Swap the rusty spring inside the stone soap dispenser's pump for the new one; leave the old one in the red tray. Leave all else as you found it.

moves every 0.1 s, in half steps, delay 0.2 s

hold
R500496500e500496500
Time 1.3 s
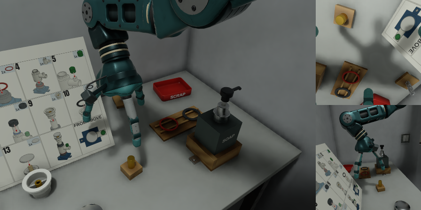C538 R485602361500600500451500587148t500416653i573542653m427542653e521521334

R500484500e500484500
R500476500e500474500
R500478500e500476500
Re500490500
hold
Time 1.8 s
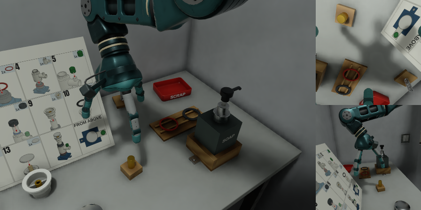C538 R485598361500600500451500587148t500416653i573542653m427542653e521518334

hold
hold
hold
R490504509510504506500t500504500i497498500m503498500
R478508517520508515500t500509500i492495500m508495500
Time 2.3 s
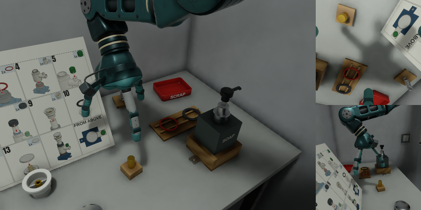C538 R485598361500600500451500587148t500416653i573542653m427542653e521517334

R474502522526512521500t500511500i490494500m510494500
R474494522531516525500t500510500i491495500m509495500
R478486521534520529500t500507500i491495500m509495500
R491468522535528531500t500505500i491495500m509495500
R504452523534534533500t500505500i491495500m509495500
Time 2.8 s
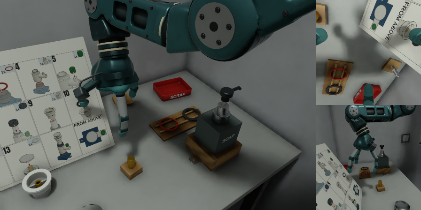C538 R479598366485596522463474589124t500429653i561535653m439535653e528528326

R517442526529542534500t500506500i491495500m509495500
R531434534523552533500t500508500i491495500m509495500
R546436547515562528500t500508500i490494500m510494500
R555452561504566521500t500508500i490494500m510494500
R559470572494568515500t500508500i490494500m510494500
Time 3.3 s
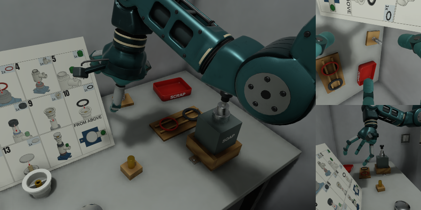C538 R483583375476580554509446584096t500440653i547527653m453527653e543543314

R559488578484568508500t500508500i490494500m510494500
R561498579480568502500t500508500i489494500m511494500
R566502577475566498500t500511500i490494500m510494500
R570500572472566499500t500512500i495497500m505497500
R575496565470568499500t500513500i496498500m504498500
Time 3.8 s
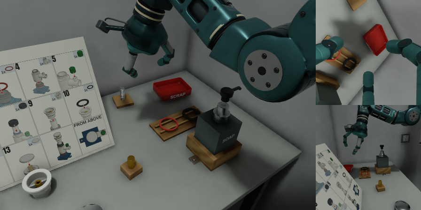C538 R501578394504585552562457565063t500453653i531518653m469518653e546540321

R580490558470570499500t500505499i494497498m506497498
R585482552470572501500t500517494i477486489m523487489
R580478543472572504500t500505500i501500500m499500500
R567476532481566505500t500511497i492495496m508495496
R550478520489552506500t500496503i512507505m489507505
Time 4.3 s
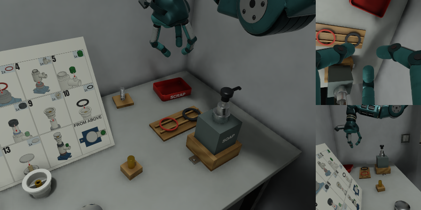C538 R523576409527595515593471523024t500473650i515508648m485509648e547527342

R530482510495534507500t500496502i508505503m492505503
R513488505498520504500
hold
hold
R500502500
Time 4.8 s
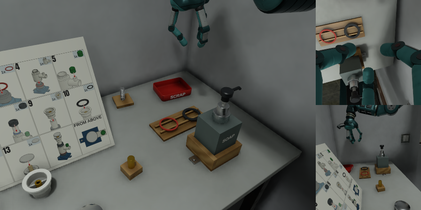C538 R532572412524597497597476490042t500470653i525515652m475515652e553521349

hold
B497500501
B488500503
B474500506
B460500510
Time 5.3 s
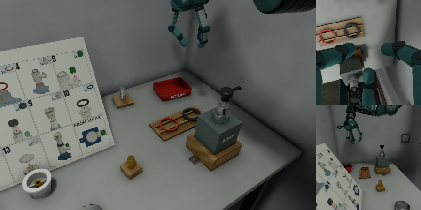C538 R532572412524597497597476491043t500470653i526515652m474515652e553521349

B450499513
B443499515
B439499514
B439499513
B444499513
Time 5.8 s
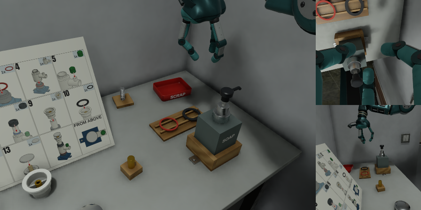C538 R539572388524597499597476495043t500470653i526515652m474515652e561521329

B453500511
B464500508
B478500506
B491500503
hold
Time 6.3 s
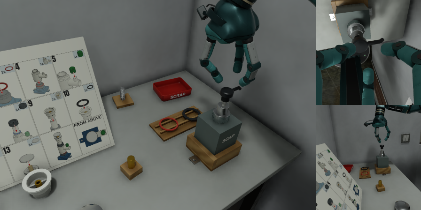C538 R548571364524597500597476499043t500470653i526515652m474515652e573521305

hold
hold
hold
hold
hold
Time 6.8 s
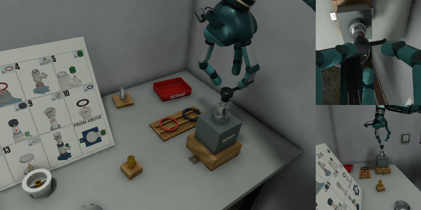C538 R547572364524597499597476499043t500470653i526515652m474515652e574521303

hold
hold
R492520503500492496500
R488540501501484494500
R491556500500488496500
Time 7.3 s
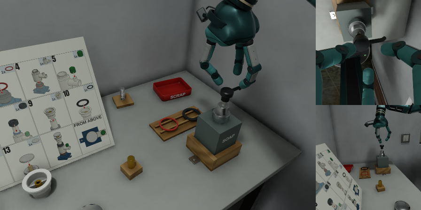C538 R547572364525597500597475500043t500470653i526515652m474515652e574521303

R496562500501500498500
R499556502500524500500
R500546504500550500500
R502530505500574500500
R501518503502590501500
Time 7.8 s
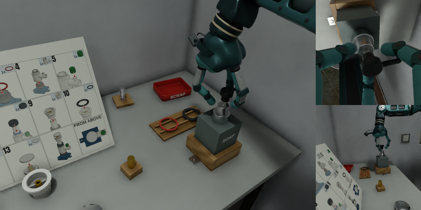C538 R546587364528596498596472494043t500470653i526515652m474515652e572519303

R501508503502592501500
R502508501502586501500
R501506503502570501500
R501506503500550500500
R500504500500526500500
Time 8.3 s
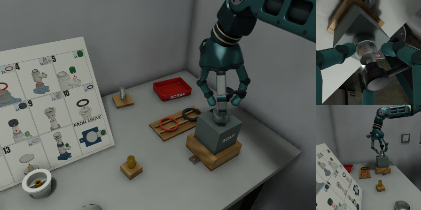C538 R546591364518596479564472428043t500470653i526515652m474515652e572518304

hold
hold
hold
hold
hold
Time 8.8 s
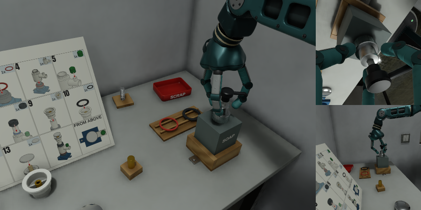C538 R546592364514596477551473419043t500470653i526515652m474515652e572519304

hold
Rt500506500i496498500m504498500
hold
Rt500506500i496498500m504498500
Rt500506500i496498500m504498500
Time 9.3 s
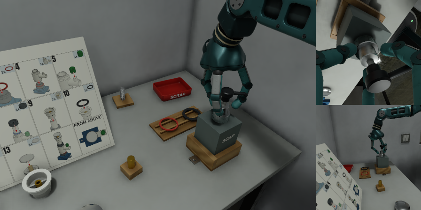C538 R546592364514596477551473419038t500473653i524514652m476514652e572519304

Rt500505500i496498500m504498500
Rt500506500i496498500m504498500
Rt500500499i496497500m504498500
Rt500502499i499499500m501500500
Rt500517492i480489489m519489489
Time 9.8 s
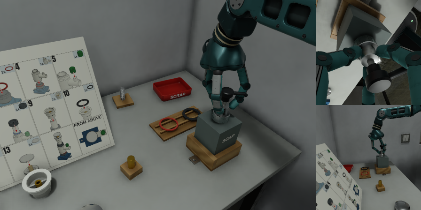C538 R546592364514596477551473419026t500480653i519511653m481511653e572519304

Rt500532481i464479472m536479472
Rt500540470i456474455m544474455
R501498498t500538472
R500496496500486500500t500536474
R500496496500460500500i457475457
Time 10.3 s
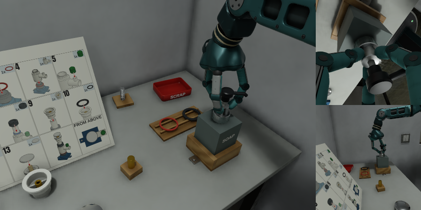C538 R546592365514596477551473419020t500485651i517510651m482510652e572519304

R498496495499430497500t500535474
R499496493499404497500
R499496493498390499500
R501496494498384499500
R503496495500382500500
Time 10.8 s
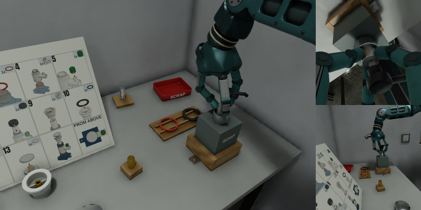C538 R545592364526596488587472459020t500485651i517510651m482510652e571519304

R503496495500384500500
R505496496498384499500
R506496496498384499500
R507496499500384500500
R506496501500384500500
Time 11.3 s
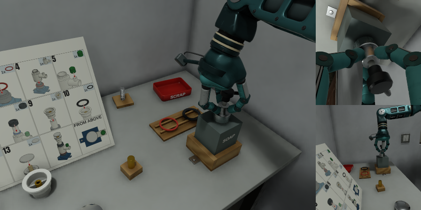C538 R545592363523596517577472557020t500485650i517510651m482510652e571518304

R505496503500384500500
R507496504501384498500t500535475i457476457m545475455
R506496505501384498500i456476457m545475455
R504496506501384498500i456476457m545475455
R503496508501384498500i456477457m545475455
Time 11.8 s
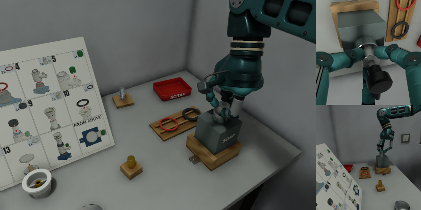C538 R546592362496596528488472595020t500485651i517510651m482510652e571518304

R503496508501384498500t500534476i456477457m545475455
R501496507500384500500i456477457m545475455
R498496508502384501500i456477457m545475455
R497496510502384501500i456477457m545475455
R496496507503384499500i456477457m545475455
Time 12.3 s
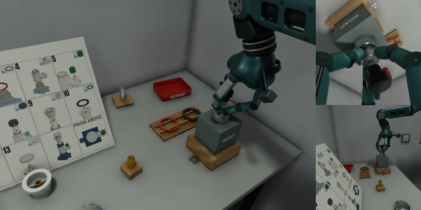C538 R547592363474596509411472537020t500485651i516510651m482510652e571517305

R494496508502382501500i456477456m545475454
R493496505502382501500i456477456m545475454
R493498505502384501500i456477456m545475454
R492498503502384501500i456477456m545475454
R493498501502384501500i456477456m545475454
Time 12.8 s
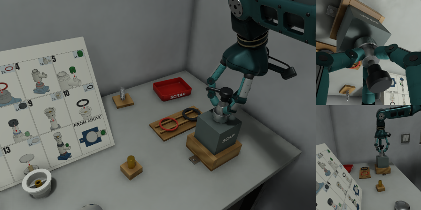C538 R547592364479596482425472440020t500485651i516510651m482510652e571518304

R491498500500386500500i456477456m545475454
R492498498500400500500i456478456m545475454
R495498497499424502500i456478456m545475454
R497498496499450502500i456478456m545475454
Ri456478456m545475454
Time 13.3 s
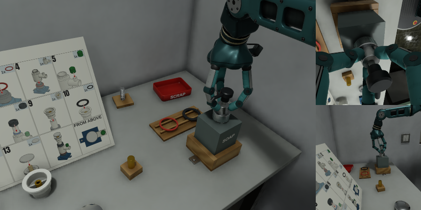C538 R546591365503596472508472404020t500485651i517510651m482510652e571518304

Rt499534477i455478456m545475454
Ri455478456m545475454
R499498497500498500500i455478456m545475454
Ri455478456m545475454
Ri455478456m546475453
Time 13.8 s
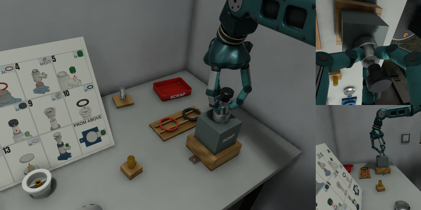C538 R546591365507596473523472407020t500485651i516510651m482510652e571518304

Rt500518490i473487482m528485481
R500498496500502500500t500501500i499500500m501500500
R500498496500504500500t500499500i501500500m499500500
Rt500499500i501500500m499500500
R501500498498516499500t500499499i501500500m499500500
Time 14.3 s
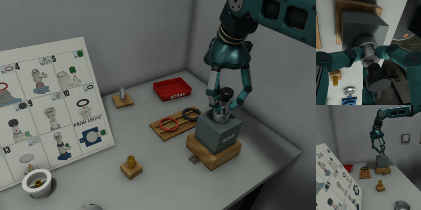C538 R546591365506596474522473406023t500482652i518510652m481511652e571519303

R501500498498540499500t500499499i501501499m499501499
R504500497499568502500t500494500i504502500m496502500
R504500497500592500500t500493500m497502500
R505500498500608500500t500494501
R503498499500614500500t500498501
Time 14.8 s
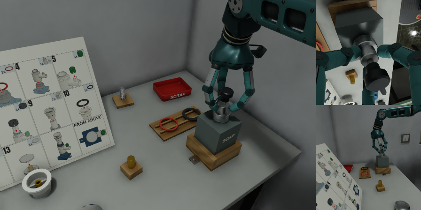C538 R546591364496596472487472405032t500477651i521512652m478513652e571519304

R503500499500616500500
R501498498500614500500
R500498496500614500500
R500500496500614500500
R498500495500614500500
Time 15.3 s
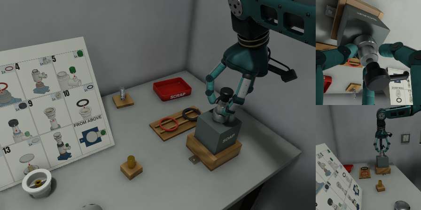C538 R546591364474596490411472465036t500473652i523513652m477513652e571518304

R500500496498614499500
R497500496498616499500
R496498498500616500500
R496500498500614500500
R499500497500614500500
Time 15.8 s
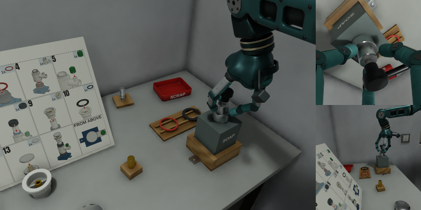C538 R546591364478596518426472561036t500473652i523513652m477513652e571517305

R498498499500614500500
R498500499499614502500
R496500503499616502500
R498500504500616500500
R498500504500614500500
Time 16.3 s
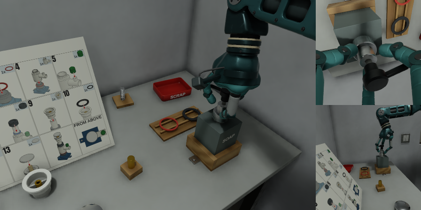C538 R546591363505596528517472594036t500473652i523513652m477513652e571517305

R499502502500614500500
R501500503500614500500
R500500504502614501500
R500500504502614501500
R501500503502614501500
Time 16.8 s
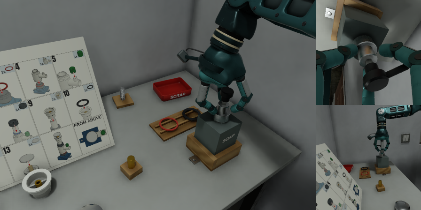C538 R546591364527596508591472531036t500473652i523513652m477513652e571517305

R501500503500612500500
R501500503500612500500
R501498503502598501500
R502500501502576501500
R502500501500548500500
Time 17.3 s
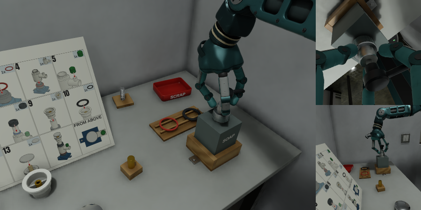C538 R546591364521596481572472437036t500473652i523513652m477513652e571518304

R500500500500522500500
hold
hold
Rt500503500i498499500m502499500
Rt500505500i496498500m504498500
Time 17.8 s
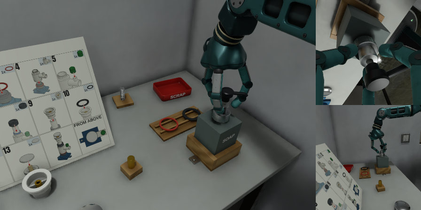C538 R546591364514596476550472418036t500473652i523513652m477513652e572519304

Rt500505500
Rt500505500i496498500m504498500
Rt500505500i496498500m504498500
Rt500501500i496498500m504498500
Rt500504498i496498498m504498498
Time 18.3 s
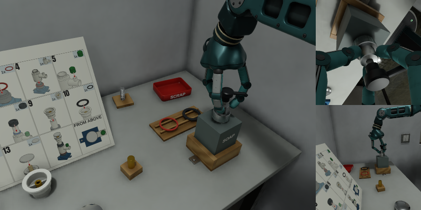C538 R546591364514596476551472418026t500479653i519511652m481511652e572519303

Rt500512494i486492492m514492492
Rt500520490i477487486m523487486
Rt500522489i475485484m526485484
R501500498500496500500t500520489
R499500497500472500500
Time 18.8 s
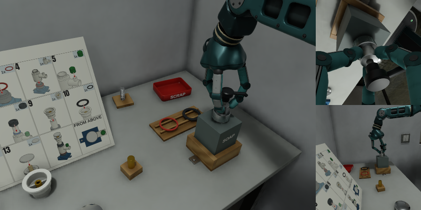C538 R546591364514596476551472418022t500482652i517510652m483510652e572519303

R499500497498442499500i475486484
R498498495499414497500
R498498495500396500500
R500500496500388500500
R501498494498386499500
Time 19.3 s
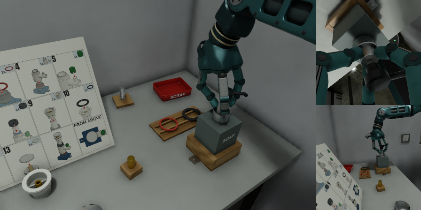C538 R546591364525596486583472452021t500482651i517510652m483510652e571519303

R503498495498384499500
R503500495498384499500
R505498496500386500500
R504498497500386500500
R505498498499386497500
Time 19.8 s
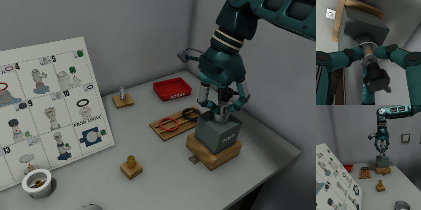C538 R546591363524596515583472549021t500482651i517510652m483510652e572519304

R504498500499386497500
R504498500500386500500
R505498503500384500500
R505498503501384498500
R503498504501386498500
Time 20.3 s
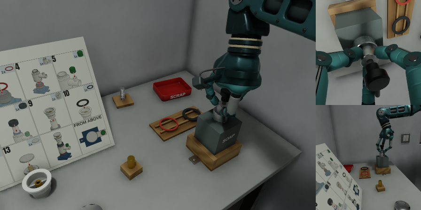C538 R546591363498596528498472596021t500482651i517510652m483510652e571518304

R502498505501386498500
R502498505500386500500
R502498505502384501500
R499498506502384501500
R497498505502386501500
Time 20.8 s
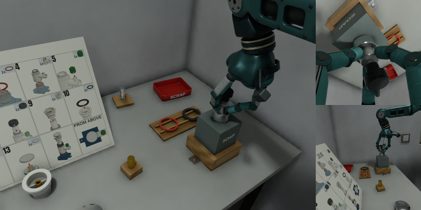C538 R547591363475596512415472545021t500482651i517510652m483510652e571517305

R497498505500386500500
R495498504500384500500
R496498503502384501500
R495498502502386501500
R495498502500386500500
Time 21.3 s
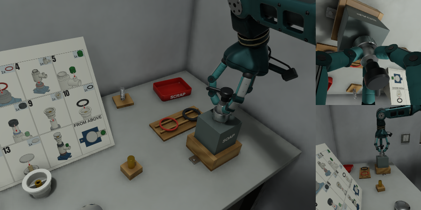C538 R547591364477596484420472447021t500482651i517510652m483510652e571517304

R496498500500386500500
R494498499500392500500t500519490i475486483m525486483
R496500498500414500500
R498500499499438502500
R498498499499466502500t500516492i478487486m522487486
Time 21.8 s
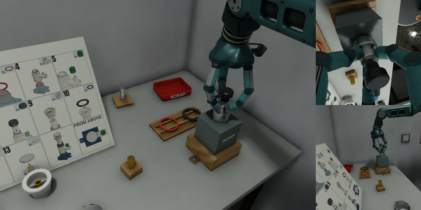C538 R546591364502596472502472404021t500482651i517510652m483510652e571519303

Rt500516493m522488487
R501500498500498500500t500517492i477487485m523487485
Rt500519490i475486483m525486483
hold
hold
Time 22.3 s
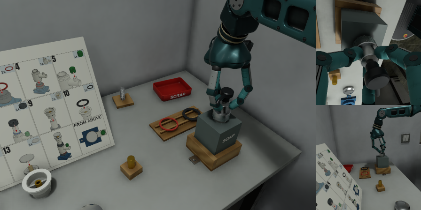C538 R546591364507596474523473407021t500482652i517510652m483510652e572519303

hold
hold
R502498496
hold
hold
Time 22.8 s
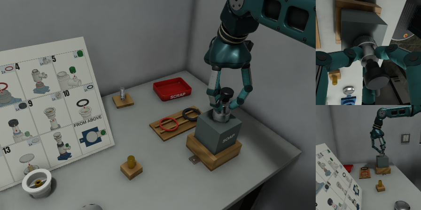C538 R546591364507596474523473407021t500482652i517510652m483510652e572520303

Rt500515493i481489488m520489488
R501498498498502499500t500505498i493496497m507496497
Rt500499500i501500500m499500500
R501500498500508500500t500499500
R502500496500528500500t500499500i501501500m499501500
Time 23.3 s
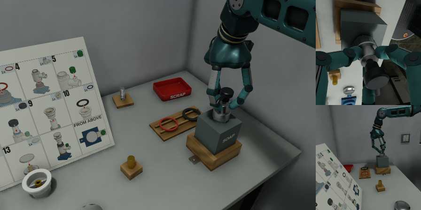C538 R546590364507596473522472407023t500481652i517510652m482510652e572520303

R504500497500552500500t500498500i502501500m499501500
R505500498500580500500t500496500i504502500m496502500
R505500498500602500500t500495500i504502500
R504500497500614500500
R501498498500616500500
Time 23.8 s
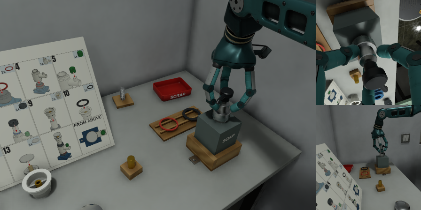C538 R547591364494596473478472407031t500476652i521512652m479512652e572520303

R501500498500614500500
R501500498500614500500
R500500496500614500500
R500500496500614500500
R498500495500614500500
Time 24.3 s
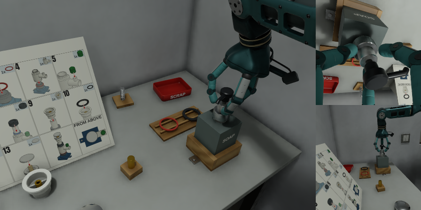C538 R547590364473596493407472474036t500473652i523513652m477513652e571519303

R497498496500614500500
R497500496500614500500
R498500499499614502500
R498500499499614502500
R497498501500614500500
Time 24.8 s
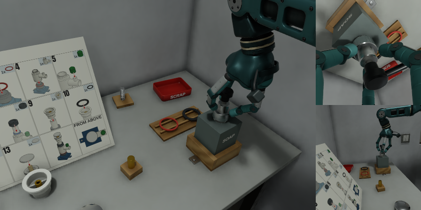C538 R546591363481596520432472568036t500473652i523513652m477513652e571518304

R497498501500616500500
R497500501500616500500
R497500501499614502500
R497500501499614502500
R499500502500614500500
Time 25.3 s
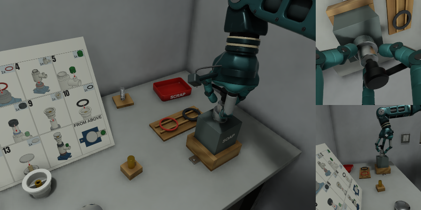C538 R546591363508596527527472592036t500473652i523513652m477513652e571518304

R500500504500614500500
R498500504502614501500
R500500504502614501500
R501500503500614500500
R501500503500614500500
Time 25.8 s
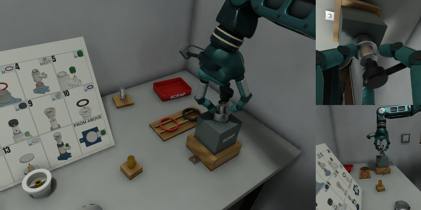C538 R546590364527596506594472521036t500473652i523513652m477513652e572519304

R501500503502614501500
R501502503502608501500
R502500501502588501500
R502500501500562500500
R500500500500532500500
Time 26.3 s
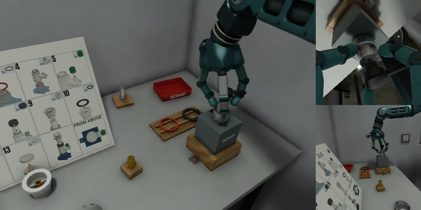C538 R546591364519596480567472431036t500473652i523513652m477513652e572519303

R499498502500512500500
hold
hold
R499500497t500503500i498499500m502499500
Rt500505500i496498500m504498500
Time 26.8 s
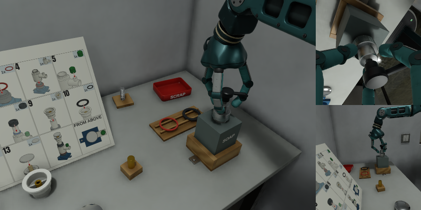C538 R546590364515596476550472418036t500473652i523513652m477513652e572519303

Rt500505500
R500500500t500505500i496498500m504498500
Rt500500499i496498500m504498500
Rt500499500i496498500m504498500
Rt500505498i496497498m504498498
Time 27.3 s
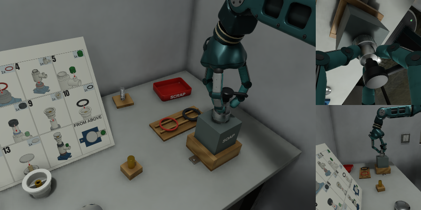C538 R546590364515596477551472418027t500478653i519511652m481511652e572520303

Rt500514495i486492492m514492492
Rt500521490i477487485m523487485
Rt500522489i475485483m525485483
R500500500500494500500
R501498498500472500500
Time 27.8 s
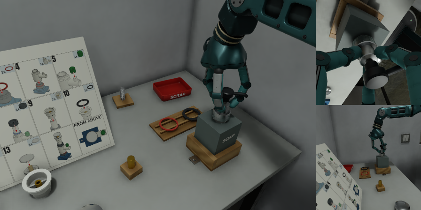C538 R546591364515596477551472418022t500480652i517510652m483510652e572520303

R499498497500444500500
R497498496498416499500
R498498495498396499500
R500498496500386500500
R500498496500384500500
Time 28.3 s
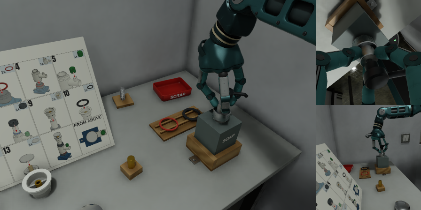C538 R546591364524596486583472451022t500480651i516509651m484509651e572520303

R501498494500386500500
R503498495498386499500
R502498496498386499500
R502498496499384497500
R504498497501386498500i475487484m525487484
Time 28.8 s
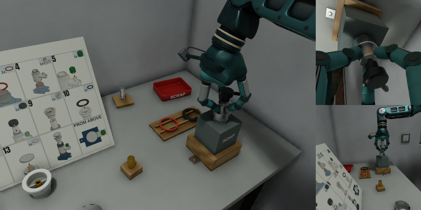C538 R546590363524596514583472549022t500480651i516509651m484509651e572519303

R504498497500386500500i475487484m525487484
R504498497500386500500i475487484m525487484
R504498500501384498500i475487484m525487484
R504498500501386498500i475487484m525487484
R502498501501386498500i475488484m525487484
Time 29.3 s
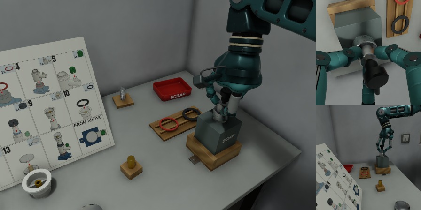C538 R546590363499596528498472596022t500481651i516509651m484510651e572518304

R502498501500384500500i474488484m526487484
R502498501500384500500i475488484m526487484
R501498503501384498500i475488484m526488484
R501498503501386498500i474488484m526488484
R499498502500386500500i474488484m526488484
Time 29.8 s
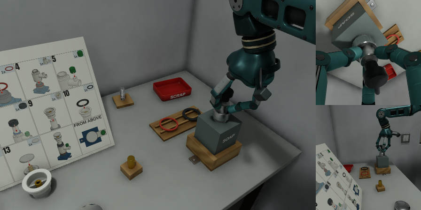C538 R547590363475596512415472545022t500481651i516509651m483510651e571518304

R498498504502384501500i474488484m526488484
R498498504502384501500i475489484m526488484
R496498503502384501500i474489484m526488484
R496498503501386503500i474489484m526488484
R496498500499386502500i474489484m526488484
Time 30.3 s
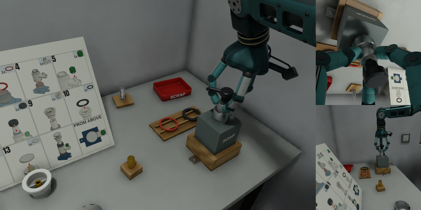C538 R547590364478596484420472447022t500481651i516509651m483510651e571518304

R496498500501386503500i474489484m526488484
R496498500501392503500i474489484m526488484
R496498500501412503500i474489484m526488484
R496498498501436503500i474490485m527488484
R498498499501464503500i474490484m527488484
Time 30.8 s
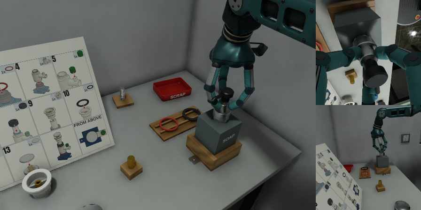C538 R546590364502596472502472404022t500480651i516509651m483510651e571519303

Ri474490484m526489484
Ri474490485m527489484
Ri474490485m527489484
Rt500515493i480492489m521491489
Rt500505498i493497497m507497497
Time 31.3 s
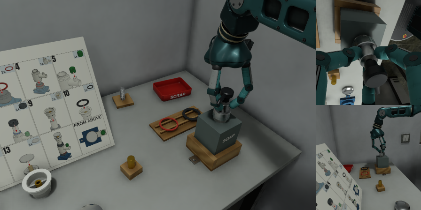C538 R546590364507596474524473407022t500481651i516509651m483510652e572520302

R501498498499502502500t500499500i501500500m499500500
R501500498499504502500t500499500
R501500498500508500500t500499500i501501500m499501500
R501500498500524500500t500499500i502501500m499501500
R501500498502544501500t500497499i503502499m498501499
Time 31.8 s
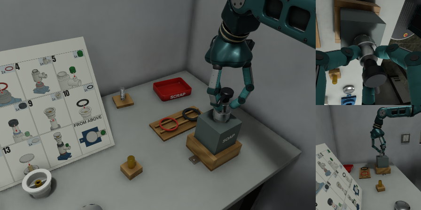C538 R546590364506596474522473406026t500478652i518510652m481511652e572520302

R501500498504568500500
R501500498504588500500i501501500
R501500498505598498500t500499501i502501501m498501501
R501500498506602496500i502501501m498501501
R501500498505602496500t500499501i502501501
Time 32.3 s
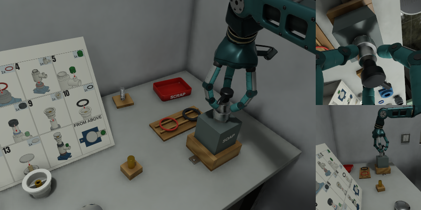C538 R547590364492597477467475409032t500475651i521512651m479512651e572522301

R501500498504600497500
R499500497503598495500
R499500497501592494500t500499500
R498498499502574496500
R498500499501552498500
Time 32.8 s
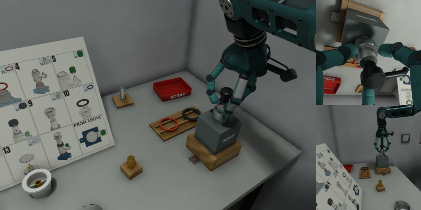C538 R547590363482598494406481471035t500474652i523513652m478513652e569519302

R500500500499528497500
hold
hold
hold
hold
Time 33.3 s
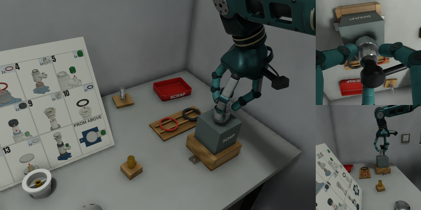C538 R547590363483599500402483504036t500473652i523513653m478513652e566511307

hold
hold
R499500502
hold
hold
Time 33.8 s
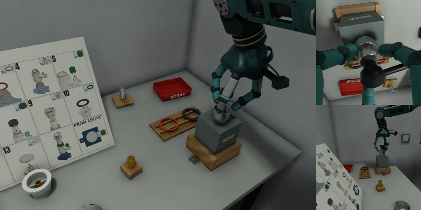C538 R547590363483599500402483503036t500473652i523513653m478513652e566511307

R500500500
hold
Rt500504500i496497500m504498500
hold
Rt500504500i495497500m504498500
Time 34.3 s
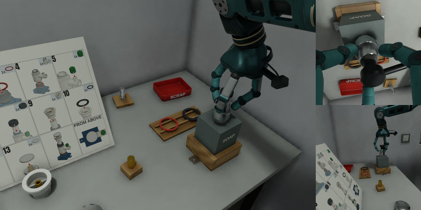C538 R546590364483599500402483503035t500473652i522513653m478513652e566510308

Rt500504500i495497500m504498500
Rt500504500i495497500m504498500
Rt500499500i500500499m502499500
Rt500505497i491495495m507496496
Rt500512495i484491491m515491492
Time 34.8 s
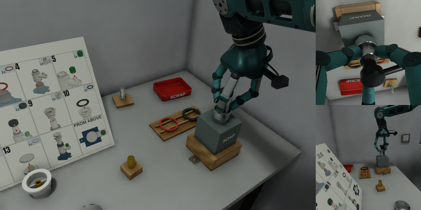C538 R546590364483599500402483503025t500479653i518510654m482510653e566510308

Rm514492492
hold
R500498500502486501500t500510496
R499498502500462500500
R499498502500434500500
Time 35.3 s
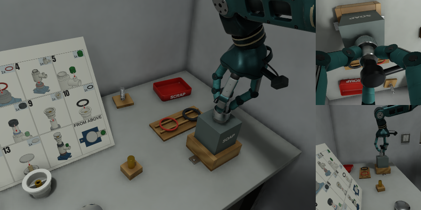C538 R546590364483599500402483502022t500480652i517510652m484510652e566510308

R499498502499412502500
R499498502499398502500
R499498502500392500500t500511495i485491492m514492492
R497498501502392501500
R497498501502392501500t500512494i483490490m516491491
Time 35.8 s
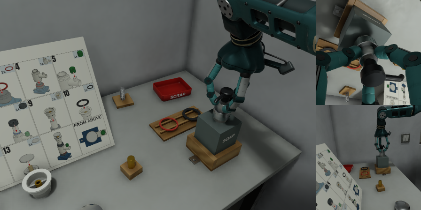C538 R546590364487598488425482436022t500480652i517510652m484510652e569520301

R497498501500396500500t500514493i481489489m518490490
R500500500500404500500t500515493i480488488m519489489
R500498500500424500500
R500496500500452500500
R500496500500474500500
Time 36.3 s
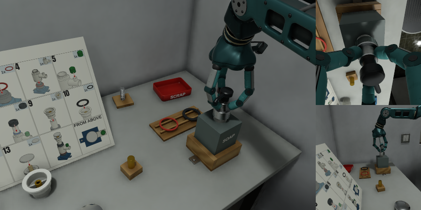C538 R546589364502598483507482402022t500480652i516509652m484509652e573527297

Rt500510496i486492493m513493493
hold
hold
hold
R500478500505500503500
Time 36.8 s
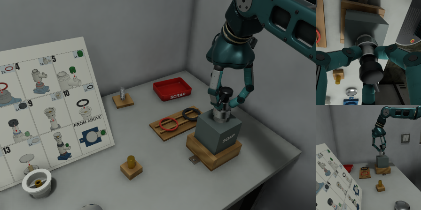C538 R546589364505598483524482405022t500480652i516509652m484509652e574527296

R498456495510502503500
R489444481508506502500
R474444464502514501500t500511495m514492493
R453464442498524499500t500513494i483490491m516491491
R435492422498534499500t500514493i481489490m518490490
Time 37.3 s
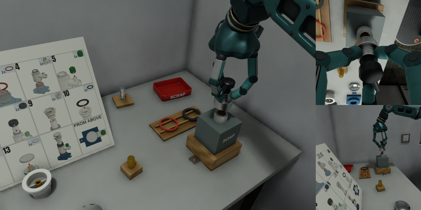C538 R544580362502599488521488403022t500480652i516509652m484509652e574531293

R430520413498538499500t500515493i481488489m519489489
R433538416500536500500
R447564432500528500500
R462590451498520499500
R478608473498512499500t500510496i487492493m513493493
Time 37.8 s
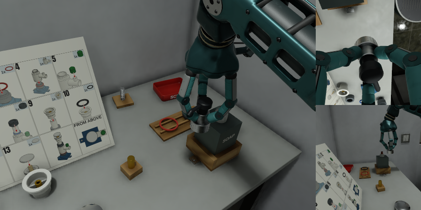C538 R527582341499599488491488401021t500480652i516509652m484509652e567536281

R491612491t500511495i486491492m514492492
R496608498t500513494i484490491m516491491
R499598502t500514493i482489490m518490490
R500574500t500515493i481488489m519489489
R500552500i481488489
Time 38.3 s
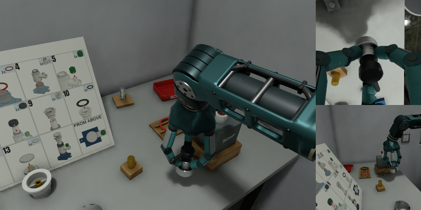C538 R523611336499599487484487402022t500480652i516509652m484509652e564536278

R500536500i481488489
R500524500
R500512500t500512494i484490491m516491491
R500504500t500510495i487492493m513493493
Ri487492493
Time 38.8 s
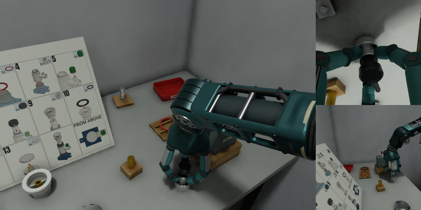C538 R523623336498599487484487402021t500480652i516509652m484509652e559530283

Ri487492493
Rt500508497i490494495m510494495
Rt500503499i496498499m503498499
Rt500499500i501500500m499500500
Rt500499500
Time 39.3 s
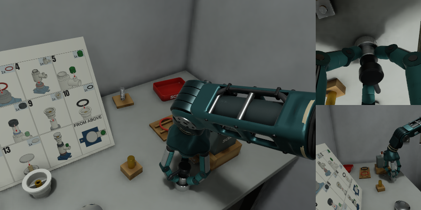C538 R523623336498599487484487402022t500480652i517510652m484510652e559530284

Rt500498500i501501500m499501500
Rt500498500i502501500m498501500
Rt500495500i506504500m494503500
hold
hold
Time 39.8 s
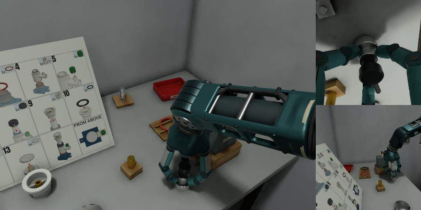C538 R523623336498599487484487402029t500476652i519511653m481511652e559530284

Rm498501500
R500498500502504501500t500499500
R501490498510516498500
R501480498516528495500
R499456497516530495500
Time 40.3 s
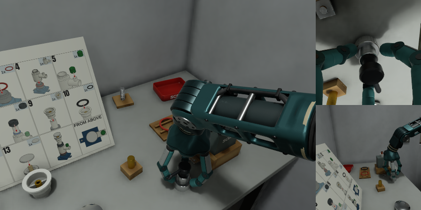C538 R523622336498599489481488402039t500472652i524514653m476514652e559530283

R499430497513526496500
R499406497
R502388501501506498500
R513384514498506499500
R528392532498512499500
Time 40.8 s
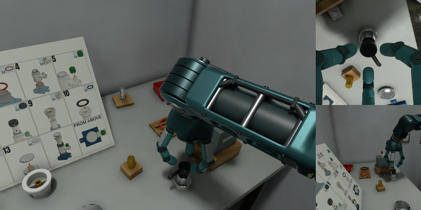C538 R523605336500600500461500408039t500472652i524514653m476514652e563537275

R548418560498522499500
R565452580498532499500
R574478592500536500500
R574496592500536500500
R559520573500528500500
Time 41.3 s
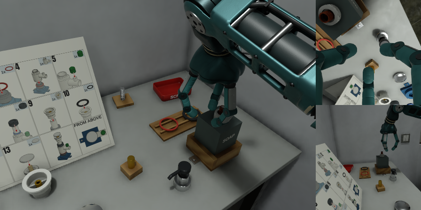C538 R535584350500600500444500417039t500472652i524514653m476514652e564534282

R538538549501518498500
R518548523501510498500
R504546505
R499528497
hold
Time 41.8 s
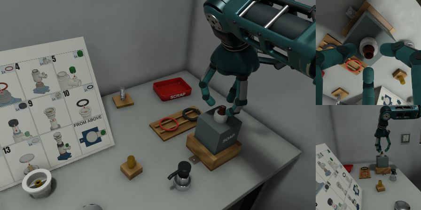C538 R546591364500600499429499430039t500472652i524514653m476514652e566525295

hold
R500500500
hold
Rt500502500i497498500m502499500
Rt500508500i492496500m507496500
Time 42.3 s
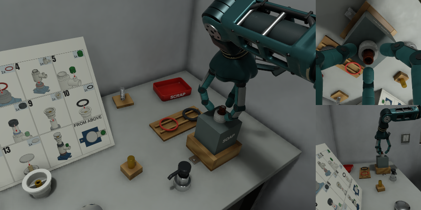C538 R546594364500600499429500429039t500472652i524514653m476514652e566525295

Rt500511500i489494500m510494500
Rt500511500i493496500m510494500
Rt500503499i495497498m504497498
Rt500501500i498499499m501499500
Rt500501500i498499499m502499500
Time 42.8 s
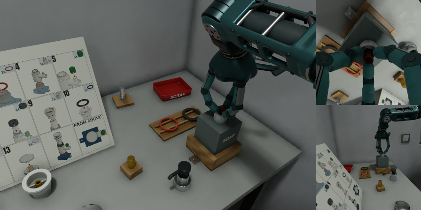C538 R546594364500600500429500429017t500484652i515509653m486508652e566525295

Rt500505499i494497498m506497498
Rt500501500i500500501m501499500
Rt500501500i499500500m502499500
Rt500504498i495497497m505497497
Rt500507496i490494494m510494494
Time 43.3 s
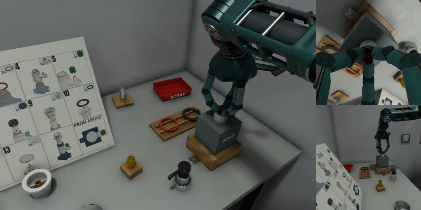C538 R546594364500600499429500429013t500485652i513507652m487507652e566525295

R500496500t500506497i492496495m508495495
R500472500i493496496m507496496
R500446500
R500436500
R500442500t500506497i492495496m508495496
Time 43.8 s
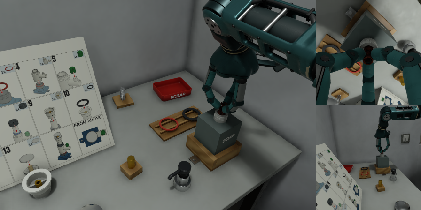C538 R546590364500600500429500429011t500486651i512507651m489507651e566525295

R500466500
R500488500
Rm509495495
hold
B501500500
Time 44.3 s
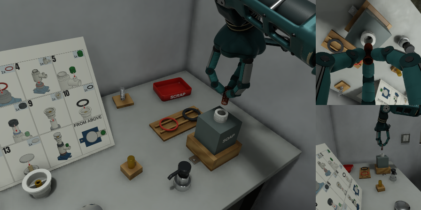C538 R546580364500600500429500429011t500486651i512507651m489507651e567526294

B507500500
B518500500
B531500500
B543500500
B553500500
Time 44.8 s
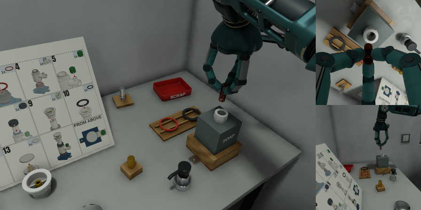C538 R544579367500600500429500429010t500486651i512507651m489507651e565526297

B559500500
B562500500
B563500500
B562500500
B557500500
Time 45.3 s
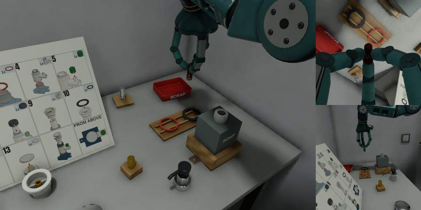C538 R526580393500600499429500429010t500486651i512507651m489507651e549526320

B549500500
B538500500
B526500500
B513500500
hold
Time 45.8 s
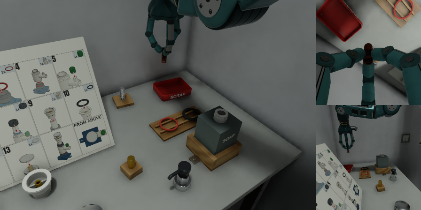C538 R510581415501600499429500429010t500486651i512507651m489507651e532525344

hold
hold
hold
hold
R506502514500482500500
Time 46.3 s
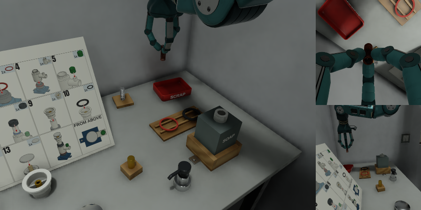C538 R510579415500600500429500429010t500486651i512507651m489507651e531526347

R516500522500460500500
R526500532500440500500
R533502542500426500500
R535508545500420500500
R531512545502426501500
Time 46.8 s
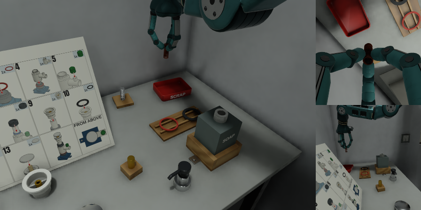C538 R514580421501600499456500410010t500486651i512507651m489507651e534527347

R521520533502446501500
R512522520502464501500
R508514506500482500500
hold
Ri492494495
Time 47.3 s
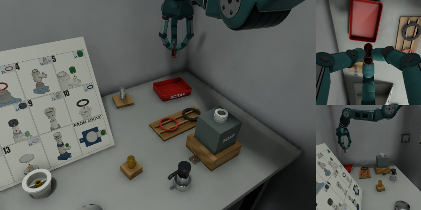C538 R520585430501600500507500400010t500486651i512507651m489507651e542528349

R500500500
R500502500
R500508500e500508500
R500522500e500522500
R500536500e500538500
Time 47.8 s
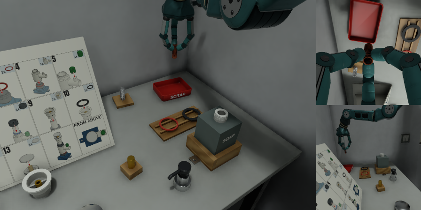C538 R520585430501600500507500400010t500486651i512507651m489507651e542528350

R500546500e500546500
R499556502e500546500
R500554500e500544500
R500544500e501544498
R500542500e501544498
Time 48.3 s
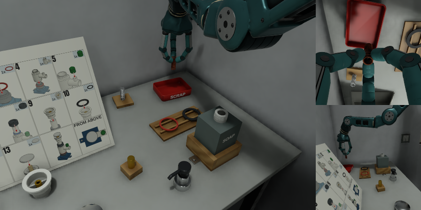C538 R520597430501600500507500400010t500486651i512507651m489507651e542537350

R500542500e501544498
R500544500e501544498
R500542500e501544498
R500534500e501544498
R500518500e501532498
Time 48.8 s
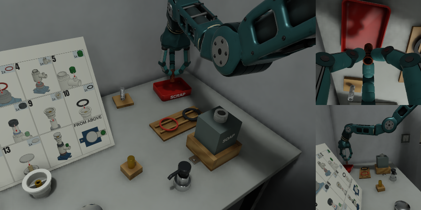C538 R520609430501600500507500400010t500486651i512507651m489507651e542549350

hold
Ri492494496m508495496
Ri492494496
Ri492494495
Ri492494495
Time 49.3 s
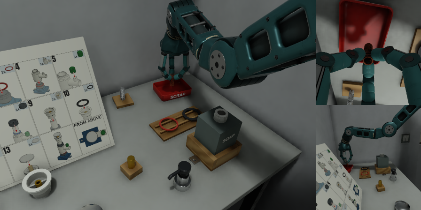C538 R520612430501600500507500400010t500486651i512507651m489507651e542555350

R499512502i492494495
R498534504i492494495
R500544504i492494495
R499540502i492494495
R500526500i492494495
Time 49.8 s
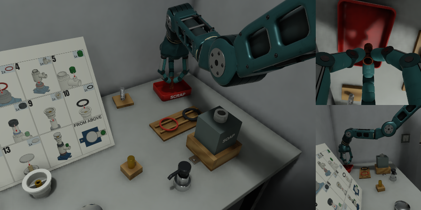C538 R520617430501600499507499400010t500486651i511507651m488507652e542555350

Ri492494495
Ri492494495
Ri492494495
Ri492494495
Rt500503499i496497498m504497498
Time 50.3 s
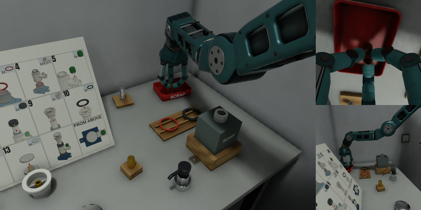C538 R520621430501600500507500400010t500486651i511507651m488507652e542554351

Rt500499500i499500500m501500500
Ri501500500m499500500
Rt500499500i501501500m498501500
Rt500498500i502501500
Rt500497500i502501500m498501500
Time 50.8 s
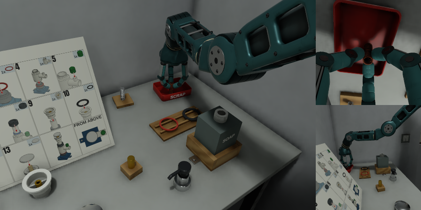C538 R520621430501600500507500400013t500484652i513507651m487507652e542554351

Rt500496500i503502500m496502500
Ri504502500m495503500
Rt500497501i504502501
hold
R500486500i502501501
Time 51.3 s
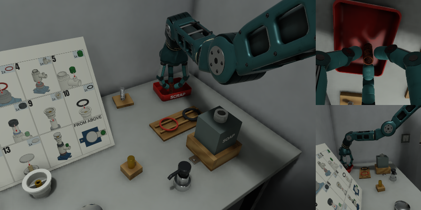C538 R520621430501600500507500400023t500480652i517510651m483510652e542554351

R500460500
R494434499
R483416494500498500500
R456426484500492500500
R422456473500486500500
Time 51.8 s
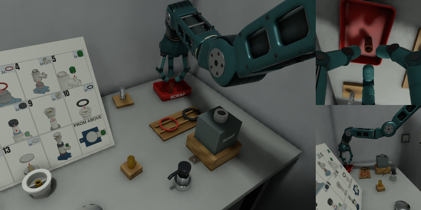C538 R519611430500600500507500400027t500478653i519511652m481511652e542555350

R398482463500482500500m499500501
R388494460500482500500
R390502461500482500500
R395510464500482500500
R417520469500486500500
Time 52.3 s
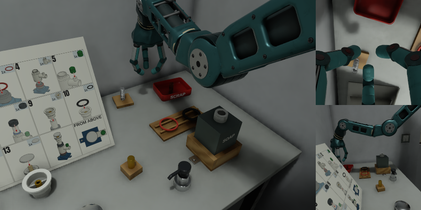C538 R496602422501600501521500402027t500478653i519511653m480511653e533553348

R447530481500490500500
R473528491
R490514497499498502500
hold
hold
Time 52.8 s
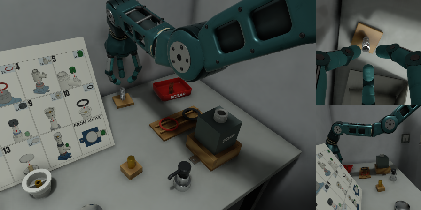C538 R479608416501600500530500405027t500478653i519511653m480511653e523549346

hold
hold
R496524500500492500500
R491544500500484500500
R493550501500488500500
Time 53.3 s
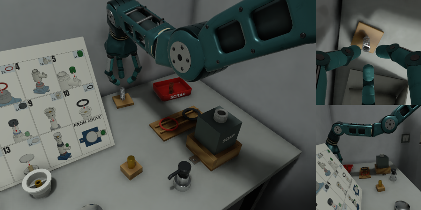C538 R479609416501600500531500405027t500478653i519511653m480511653e523549346

R497542501
R500526500
hold
hold
hold
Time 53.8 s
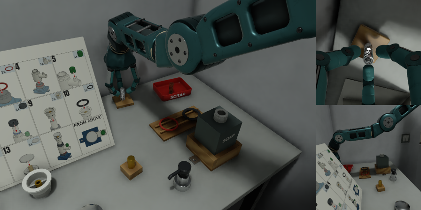C538 R478619416501600500538500407027t500478653i519511653m480511653e522547348

Rt500503500i498499500m503498500
Rt500505500i496497500m505497500
Rt500505500m505497500
Rt500505500i495497500m505497500
Rt500503499i496498498m504497498
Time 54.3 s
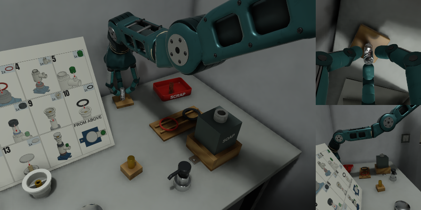C538 R478619416501600500538500407020t500482653i516509653m484509653e522547348

Rt500506497i492495496m509495495
Rt500502499i498499499m503498499
Rt500504499i495497498m505497498
Rt500507497i491495495m509494495
Rt500508496i489494494m511494494
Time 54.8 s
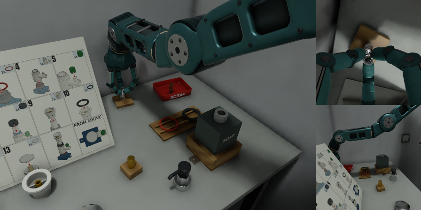C538 R478619416501600500538500407012t500486652i513507652m488507652e522547348

Rt500508496i490494495
hold
hold
R500496500
R500486500e503488499
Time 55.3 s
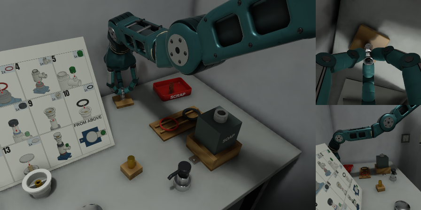C538 R478619416501600500538500407010t500487652i512507652m488507652e522547348

R500472500e503472499
R500456500e503464499
R501450498e504464497
R501454498e504462497
R500458500e500460500
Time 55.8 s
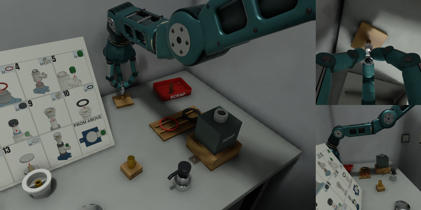C538 R478611416500600500538500407010t500487652i512507652m488507652e522542347

R500462500e500460500
R500462500e500460500
R500460500e500460500
R500460500e500460500
R500462500e500460500
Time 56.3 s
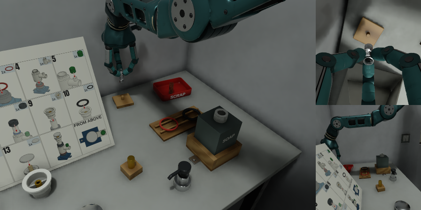C538 R478600416501600500538500407010t500487652i512507652m488507652e523532347

R500464500e500460500
R500472500e499458502
R500486500e499470502
Re499488502
hold
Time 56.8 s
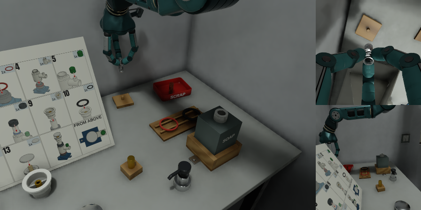C538 R478591416501600500538500407010t500487652i512507652m488507652e522521347

R499498502
hold
R500498500
R504480500
R509458500
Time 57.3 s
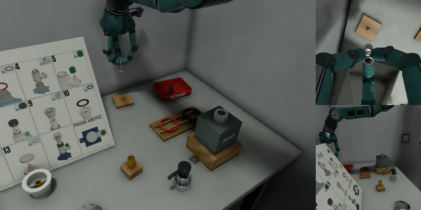C538 R478591416501600500538500407010t500487652i512507652m488507652e522519348

R530444499500504500500
R555440497500510500500
R582456497500516500500
R598478497500518500500
R603498497498518499500
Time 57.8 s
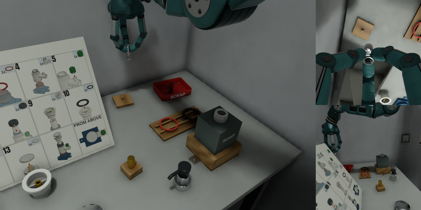C538 R486579416500600501533501406010t500487652i512507652m488507652e527526344

R595506499498516499500
R568520499498512499500
R537532499
R513526500501502498500
hold
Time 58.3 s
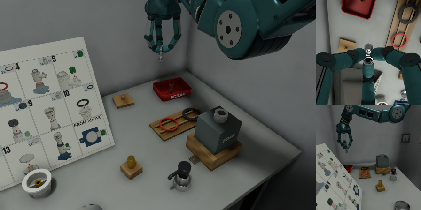C538 R509581415500600500520500402010t500487652i512507652m488507652e540535339

hold
hold
R500500500
B495500500
B484500500
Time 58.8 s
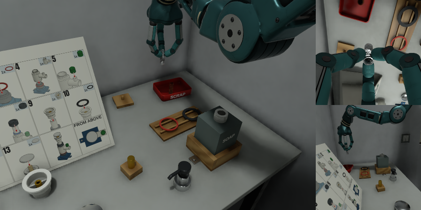C538 R510583415501600500519500402010t500487652i512507652m488507652e541536339

B471500500
B459500500
B449500500
B441500500
B437500500
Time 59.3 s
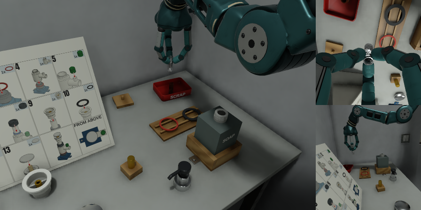C538 R517584404501600500519500402010t500487652i512507652m488507652e547536330

B437500500
B438500501
B443500501
B450500500
B460500500
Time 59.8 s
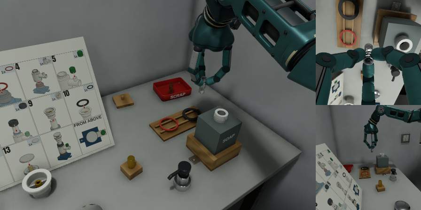C538 R537583376501600500519500402010t500487652i512507652m488507652e566536302

B472500500
B485500500
hold
hold
hold
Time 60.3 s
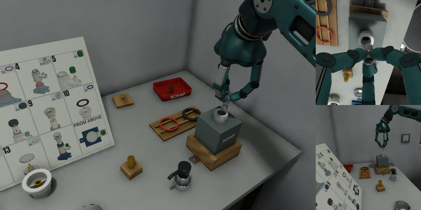C538 R546583362500600501519501402010t500487652i512507652m488507652e577536286

hold
hold
hold
hold
hold
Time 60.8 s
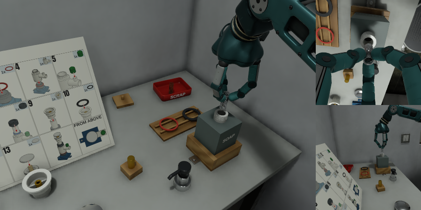C538 R546583363501600500519500402010t500487652i512507652m488507652e576536287

hold
hold
R502516501
R503532504
R501540503
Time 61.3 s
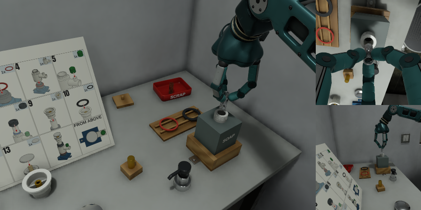C538 R546584363501600500519500402010t500487652i512507652m488507652e576536286

R499540502
R499534502
R500522500
R500510500i491493494m509494495
hold
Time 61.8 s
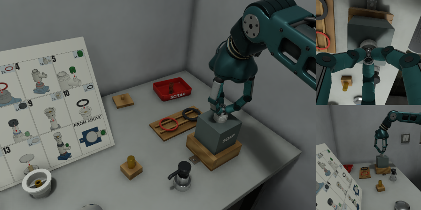C538 R546593364501600500519500402010t500487652i512507652m488507652e577536286

hold
Rt500506497i493495496m507495496
Rt500502499i498498499m502498499
Rt500499500i501500500m499500500
Rt500499500m499501500
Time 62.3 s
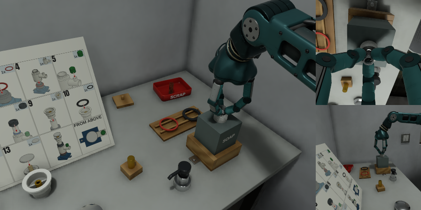C538 R546594364501600500519500402011t500487652i512507651m488507652e577536286

Rt500498500i501501500m498501500
Rt500498500i502501500m498501500
Rt500497500i503502500m497502500
Ri502501500
Rm497502501
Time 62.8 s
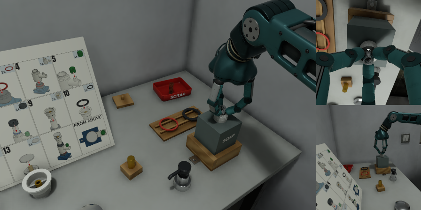C538 R546594364501600500519500402016t500484652i514508652m486508652e577536286

hold
Rm497502501
hold
Rt500499500m499501500
Ri501501500
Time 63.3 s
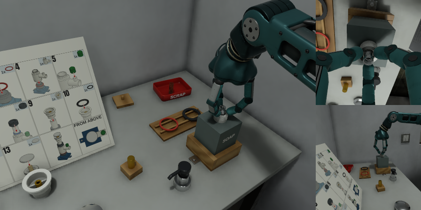C538 R546594364501600500519500402021t500482652i516509652m483510652e577536286

hold
R500494500t500496500i503502500m498501500
R498470499t500491500i508505500m493504500
R493448492500506500500t500490500i509505500m492505500
R470454462500528500500
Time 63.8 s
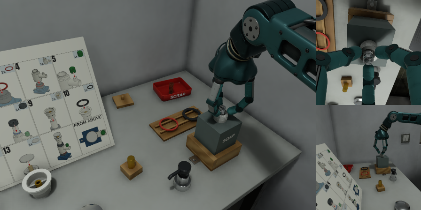C538 R546593364501600500519500402026t500479652i518510652m481511652e577536286

R445476429500550500500i503502501
R428494409500564500500
R422510403500570500500
R429538416498562499500
R443562432498550499500
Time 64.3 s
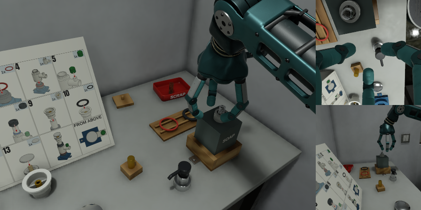C538 R534585348500600501481501402043t500470652i526515653m474515652e571538280

R467568460500532500500
R486560484500514500500
R497534496499504502500
R499512497
hold
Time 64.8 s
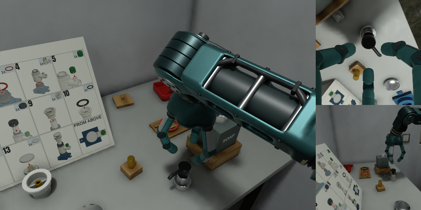C538 R523600336501600500451501413043t500470652i526515653m474515652e562536275

hold
hold
R499508502e499508502
R499522502e499520502
R500528500e500528500
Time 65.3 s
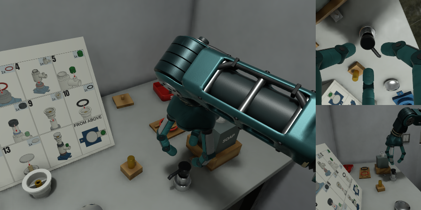C538 R523601336500600500451500413043t500470652i526515653m474515652e562537275

R500520500e500524500
hold
hold
hold
hold
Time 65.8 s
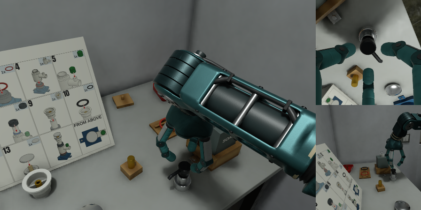C538 R523606336500600500451500413043t500470652i526515653m474515652e562542275

R502520501500490500500
R502542501500482500500
R502556501500486500500
R501558503
R501554503
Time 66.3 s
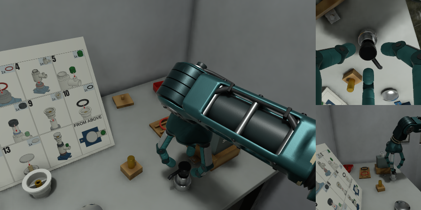C538 R523611336501600500458500409043t500470652i526515653m474515652e562542275

R500546500
R500528500
hold
hold
hold
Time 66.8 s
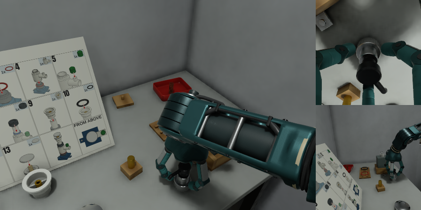C538 R523623336500600500459500409043t500470652i526515653m474515652e559539278

hold
hold
Rt500504500i495497500m504498500
hold
Rt500504501i495497500
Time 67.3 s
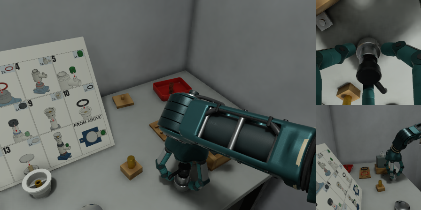C538 R523623336500600500459500409043t500470652i526515653m474515652e559539278

Rt500504501i495497500m504498500
Rt500504500i495497500m504498500
Rt500506500i495497500m504498500
Rt500506500i495497500m504498500
Rt500503500i497499500m504498500
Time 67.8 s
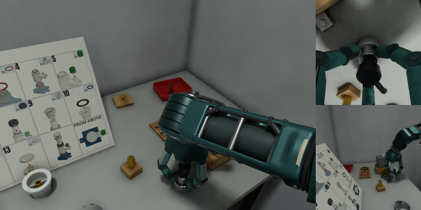C538 R523623336500600500459500409027t500477653i518510653m480512652e559539278

Rt500505497i492495496m507496497
Rt500511494i484491491m515492492
Rt500516491i479488486m521488487
Rm520489488
Rt500515493i480489488m519489489
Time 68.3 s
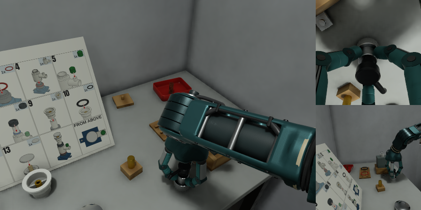C538 R523623336500600500459500409022t500480652i515509653m482510652e559539278

hold
hold
R500496500
R500484500e500484500
R500474500e497470501
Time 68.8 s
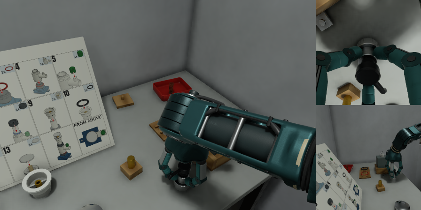C538 R523623336500600500459500409021t500481652i515509652m482510652e559539278

R500474500e497468501
R501486498e500484500
hold
hold
hold
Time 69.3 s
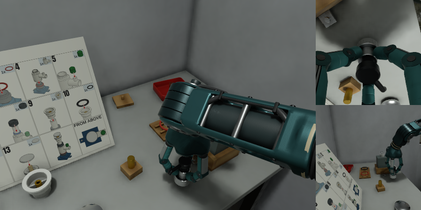C538 R523618336500600500459500409021t500481652i515509652m482510652e559533278

hold
R500468500
R500434500
R501404498
R503386499
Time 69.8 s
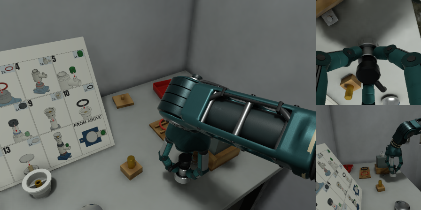C538 R523613336500600500459500409021t500481652i515509652m482510652e560535277

R507378508498494499500
R515380519498488499500
R533396542498472499500
R552416565500458500500
R569448585500446500500
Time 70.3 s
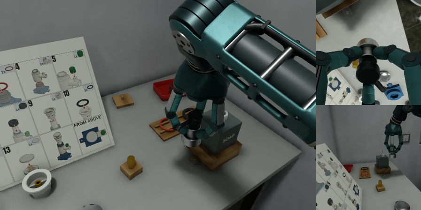C538 R525583339500600500465500406021t500481652i515509652m482510652e564538275

R577476591501438498500
R570500586501442498500
R555514569500454500500
R532530539500472500500
R511538513
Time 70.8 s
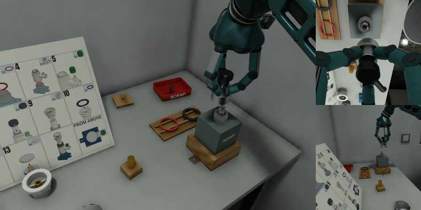C538 R543575360500600500514500401021t500481652i515509652m482510652e573536285

R502528501
hold
hold
hold
hold
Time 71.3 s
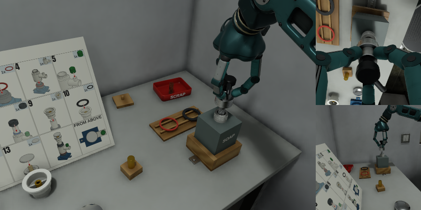C538 R546581364500600500522500402021t500481652i515509652m482510652e577535288

R500508500
R501516498
R501522498
R500520500
R500512500
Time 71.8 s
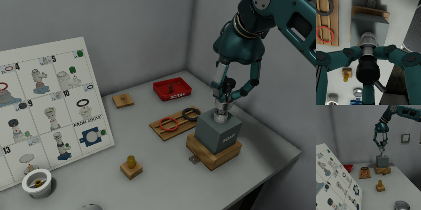C538 R546583364500600500522500402021t500481652i515509652m482510652e577536287

hold
hold
hold
R500512500
R502526501
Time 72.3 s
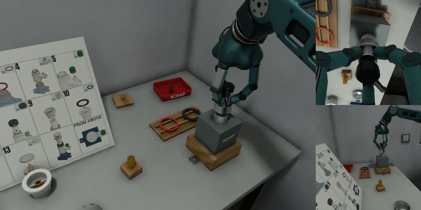C538 R546585364500600500522500402021t500481652i515509652m482510652e577536287

R502526501
R500518500500502500500
R500508500502518501500
R499502497502538501500
R498502499500564500500m520488488
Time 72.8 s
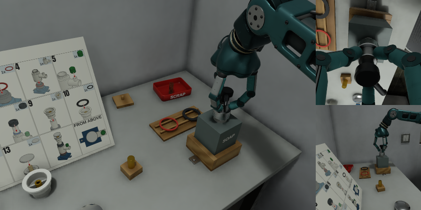C538 R547590364501600500520500402021t500481652i515509652m482510652e577536287

R498502499498584499500
R496502498500598500500
R496502498501602498500
R496502498500600500500
R498502499500594500500
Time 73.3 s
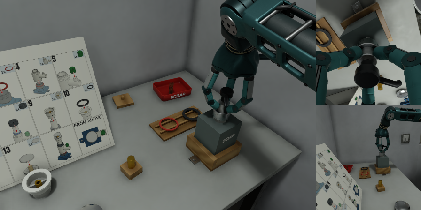C538 R546590363500600500452500412021t500481652i515509652m483510652e571532289

R498500499500576500500
R498500499498554499500
R498500499498530499500
hold
hold
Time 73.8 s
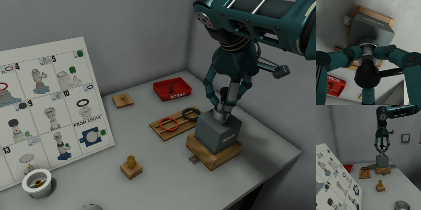C538 R546590363500600500407500462021t500480652i515509652m483510652e562516301

hold
Rt500508497i490494495m510494495
Rt500501500i499500500m501500500
R498502499499498502500t500499500i501500500m499500500
Rt500499500i501501500m499501500
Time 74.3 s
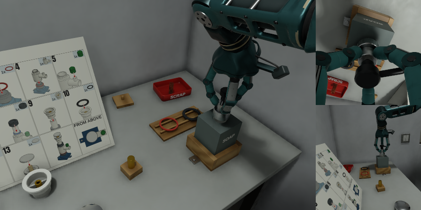C538 R546590363501600500407500464022t500480652i515509652m482510652e561514303

R500502500t500498499i501501499m499501499
R500500500500496500500t500498500i502501500m498501500
R500500500498486504500t500495500i506503500m496502500
R502500501495472509500
R504498505492456516500t500498500
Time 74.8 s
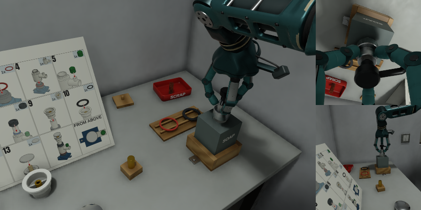C538 R546590363499600499408499461028t500476652i518510652m480512652e562515302

R504498505488444519500i502501500
R503498506485438517500
R502498505484442514500
R499498506487454511500
R500500504492468507500
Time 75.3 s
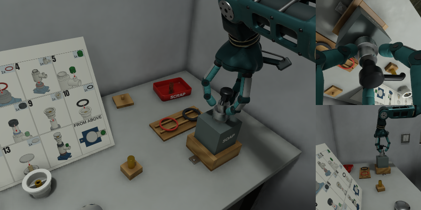C538 R546590364489598485436482426036t500473652i523513652m477513652e569522299

R502500501495482504500
hold
R501498498500500500500
hold
Rt500503500i498499500m501499500
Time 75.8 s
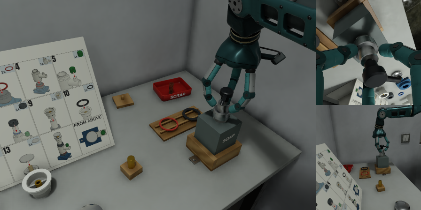C538 R546590364488597477454474415036t500473652i523513652m477513652e571520302

Rt500505500i496498500m503498500
Rt500505500
Rt500505500i496498500m503498500
R500500500t500505500i496498500m503498500
Rt500499500i496498500m503498500
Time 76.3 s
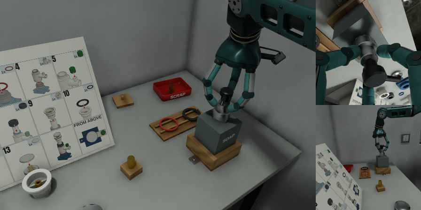C538 R546590364488597478453474415029t500478652i520511652m479512652e571521302

Rt500499500i499500500m503498501
Rt500506498i494497497m504498498
Rt500515494i484491491m514492492
Rt500521490i476486485m522487486
R498500499500504500500t500516492i481489489m518490490
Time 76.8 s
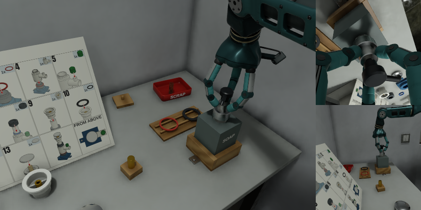C538 R546590364488597478453475415024t500480653i517510652m482510652e571520302

R499500497500528500500t500515493
R501500498500556500500
R500500496499584502500t500517491i479488487m520489488
R500500496499602502500t500519490i476487485m522488486
R500500496499612502500t500517492i479488488m520489489
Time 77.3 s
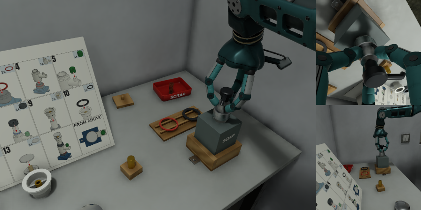C538 R547590364482597482431475432022t500482652i517510652m483510652e571520302

R498500495498614499500t500519491i476487486m522488487
R496500495498614499500t500521489i474486483m524487484
R496500495499614502500i474486483m525487484
R495500497499614502500i474486483m524487485
R495500497499614502500i474486483m524487485
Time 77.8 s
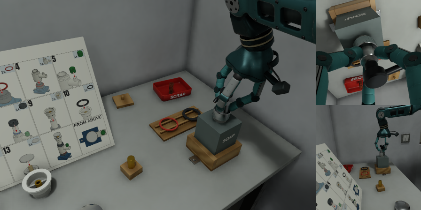C538 R547590363476597506406475524021t500482652i516509652m483510651e570516305

R494500499499614502500
R494500499501614503500
R493500501501616503500
R495500502501614503500
R495500504500614500500i474486483m525487485
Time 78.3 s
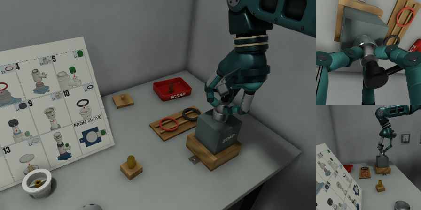C538 R546590363493597525475474593021t500482652i516509652m483510651e570515306

R495500504500614500500t500518491i477488486m522489487
R495500504502614501500t500516493i480490489m519491490
R497500505502614501500t500515493i481491490m518492491
R499500506502614501500i481491490m518492491
R500500504502614501500t500517491i478490487m520490488
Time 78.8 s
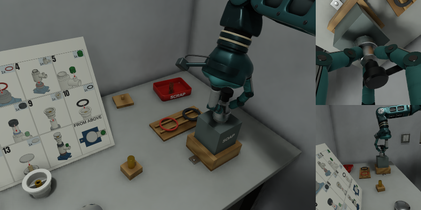C538 R546590363519597518569474567022t500482652i516509652m482510652e571517305

R500500504502612501500t500519490i476488485m523489486
R502500505500606500500t500515493i480491489m518492490
R501500503500586500500i480491489m518492490
R501500503501562498500i480491489m518492490
R500500500501534498500i480491489m518492490
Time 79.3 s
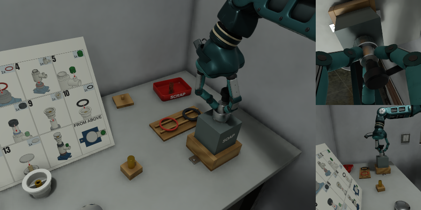C538 R546590364525597494594474477022t500482652i517510652m482510652e572520303

Ri480492489m518492490
Ri480492489m518492491
Ri480492489m518492491
Ri480492489m518492491
R500500500500500500500i480492489m518492491
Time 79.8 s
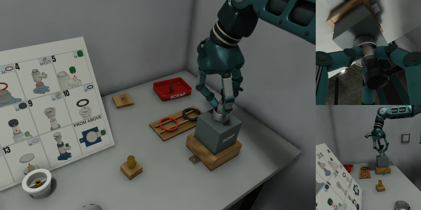C538 R546590364523597489587474457022t500482652i517510652m482510652e572521302

Rt500508497i489496495m510496496
R501500498500498500500t500499500i499500500m501500500
Ri501500500m499500500
R500500500500498500500t500499500i501501500m499501500
R500500500500484500500t500499499i501501499m498501499
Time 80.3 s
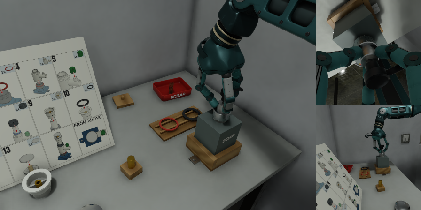C538 R546590364523597489587475458024t500480652i518510653m482511652e573521302

R501500498500462500500t500498500i502501500m498501500
R500500496498436499500t500494500i504502500m496502500
R500500496498412499500
R500500496500396500500
R501500498500390500500
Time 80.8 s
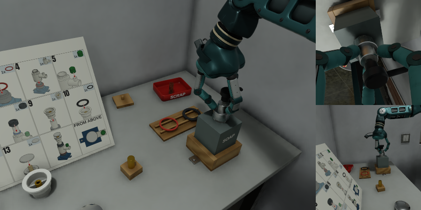C538 R546590364526597498596474491033t500475652i521512652m478513652e573521303

R501500498500388500500
R501498498500390500500
R504500497500390500500
R503498499500390500500
R503498499498390499500
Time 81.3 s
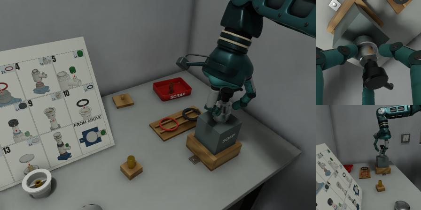C538 R546591363515596521558474577036t500473652i523513652m477513652e572518305

R503500499498390499500
R503500499500390500500
R503500499500390500500
R502500501500390500500
R501498503501390498500
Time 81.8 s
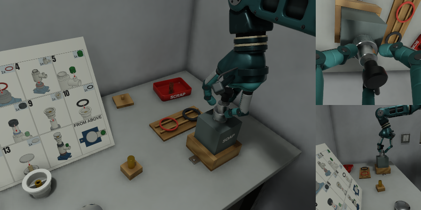C538 R546590364489596524464474590037t500473652i523513652m477514652e571515306

R501498503501390498500
R499500502498390499500
R499500502500390500500
R499500502500392500500
R499502502501408498500
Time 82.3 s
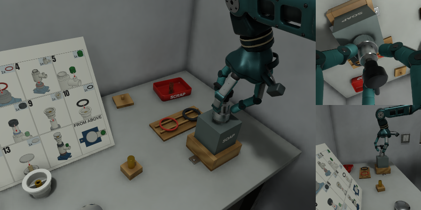C538 R546590364474597503405474516037t500473652i523513652m477514652e570515306

R499500502501428498500
R500500500500454500500
R500500500500480500500
hold
hold
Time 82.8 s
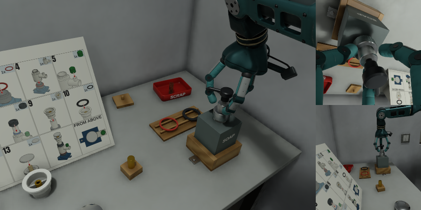C538 R546590364478597487415474454037t500473652i523513652m477514652e570518304

Rt500502500i498499500m502499500
Rt500504500i496498500m504498500
Rt500504500i496498500
Rt500504500i496497500m504498500
Rt500504500i496497500m504498500
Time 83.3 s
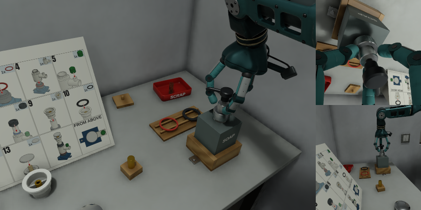C538 R546590364478597487415474453031t500476652i520512652m479512652e570518304

Rt500504500i496497500m504498500
Rt500499500i500500499m501499500
Rt500507497i490494495m509495496
Rt500516492i480488488m519489489
Rt500522489i473485483m526485483
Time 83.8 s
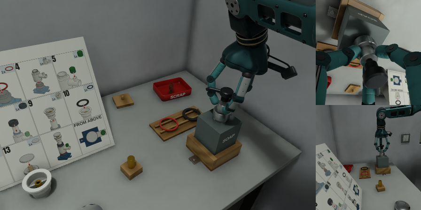C538 R547590364478597487415474453025t500478653i518510653m482511653e570518304

R500500500500504500500
R500498500502528501500t500520490m524486484
R499498497501556503500
R499500497501584503500t500517492i477487486m522488487
R497500496499604502500t500514493i481489489m518489489
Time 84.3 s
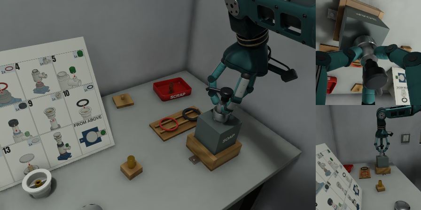C538 R547591364476597491410475466021t500481652i516509652m483510652e570518303

R497500496500612500500t500516492i478487487m521488487
R497500496500614500500t500519491i476486485m523487485
R497500496499614502500t500520490i475485483m524486484
R496500498499614502500
R494500499499614502500
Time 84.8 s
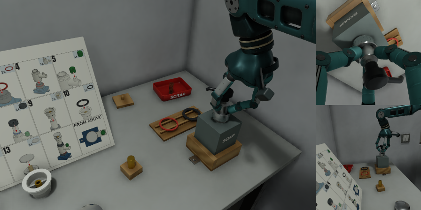C538 R546591363479597515421474555021t500481652i516509652m483510652e570516305

R496500500499614502500
R496500500499614502500
R495500502500614500500t500514493i482489489m518489489
R495500502502614501500t500513494i482490490m517490490
R496500503502614501500t500514493i481489489m519489489
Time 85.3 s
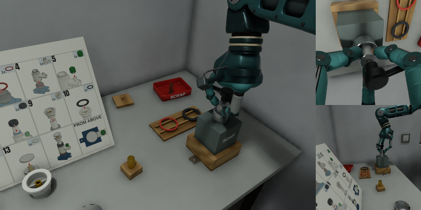C538 R546591363503597525509474596021t500481652i516509652m483510652e571515306

R496500503502614501500t500513494i482490490m518489490
R497500505500614500500t500515493i481489489m519489489
R498500504500614500500t500514494i482490490m518490490
R500500504502614501500t500515493i480488488m520488488
R500500504502614501500t500518491i477487485m523487485
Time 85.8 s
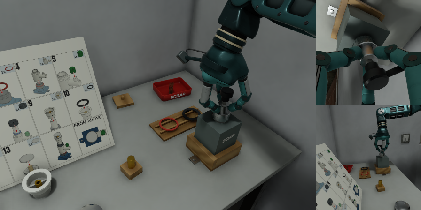C538 R546591364524597510588474539022t500481652i516509652m483510652e572517305

R500500504502614501500t500515493i480488488m520488488
R501500503501612498500t500517492i477487486m523487486
R501500503501606498500t500516492i479488487m521488487
R501500503500586500500t500513494i482490490m518490490
R501500503502562501500
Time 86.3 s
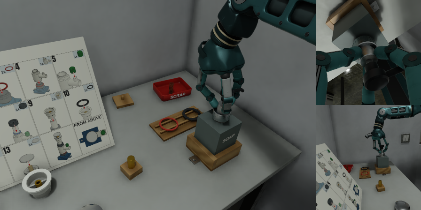C538 R546591364521596485578474443021t500481652i516509652m483510652e572520303

R500500500500534500500t500515493i480488488m520488488
Rt500517491i477487485m523487485
Rt500519490i475485483m525485483
hold
R500498500500500500500
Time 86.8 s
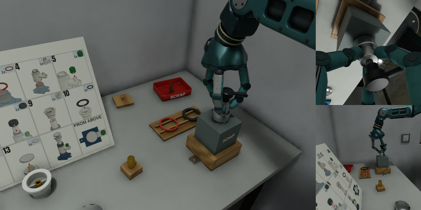C538 R546591364513597478551475418021t500481651i516509652m483510652e572521302

Rt500514493i480489488m519489488
Rt500505498i493496497m507496497
R500498500498498499500t500499500i501500500m499500500
R500500500498496499500t500499500
R498500499500492500500t500499500i501501500m499501500
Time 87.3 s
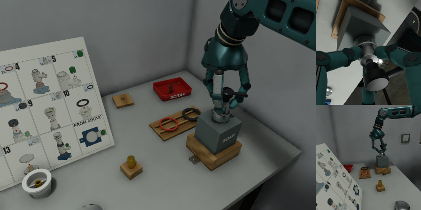C538 R546591364513597478551475418023t500480652i517510652m482510652e572522302

R498500499500472500500t500498500i501501500m499501500
R499500497498448499500t500496499i503502499m497502499
R499500497498420499500
R498502495500398500500t500499500i503502500m498501500
R498500495500388500500t500499501
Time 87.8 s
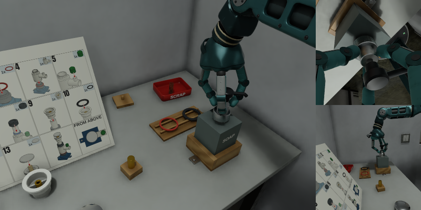C538 R546591364519597483572474435030t500476651i520512652m479512652e572521302

R500500496500386500500t500499501m499501500
R499500497500386500500t500498501m499501500
R501500498500386500500
R501498498500386500500
R504500497498386499500
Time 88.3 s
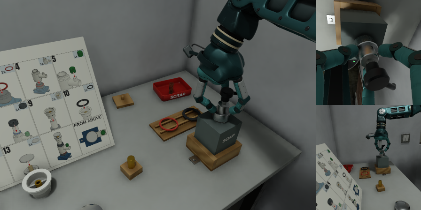C538 R546591363525596508592474529035t500474652i522513652m477513652e572519303

R504500497498388499500
R503500499498386499500
R503500499500386500500
R503498499500386500500
R503498499498386499500
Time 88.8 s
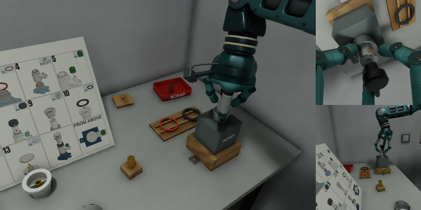C538 R546591363505596526520474594036t500474652i522513652m477513652e571516306

R502500501498386499500
R502500501500386500500
R502500501500386500500
R501500503500386500500
R500500504501386498500
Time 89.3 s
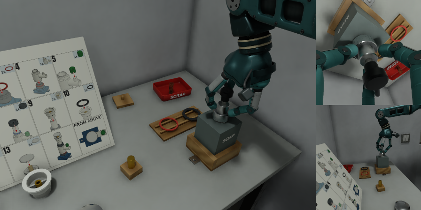C538 R546591364480596517428474564036t500474652i522513652m477513652e570515306

R499500502501388498500
R499500502500394500500
R499500502500414500500
R499500502501438498500
R500500500501466498500
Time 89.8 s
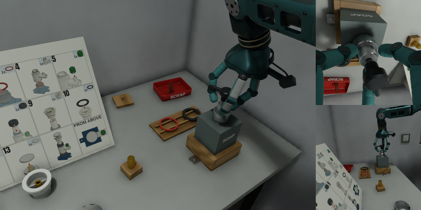C538 R546591364475596492407474473036t500474652i522513652m477513652e570517304

R500500500500488500500
hold
hold
Rt500502500i498499500m501499500
Rt500505500i496498500m503498500
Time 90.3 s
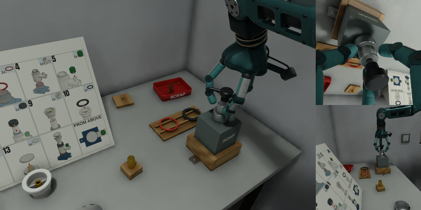C538 R546591364478597487415474453036t500474652i522513652m477513652e570518304

hold
Rt500505500i496498500m503498500
Rt500505500i496498500m503498500
Rt500499500i498499500m503498501
Rt500499500i500500499m503498501
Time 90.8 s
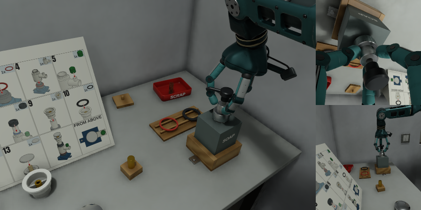C538 R547591364478597487415474453027t500479653i519511653m480511652e570518304

Rt500505498i494497497m504498498
Rt500514494i484491492m514492492
Rt500518492i479488489m518490489
R500500500500504500500
R499500497500528500500t500515493
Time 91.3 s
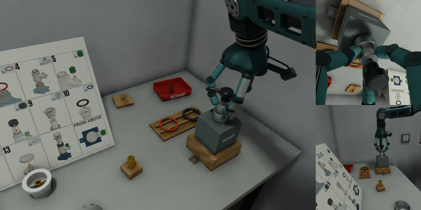C538 R547591364478597487415474453023t500480652i517510652m483510652e570518304

R499500497502556501500
R500500496501584503500
R498500495499604502500t500516492i480489488m518490489
R497500496499612502500t500518491i477487486m521488487
R496500495500614500500t500516492i480489488m518490489
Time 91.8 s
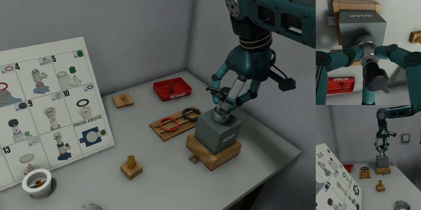C538 R547591364474596500404474497022t500481652i517510652m483510652e570518304

R495500497500614500500t500518491i477487486m521488487
R495500497499614502500t500520490i475486484m523487485
R494500499499614502500t500521489i474486483m524486484
R494500499499614502500i474486483
R495500502502614501500i474486483
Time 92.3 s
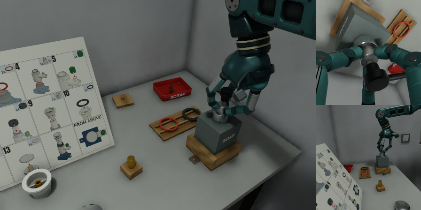C538 R546591363487597522450474583021t500481652i516509652m483510652e570515306

R495500502502614501500
R495500504502612501500
R495500504502614501500t500519491i476487486m522488487
R497500505502614501500t500518492i478489487m520489488
R497500505502614501500t500516493i479490489m518490490
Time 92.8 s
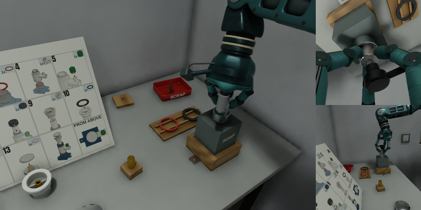C538 R546591363513597522547474584021t500481652i516509652m483510652e571515306

R499500506502614501500t500515493i480490489m517491490
R500500504502614501500i480490489
R500500504500614500500i480491489
R502500505500614500500t500516492i479490488m519490489
R503500504500612500500t500515493i480491489m517491490
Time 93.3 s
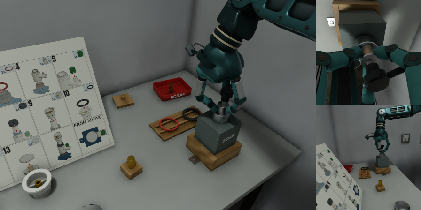C538 R546591364526597500597474500022t500481652i517510652m483510652e572519304

R503500504503606499500t500516492i479490488m519490489
R502500501501586498500t500515493i480491489m517491490
R502500501500564500500i480491489
R500500500500534500500i480491489
Ri479491489m517491491
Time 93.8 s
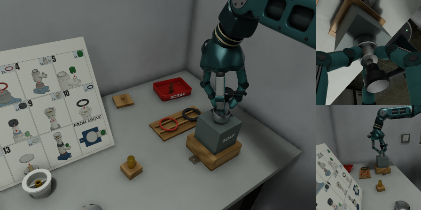C538 R546592364515597479559474423022t500481652i517510652m483510652e572521302

R500500500501502498500i479491489m517491491
Ri479491489m517491491
Ri479491489m517491491
Rt500512495i483493492m514493493
Rt500504499i494497498m505497498
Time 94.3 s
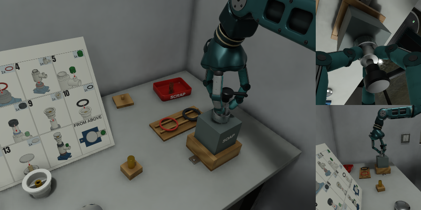C538 R546592364514597479551475418022t500481652i517510652m483510652e572521302

R500500500498498499500t500499500i501500500m499500500
R500500500498496499500t500499500m499501500
R500500500500492500500t500499499i501501499m499501499
R498500499500474500500t500498499i501501499m498501499
R499500497500450500500t500495500i504503500m496502500
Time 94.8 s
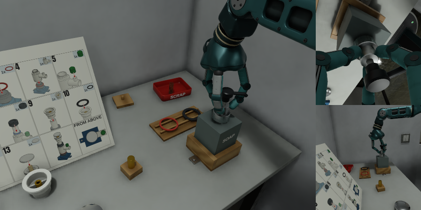C538 R546591364514597478552474419026t500479652i518511653m481511652e572521302

R497500496500422500500
R500500496498402499500
R499500497498392499500t500498500
R499500497499390502500
R499500497499388502500
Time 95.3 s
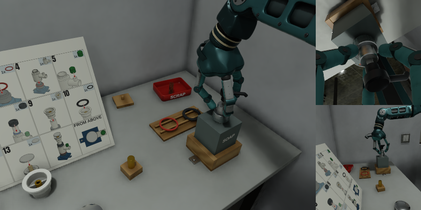C538 R546591364525596491590473467035t500474652i523513653m477513652e572521302

R501498498500388500500
R501498498500390500500
R502500496500390500500
R504500497500390500500
R504500497500388500500
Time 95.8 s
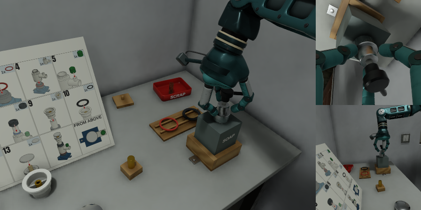C538 R546592363520597517575474561036t500473652i523513653m477513652e572518304

R503500499503390499500
R503500499503390499500
R503500499501390498500
R503498499499388497500
R502500501499388497500
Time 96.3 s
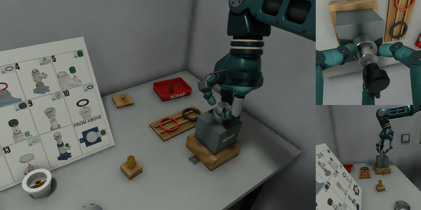C538 R546592363496596528487472595036t500473652i523513653m477513652e571517305

R502500501501390498500
R501500503499390497500
R501500503497388496500
R498498504499388497500
R499500502500390500500
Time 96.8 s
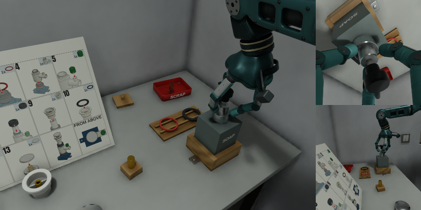C538 R547592364476596511411473537036t500473652i523513653m477513652e570517305

R498500504500390500500
R498500504500390500500
R496500503501392498500
R497502501501396498500
R499500502500416500500
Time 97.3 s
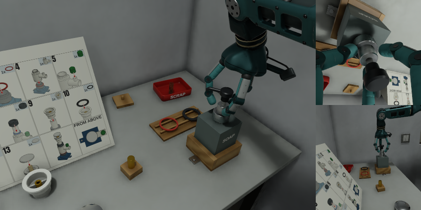C538 R546591364479596484422474443036t500473652i523513653m477513652e570518304

R500500500500440500500
R500500500502468501500
hold
hold
hold
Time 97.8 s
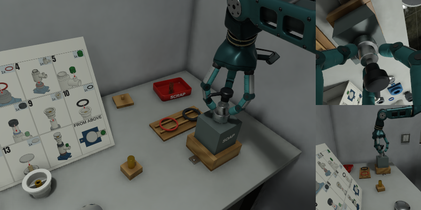C538 R546592364491597476465475410036t500473652i523513653m477513652e571520302

R500500500
Rt500504500i495497500m504498500
hold
Rt500504500i495497500m504498500
Rt500504500i495497499m504498500
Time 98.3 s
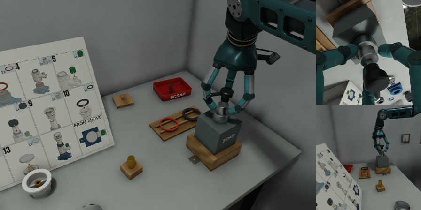C538 R546592364490597476465475410032t500475652i521512653m479512652e571521302

Rt500504500i499500499m504498500
Rt500502500m504498500
Rt500505498i491495496m507496497
Rt500515492i478487487m519489488
Rt500520489i472484483m525486483
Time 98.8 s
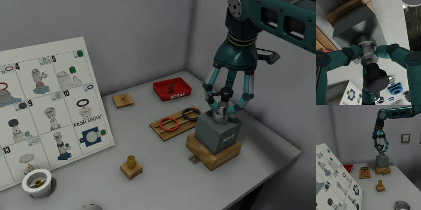C538 R546591364490597476465475410025t500479653i519511652m482510653e571521302

hold
R500498500498514499500t500518491i474485484
R501498498498540499500
R501498498499570502500
R502498496499594502500
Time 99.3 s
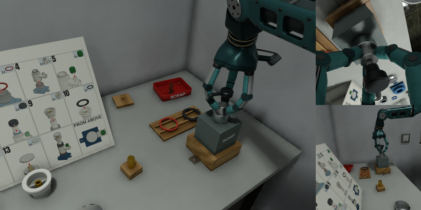C538 R546592364489597477458474413021t500481651i516509652m484509652e571520302

R502498496500608500500t500520490i473484482m526486483
R500498496500614500500t500522488i470483479m529484480
R500498496500616500500t500519490i473484482m526486483
R500498496500614500500
R497498496499614502500t500522488i470483479m529484479
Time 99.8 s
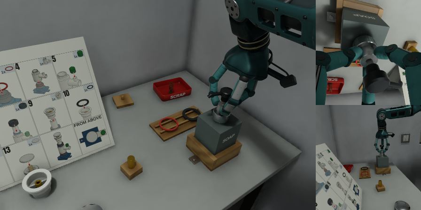C538 R546592364474597495405474481021t500481651i516509652m484509652e570518304

R497498496499614502500t500521489i471483480m528485481
R496498498499614502500t500522488i470483479m529484479
R496498498500614500500t500525486i468481475m532482476
R496498498500614500500t500526485i466480474m533482474
R496498500502612501500t500521489i472484480m528485481
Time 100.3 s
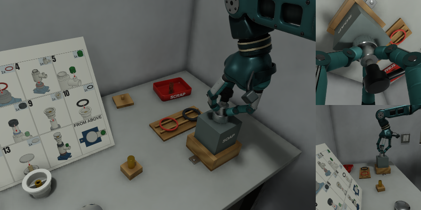C538 R546592363483597520437474573021t500481651i516509652m484509652e570515306

R495498502501614503500m527485481
R495498502501614503500t500519490i474485482m526486482
R496498503502614501500t500522488i471483479m529484479
R496498503502614501500t500518491i475486484m525487484
R495498504502614501500m524487484
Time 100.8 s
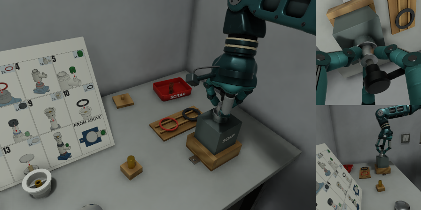C538 R546592363509597524532474591021t500481651i516509652m484509652e571515306

R498498504500614500500m525487484
R498498504500612500500m525487484
R500498504502612501500t500519490i473485482m526486482
R500498504502600501500t500522488i471483479m530484478
R500500500500578500500t500524486i469482476m535481473
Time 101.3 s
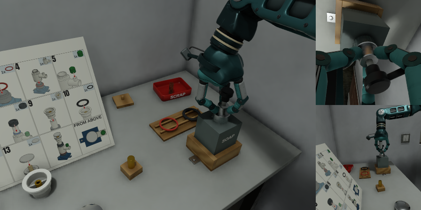C538 R546592364526596504595474518021t500481651i516509652m483510652e572518305

R499500497501550498500t500525485i469482475m537479470
Rt500524486m537480470
Ri468482475
R500500496500504500500i468482475m536480471
hold
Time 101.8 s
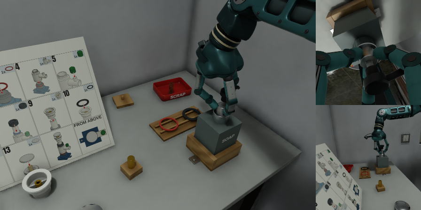C538 R546592364525597492592474471021t500482650i515508651m482511653e572519303

hold
Rt500513494i482491490m520489488
Rt500501500i499500500m501500500
Rt500499500i501500500m499500500
Rt500498500i501501500
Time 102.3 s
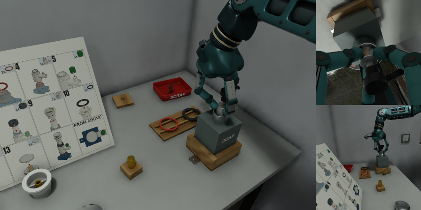C538 R546592364524597493592475470021t500482651i515508652m481511653e572520303

Rt500498499i501500499m499500499
Rt500498499i501501499m498501499
R501500498t500490501i509505500m493504500
Rt500490502i511506500
Rt500493502
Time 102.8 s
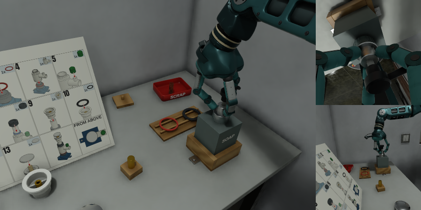C538 R546592364524597492592474469029t500478650i519511652m478512652e572520303

Ri503502500
R500498500500484500500
R501494498500456500500
R501488498500430500500
R500480496500408500500
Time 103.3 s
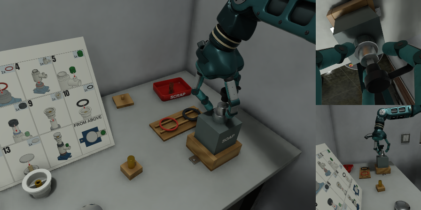C538 R546592364525597494594474478046t500469652i528516652m473516653e572520303

R499452497500420500500
R498416499500458500500
R504396493502488501500
R509396478504500502500
R513412471506502501500
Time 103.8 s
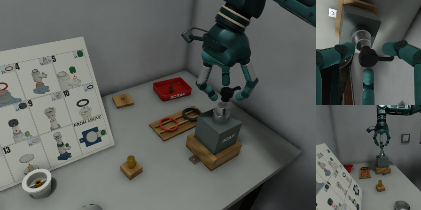C538 R546578364524597510591474533046t500469653i528516652m473516653e573520303

R512432472508502502500
R508458480
R505482491
hold
hold
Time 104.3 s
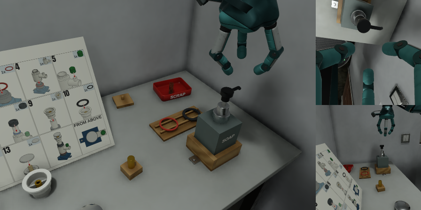C538 R548560358522596515591474532046t500469653i528516652m473516653e574526298

R500500500
hold
hold
hold
hold
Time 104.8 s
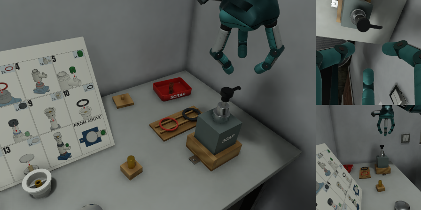C538 R548560358522596515591474531046t500469653i528516652m473516653e574526299

hold
hold
hold
hold
hold
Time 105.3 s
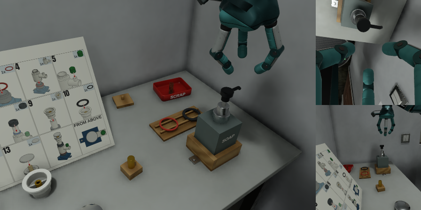C538 R548560358522596515591474531046t500469653i528516652m473516653e574526299

hold
hold
hold
hold
hold
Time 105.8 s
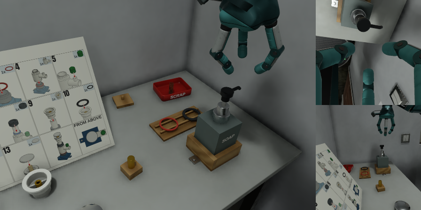C538 R548560358522596515591474531046t500469653i528516652m473516653e574526299

done
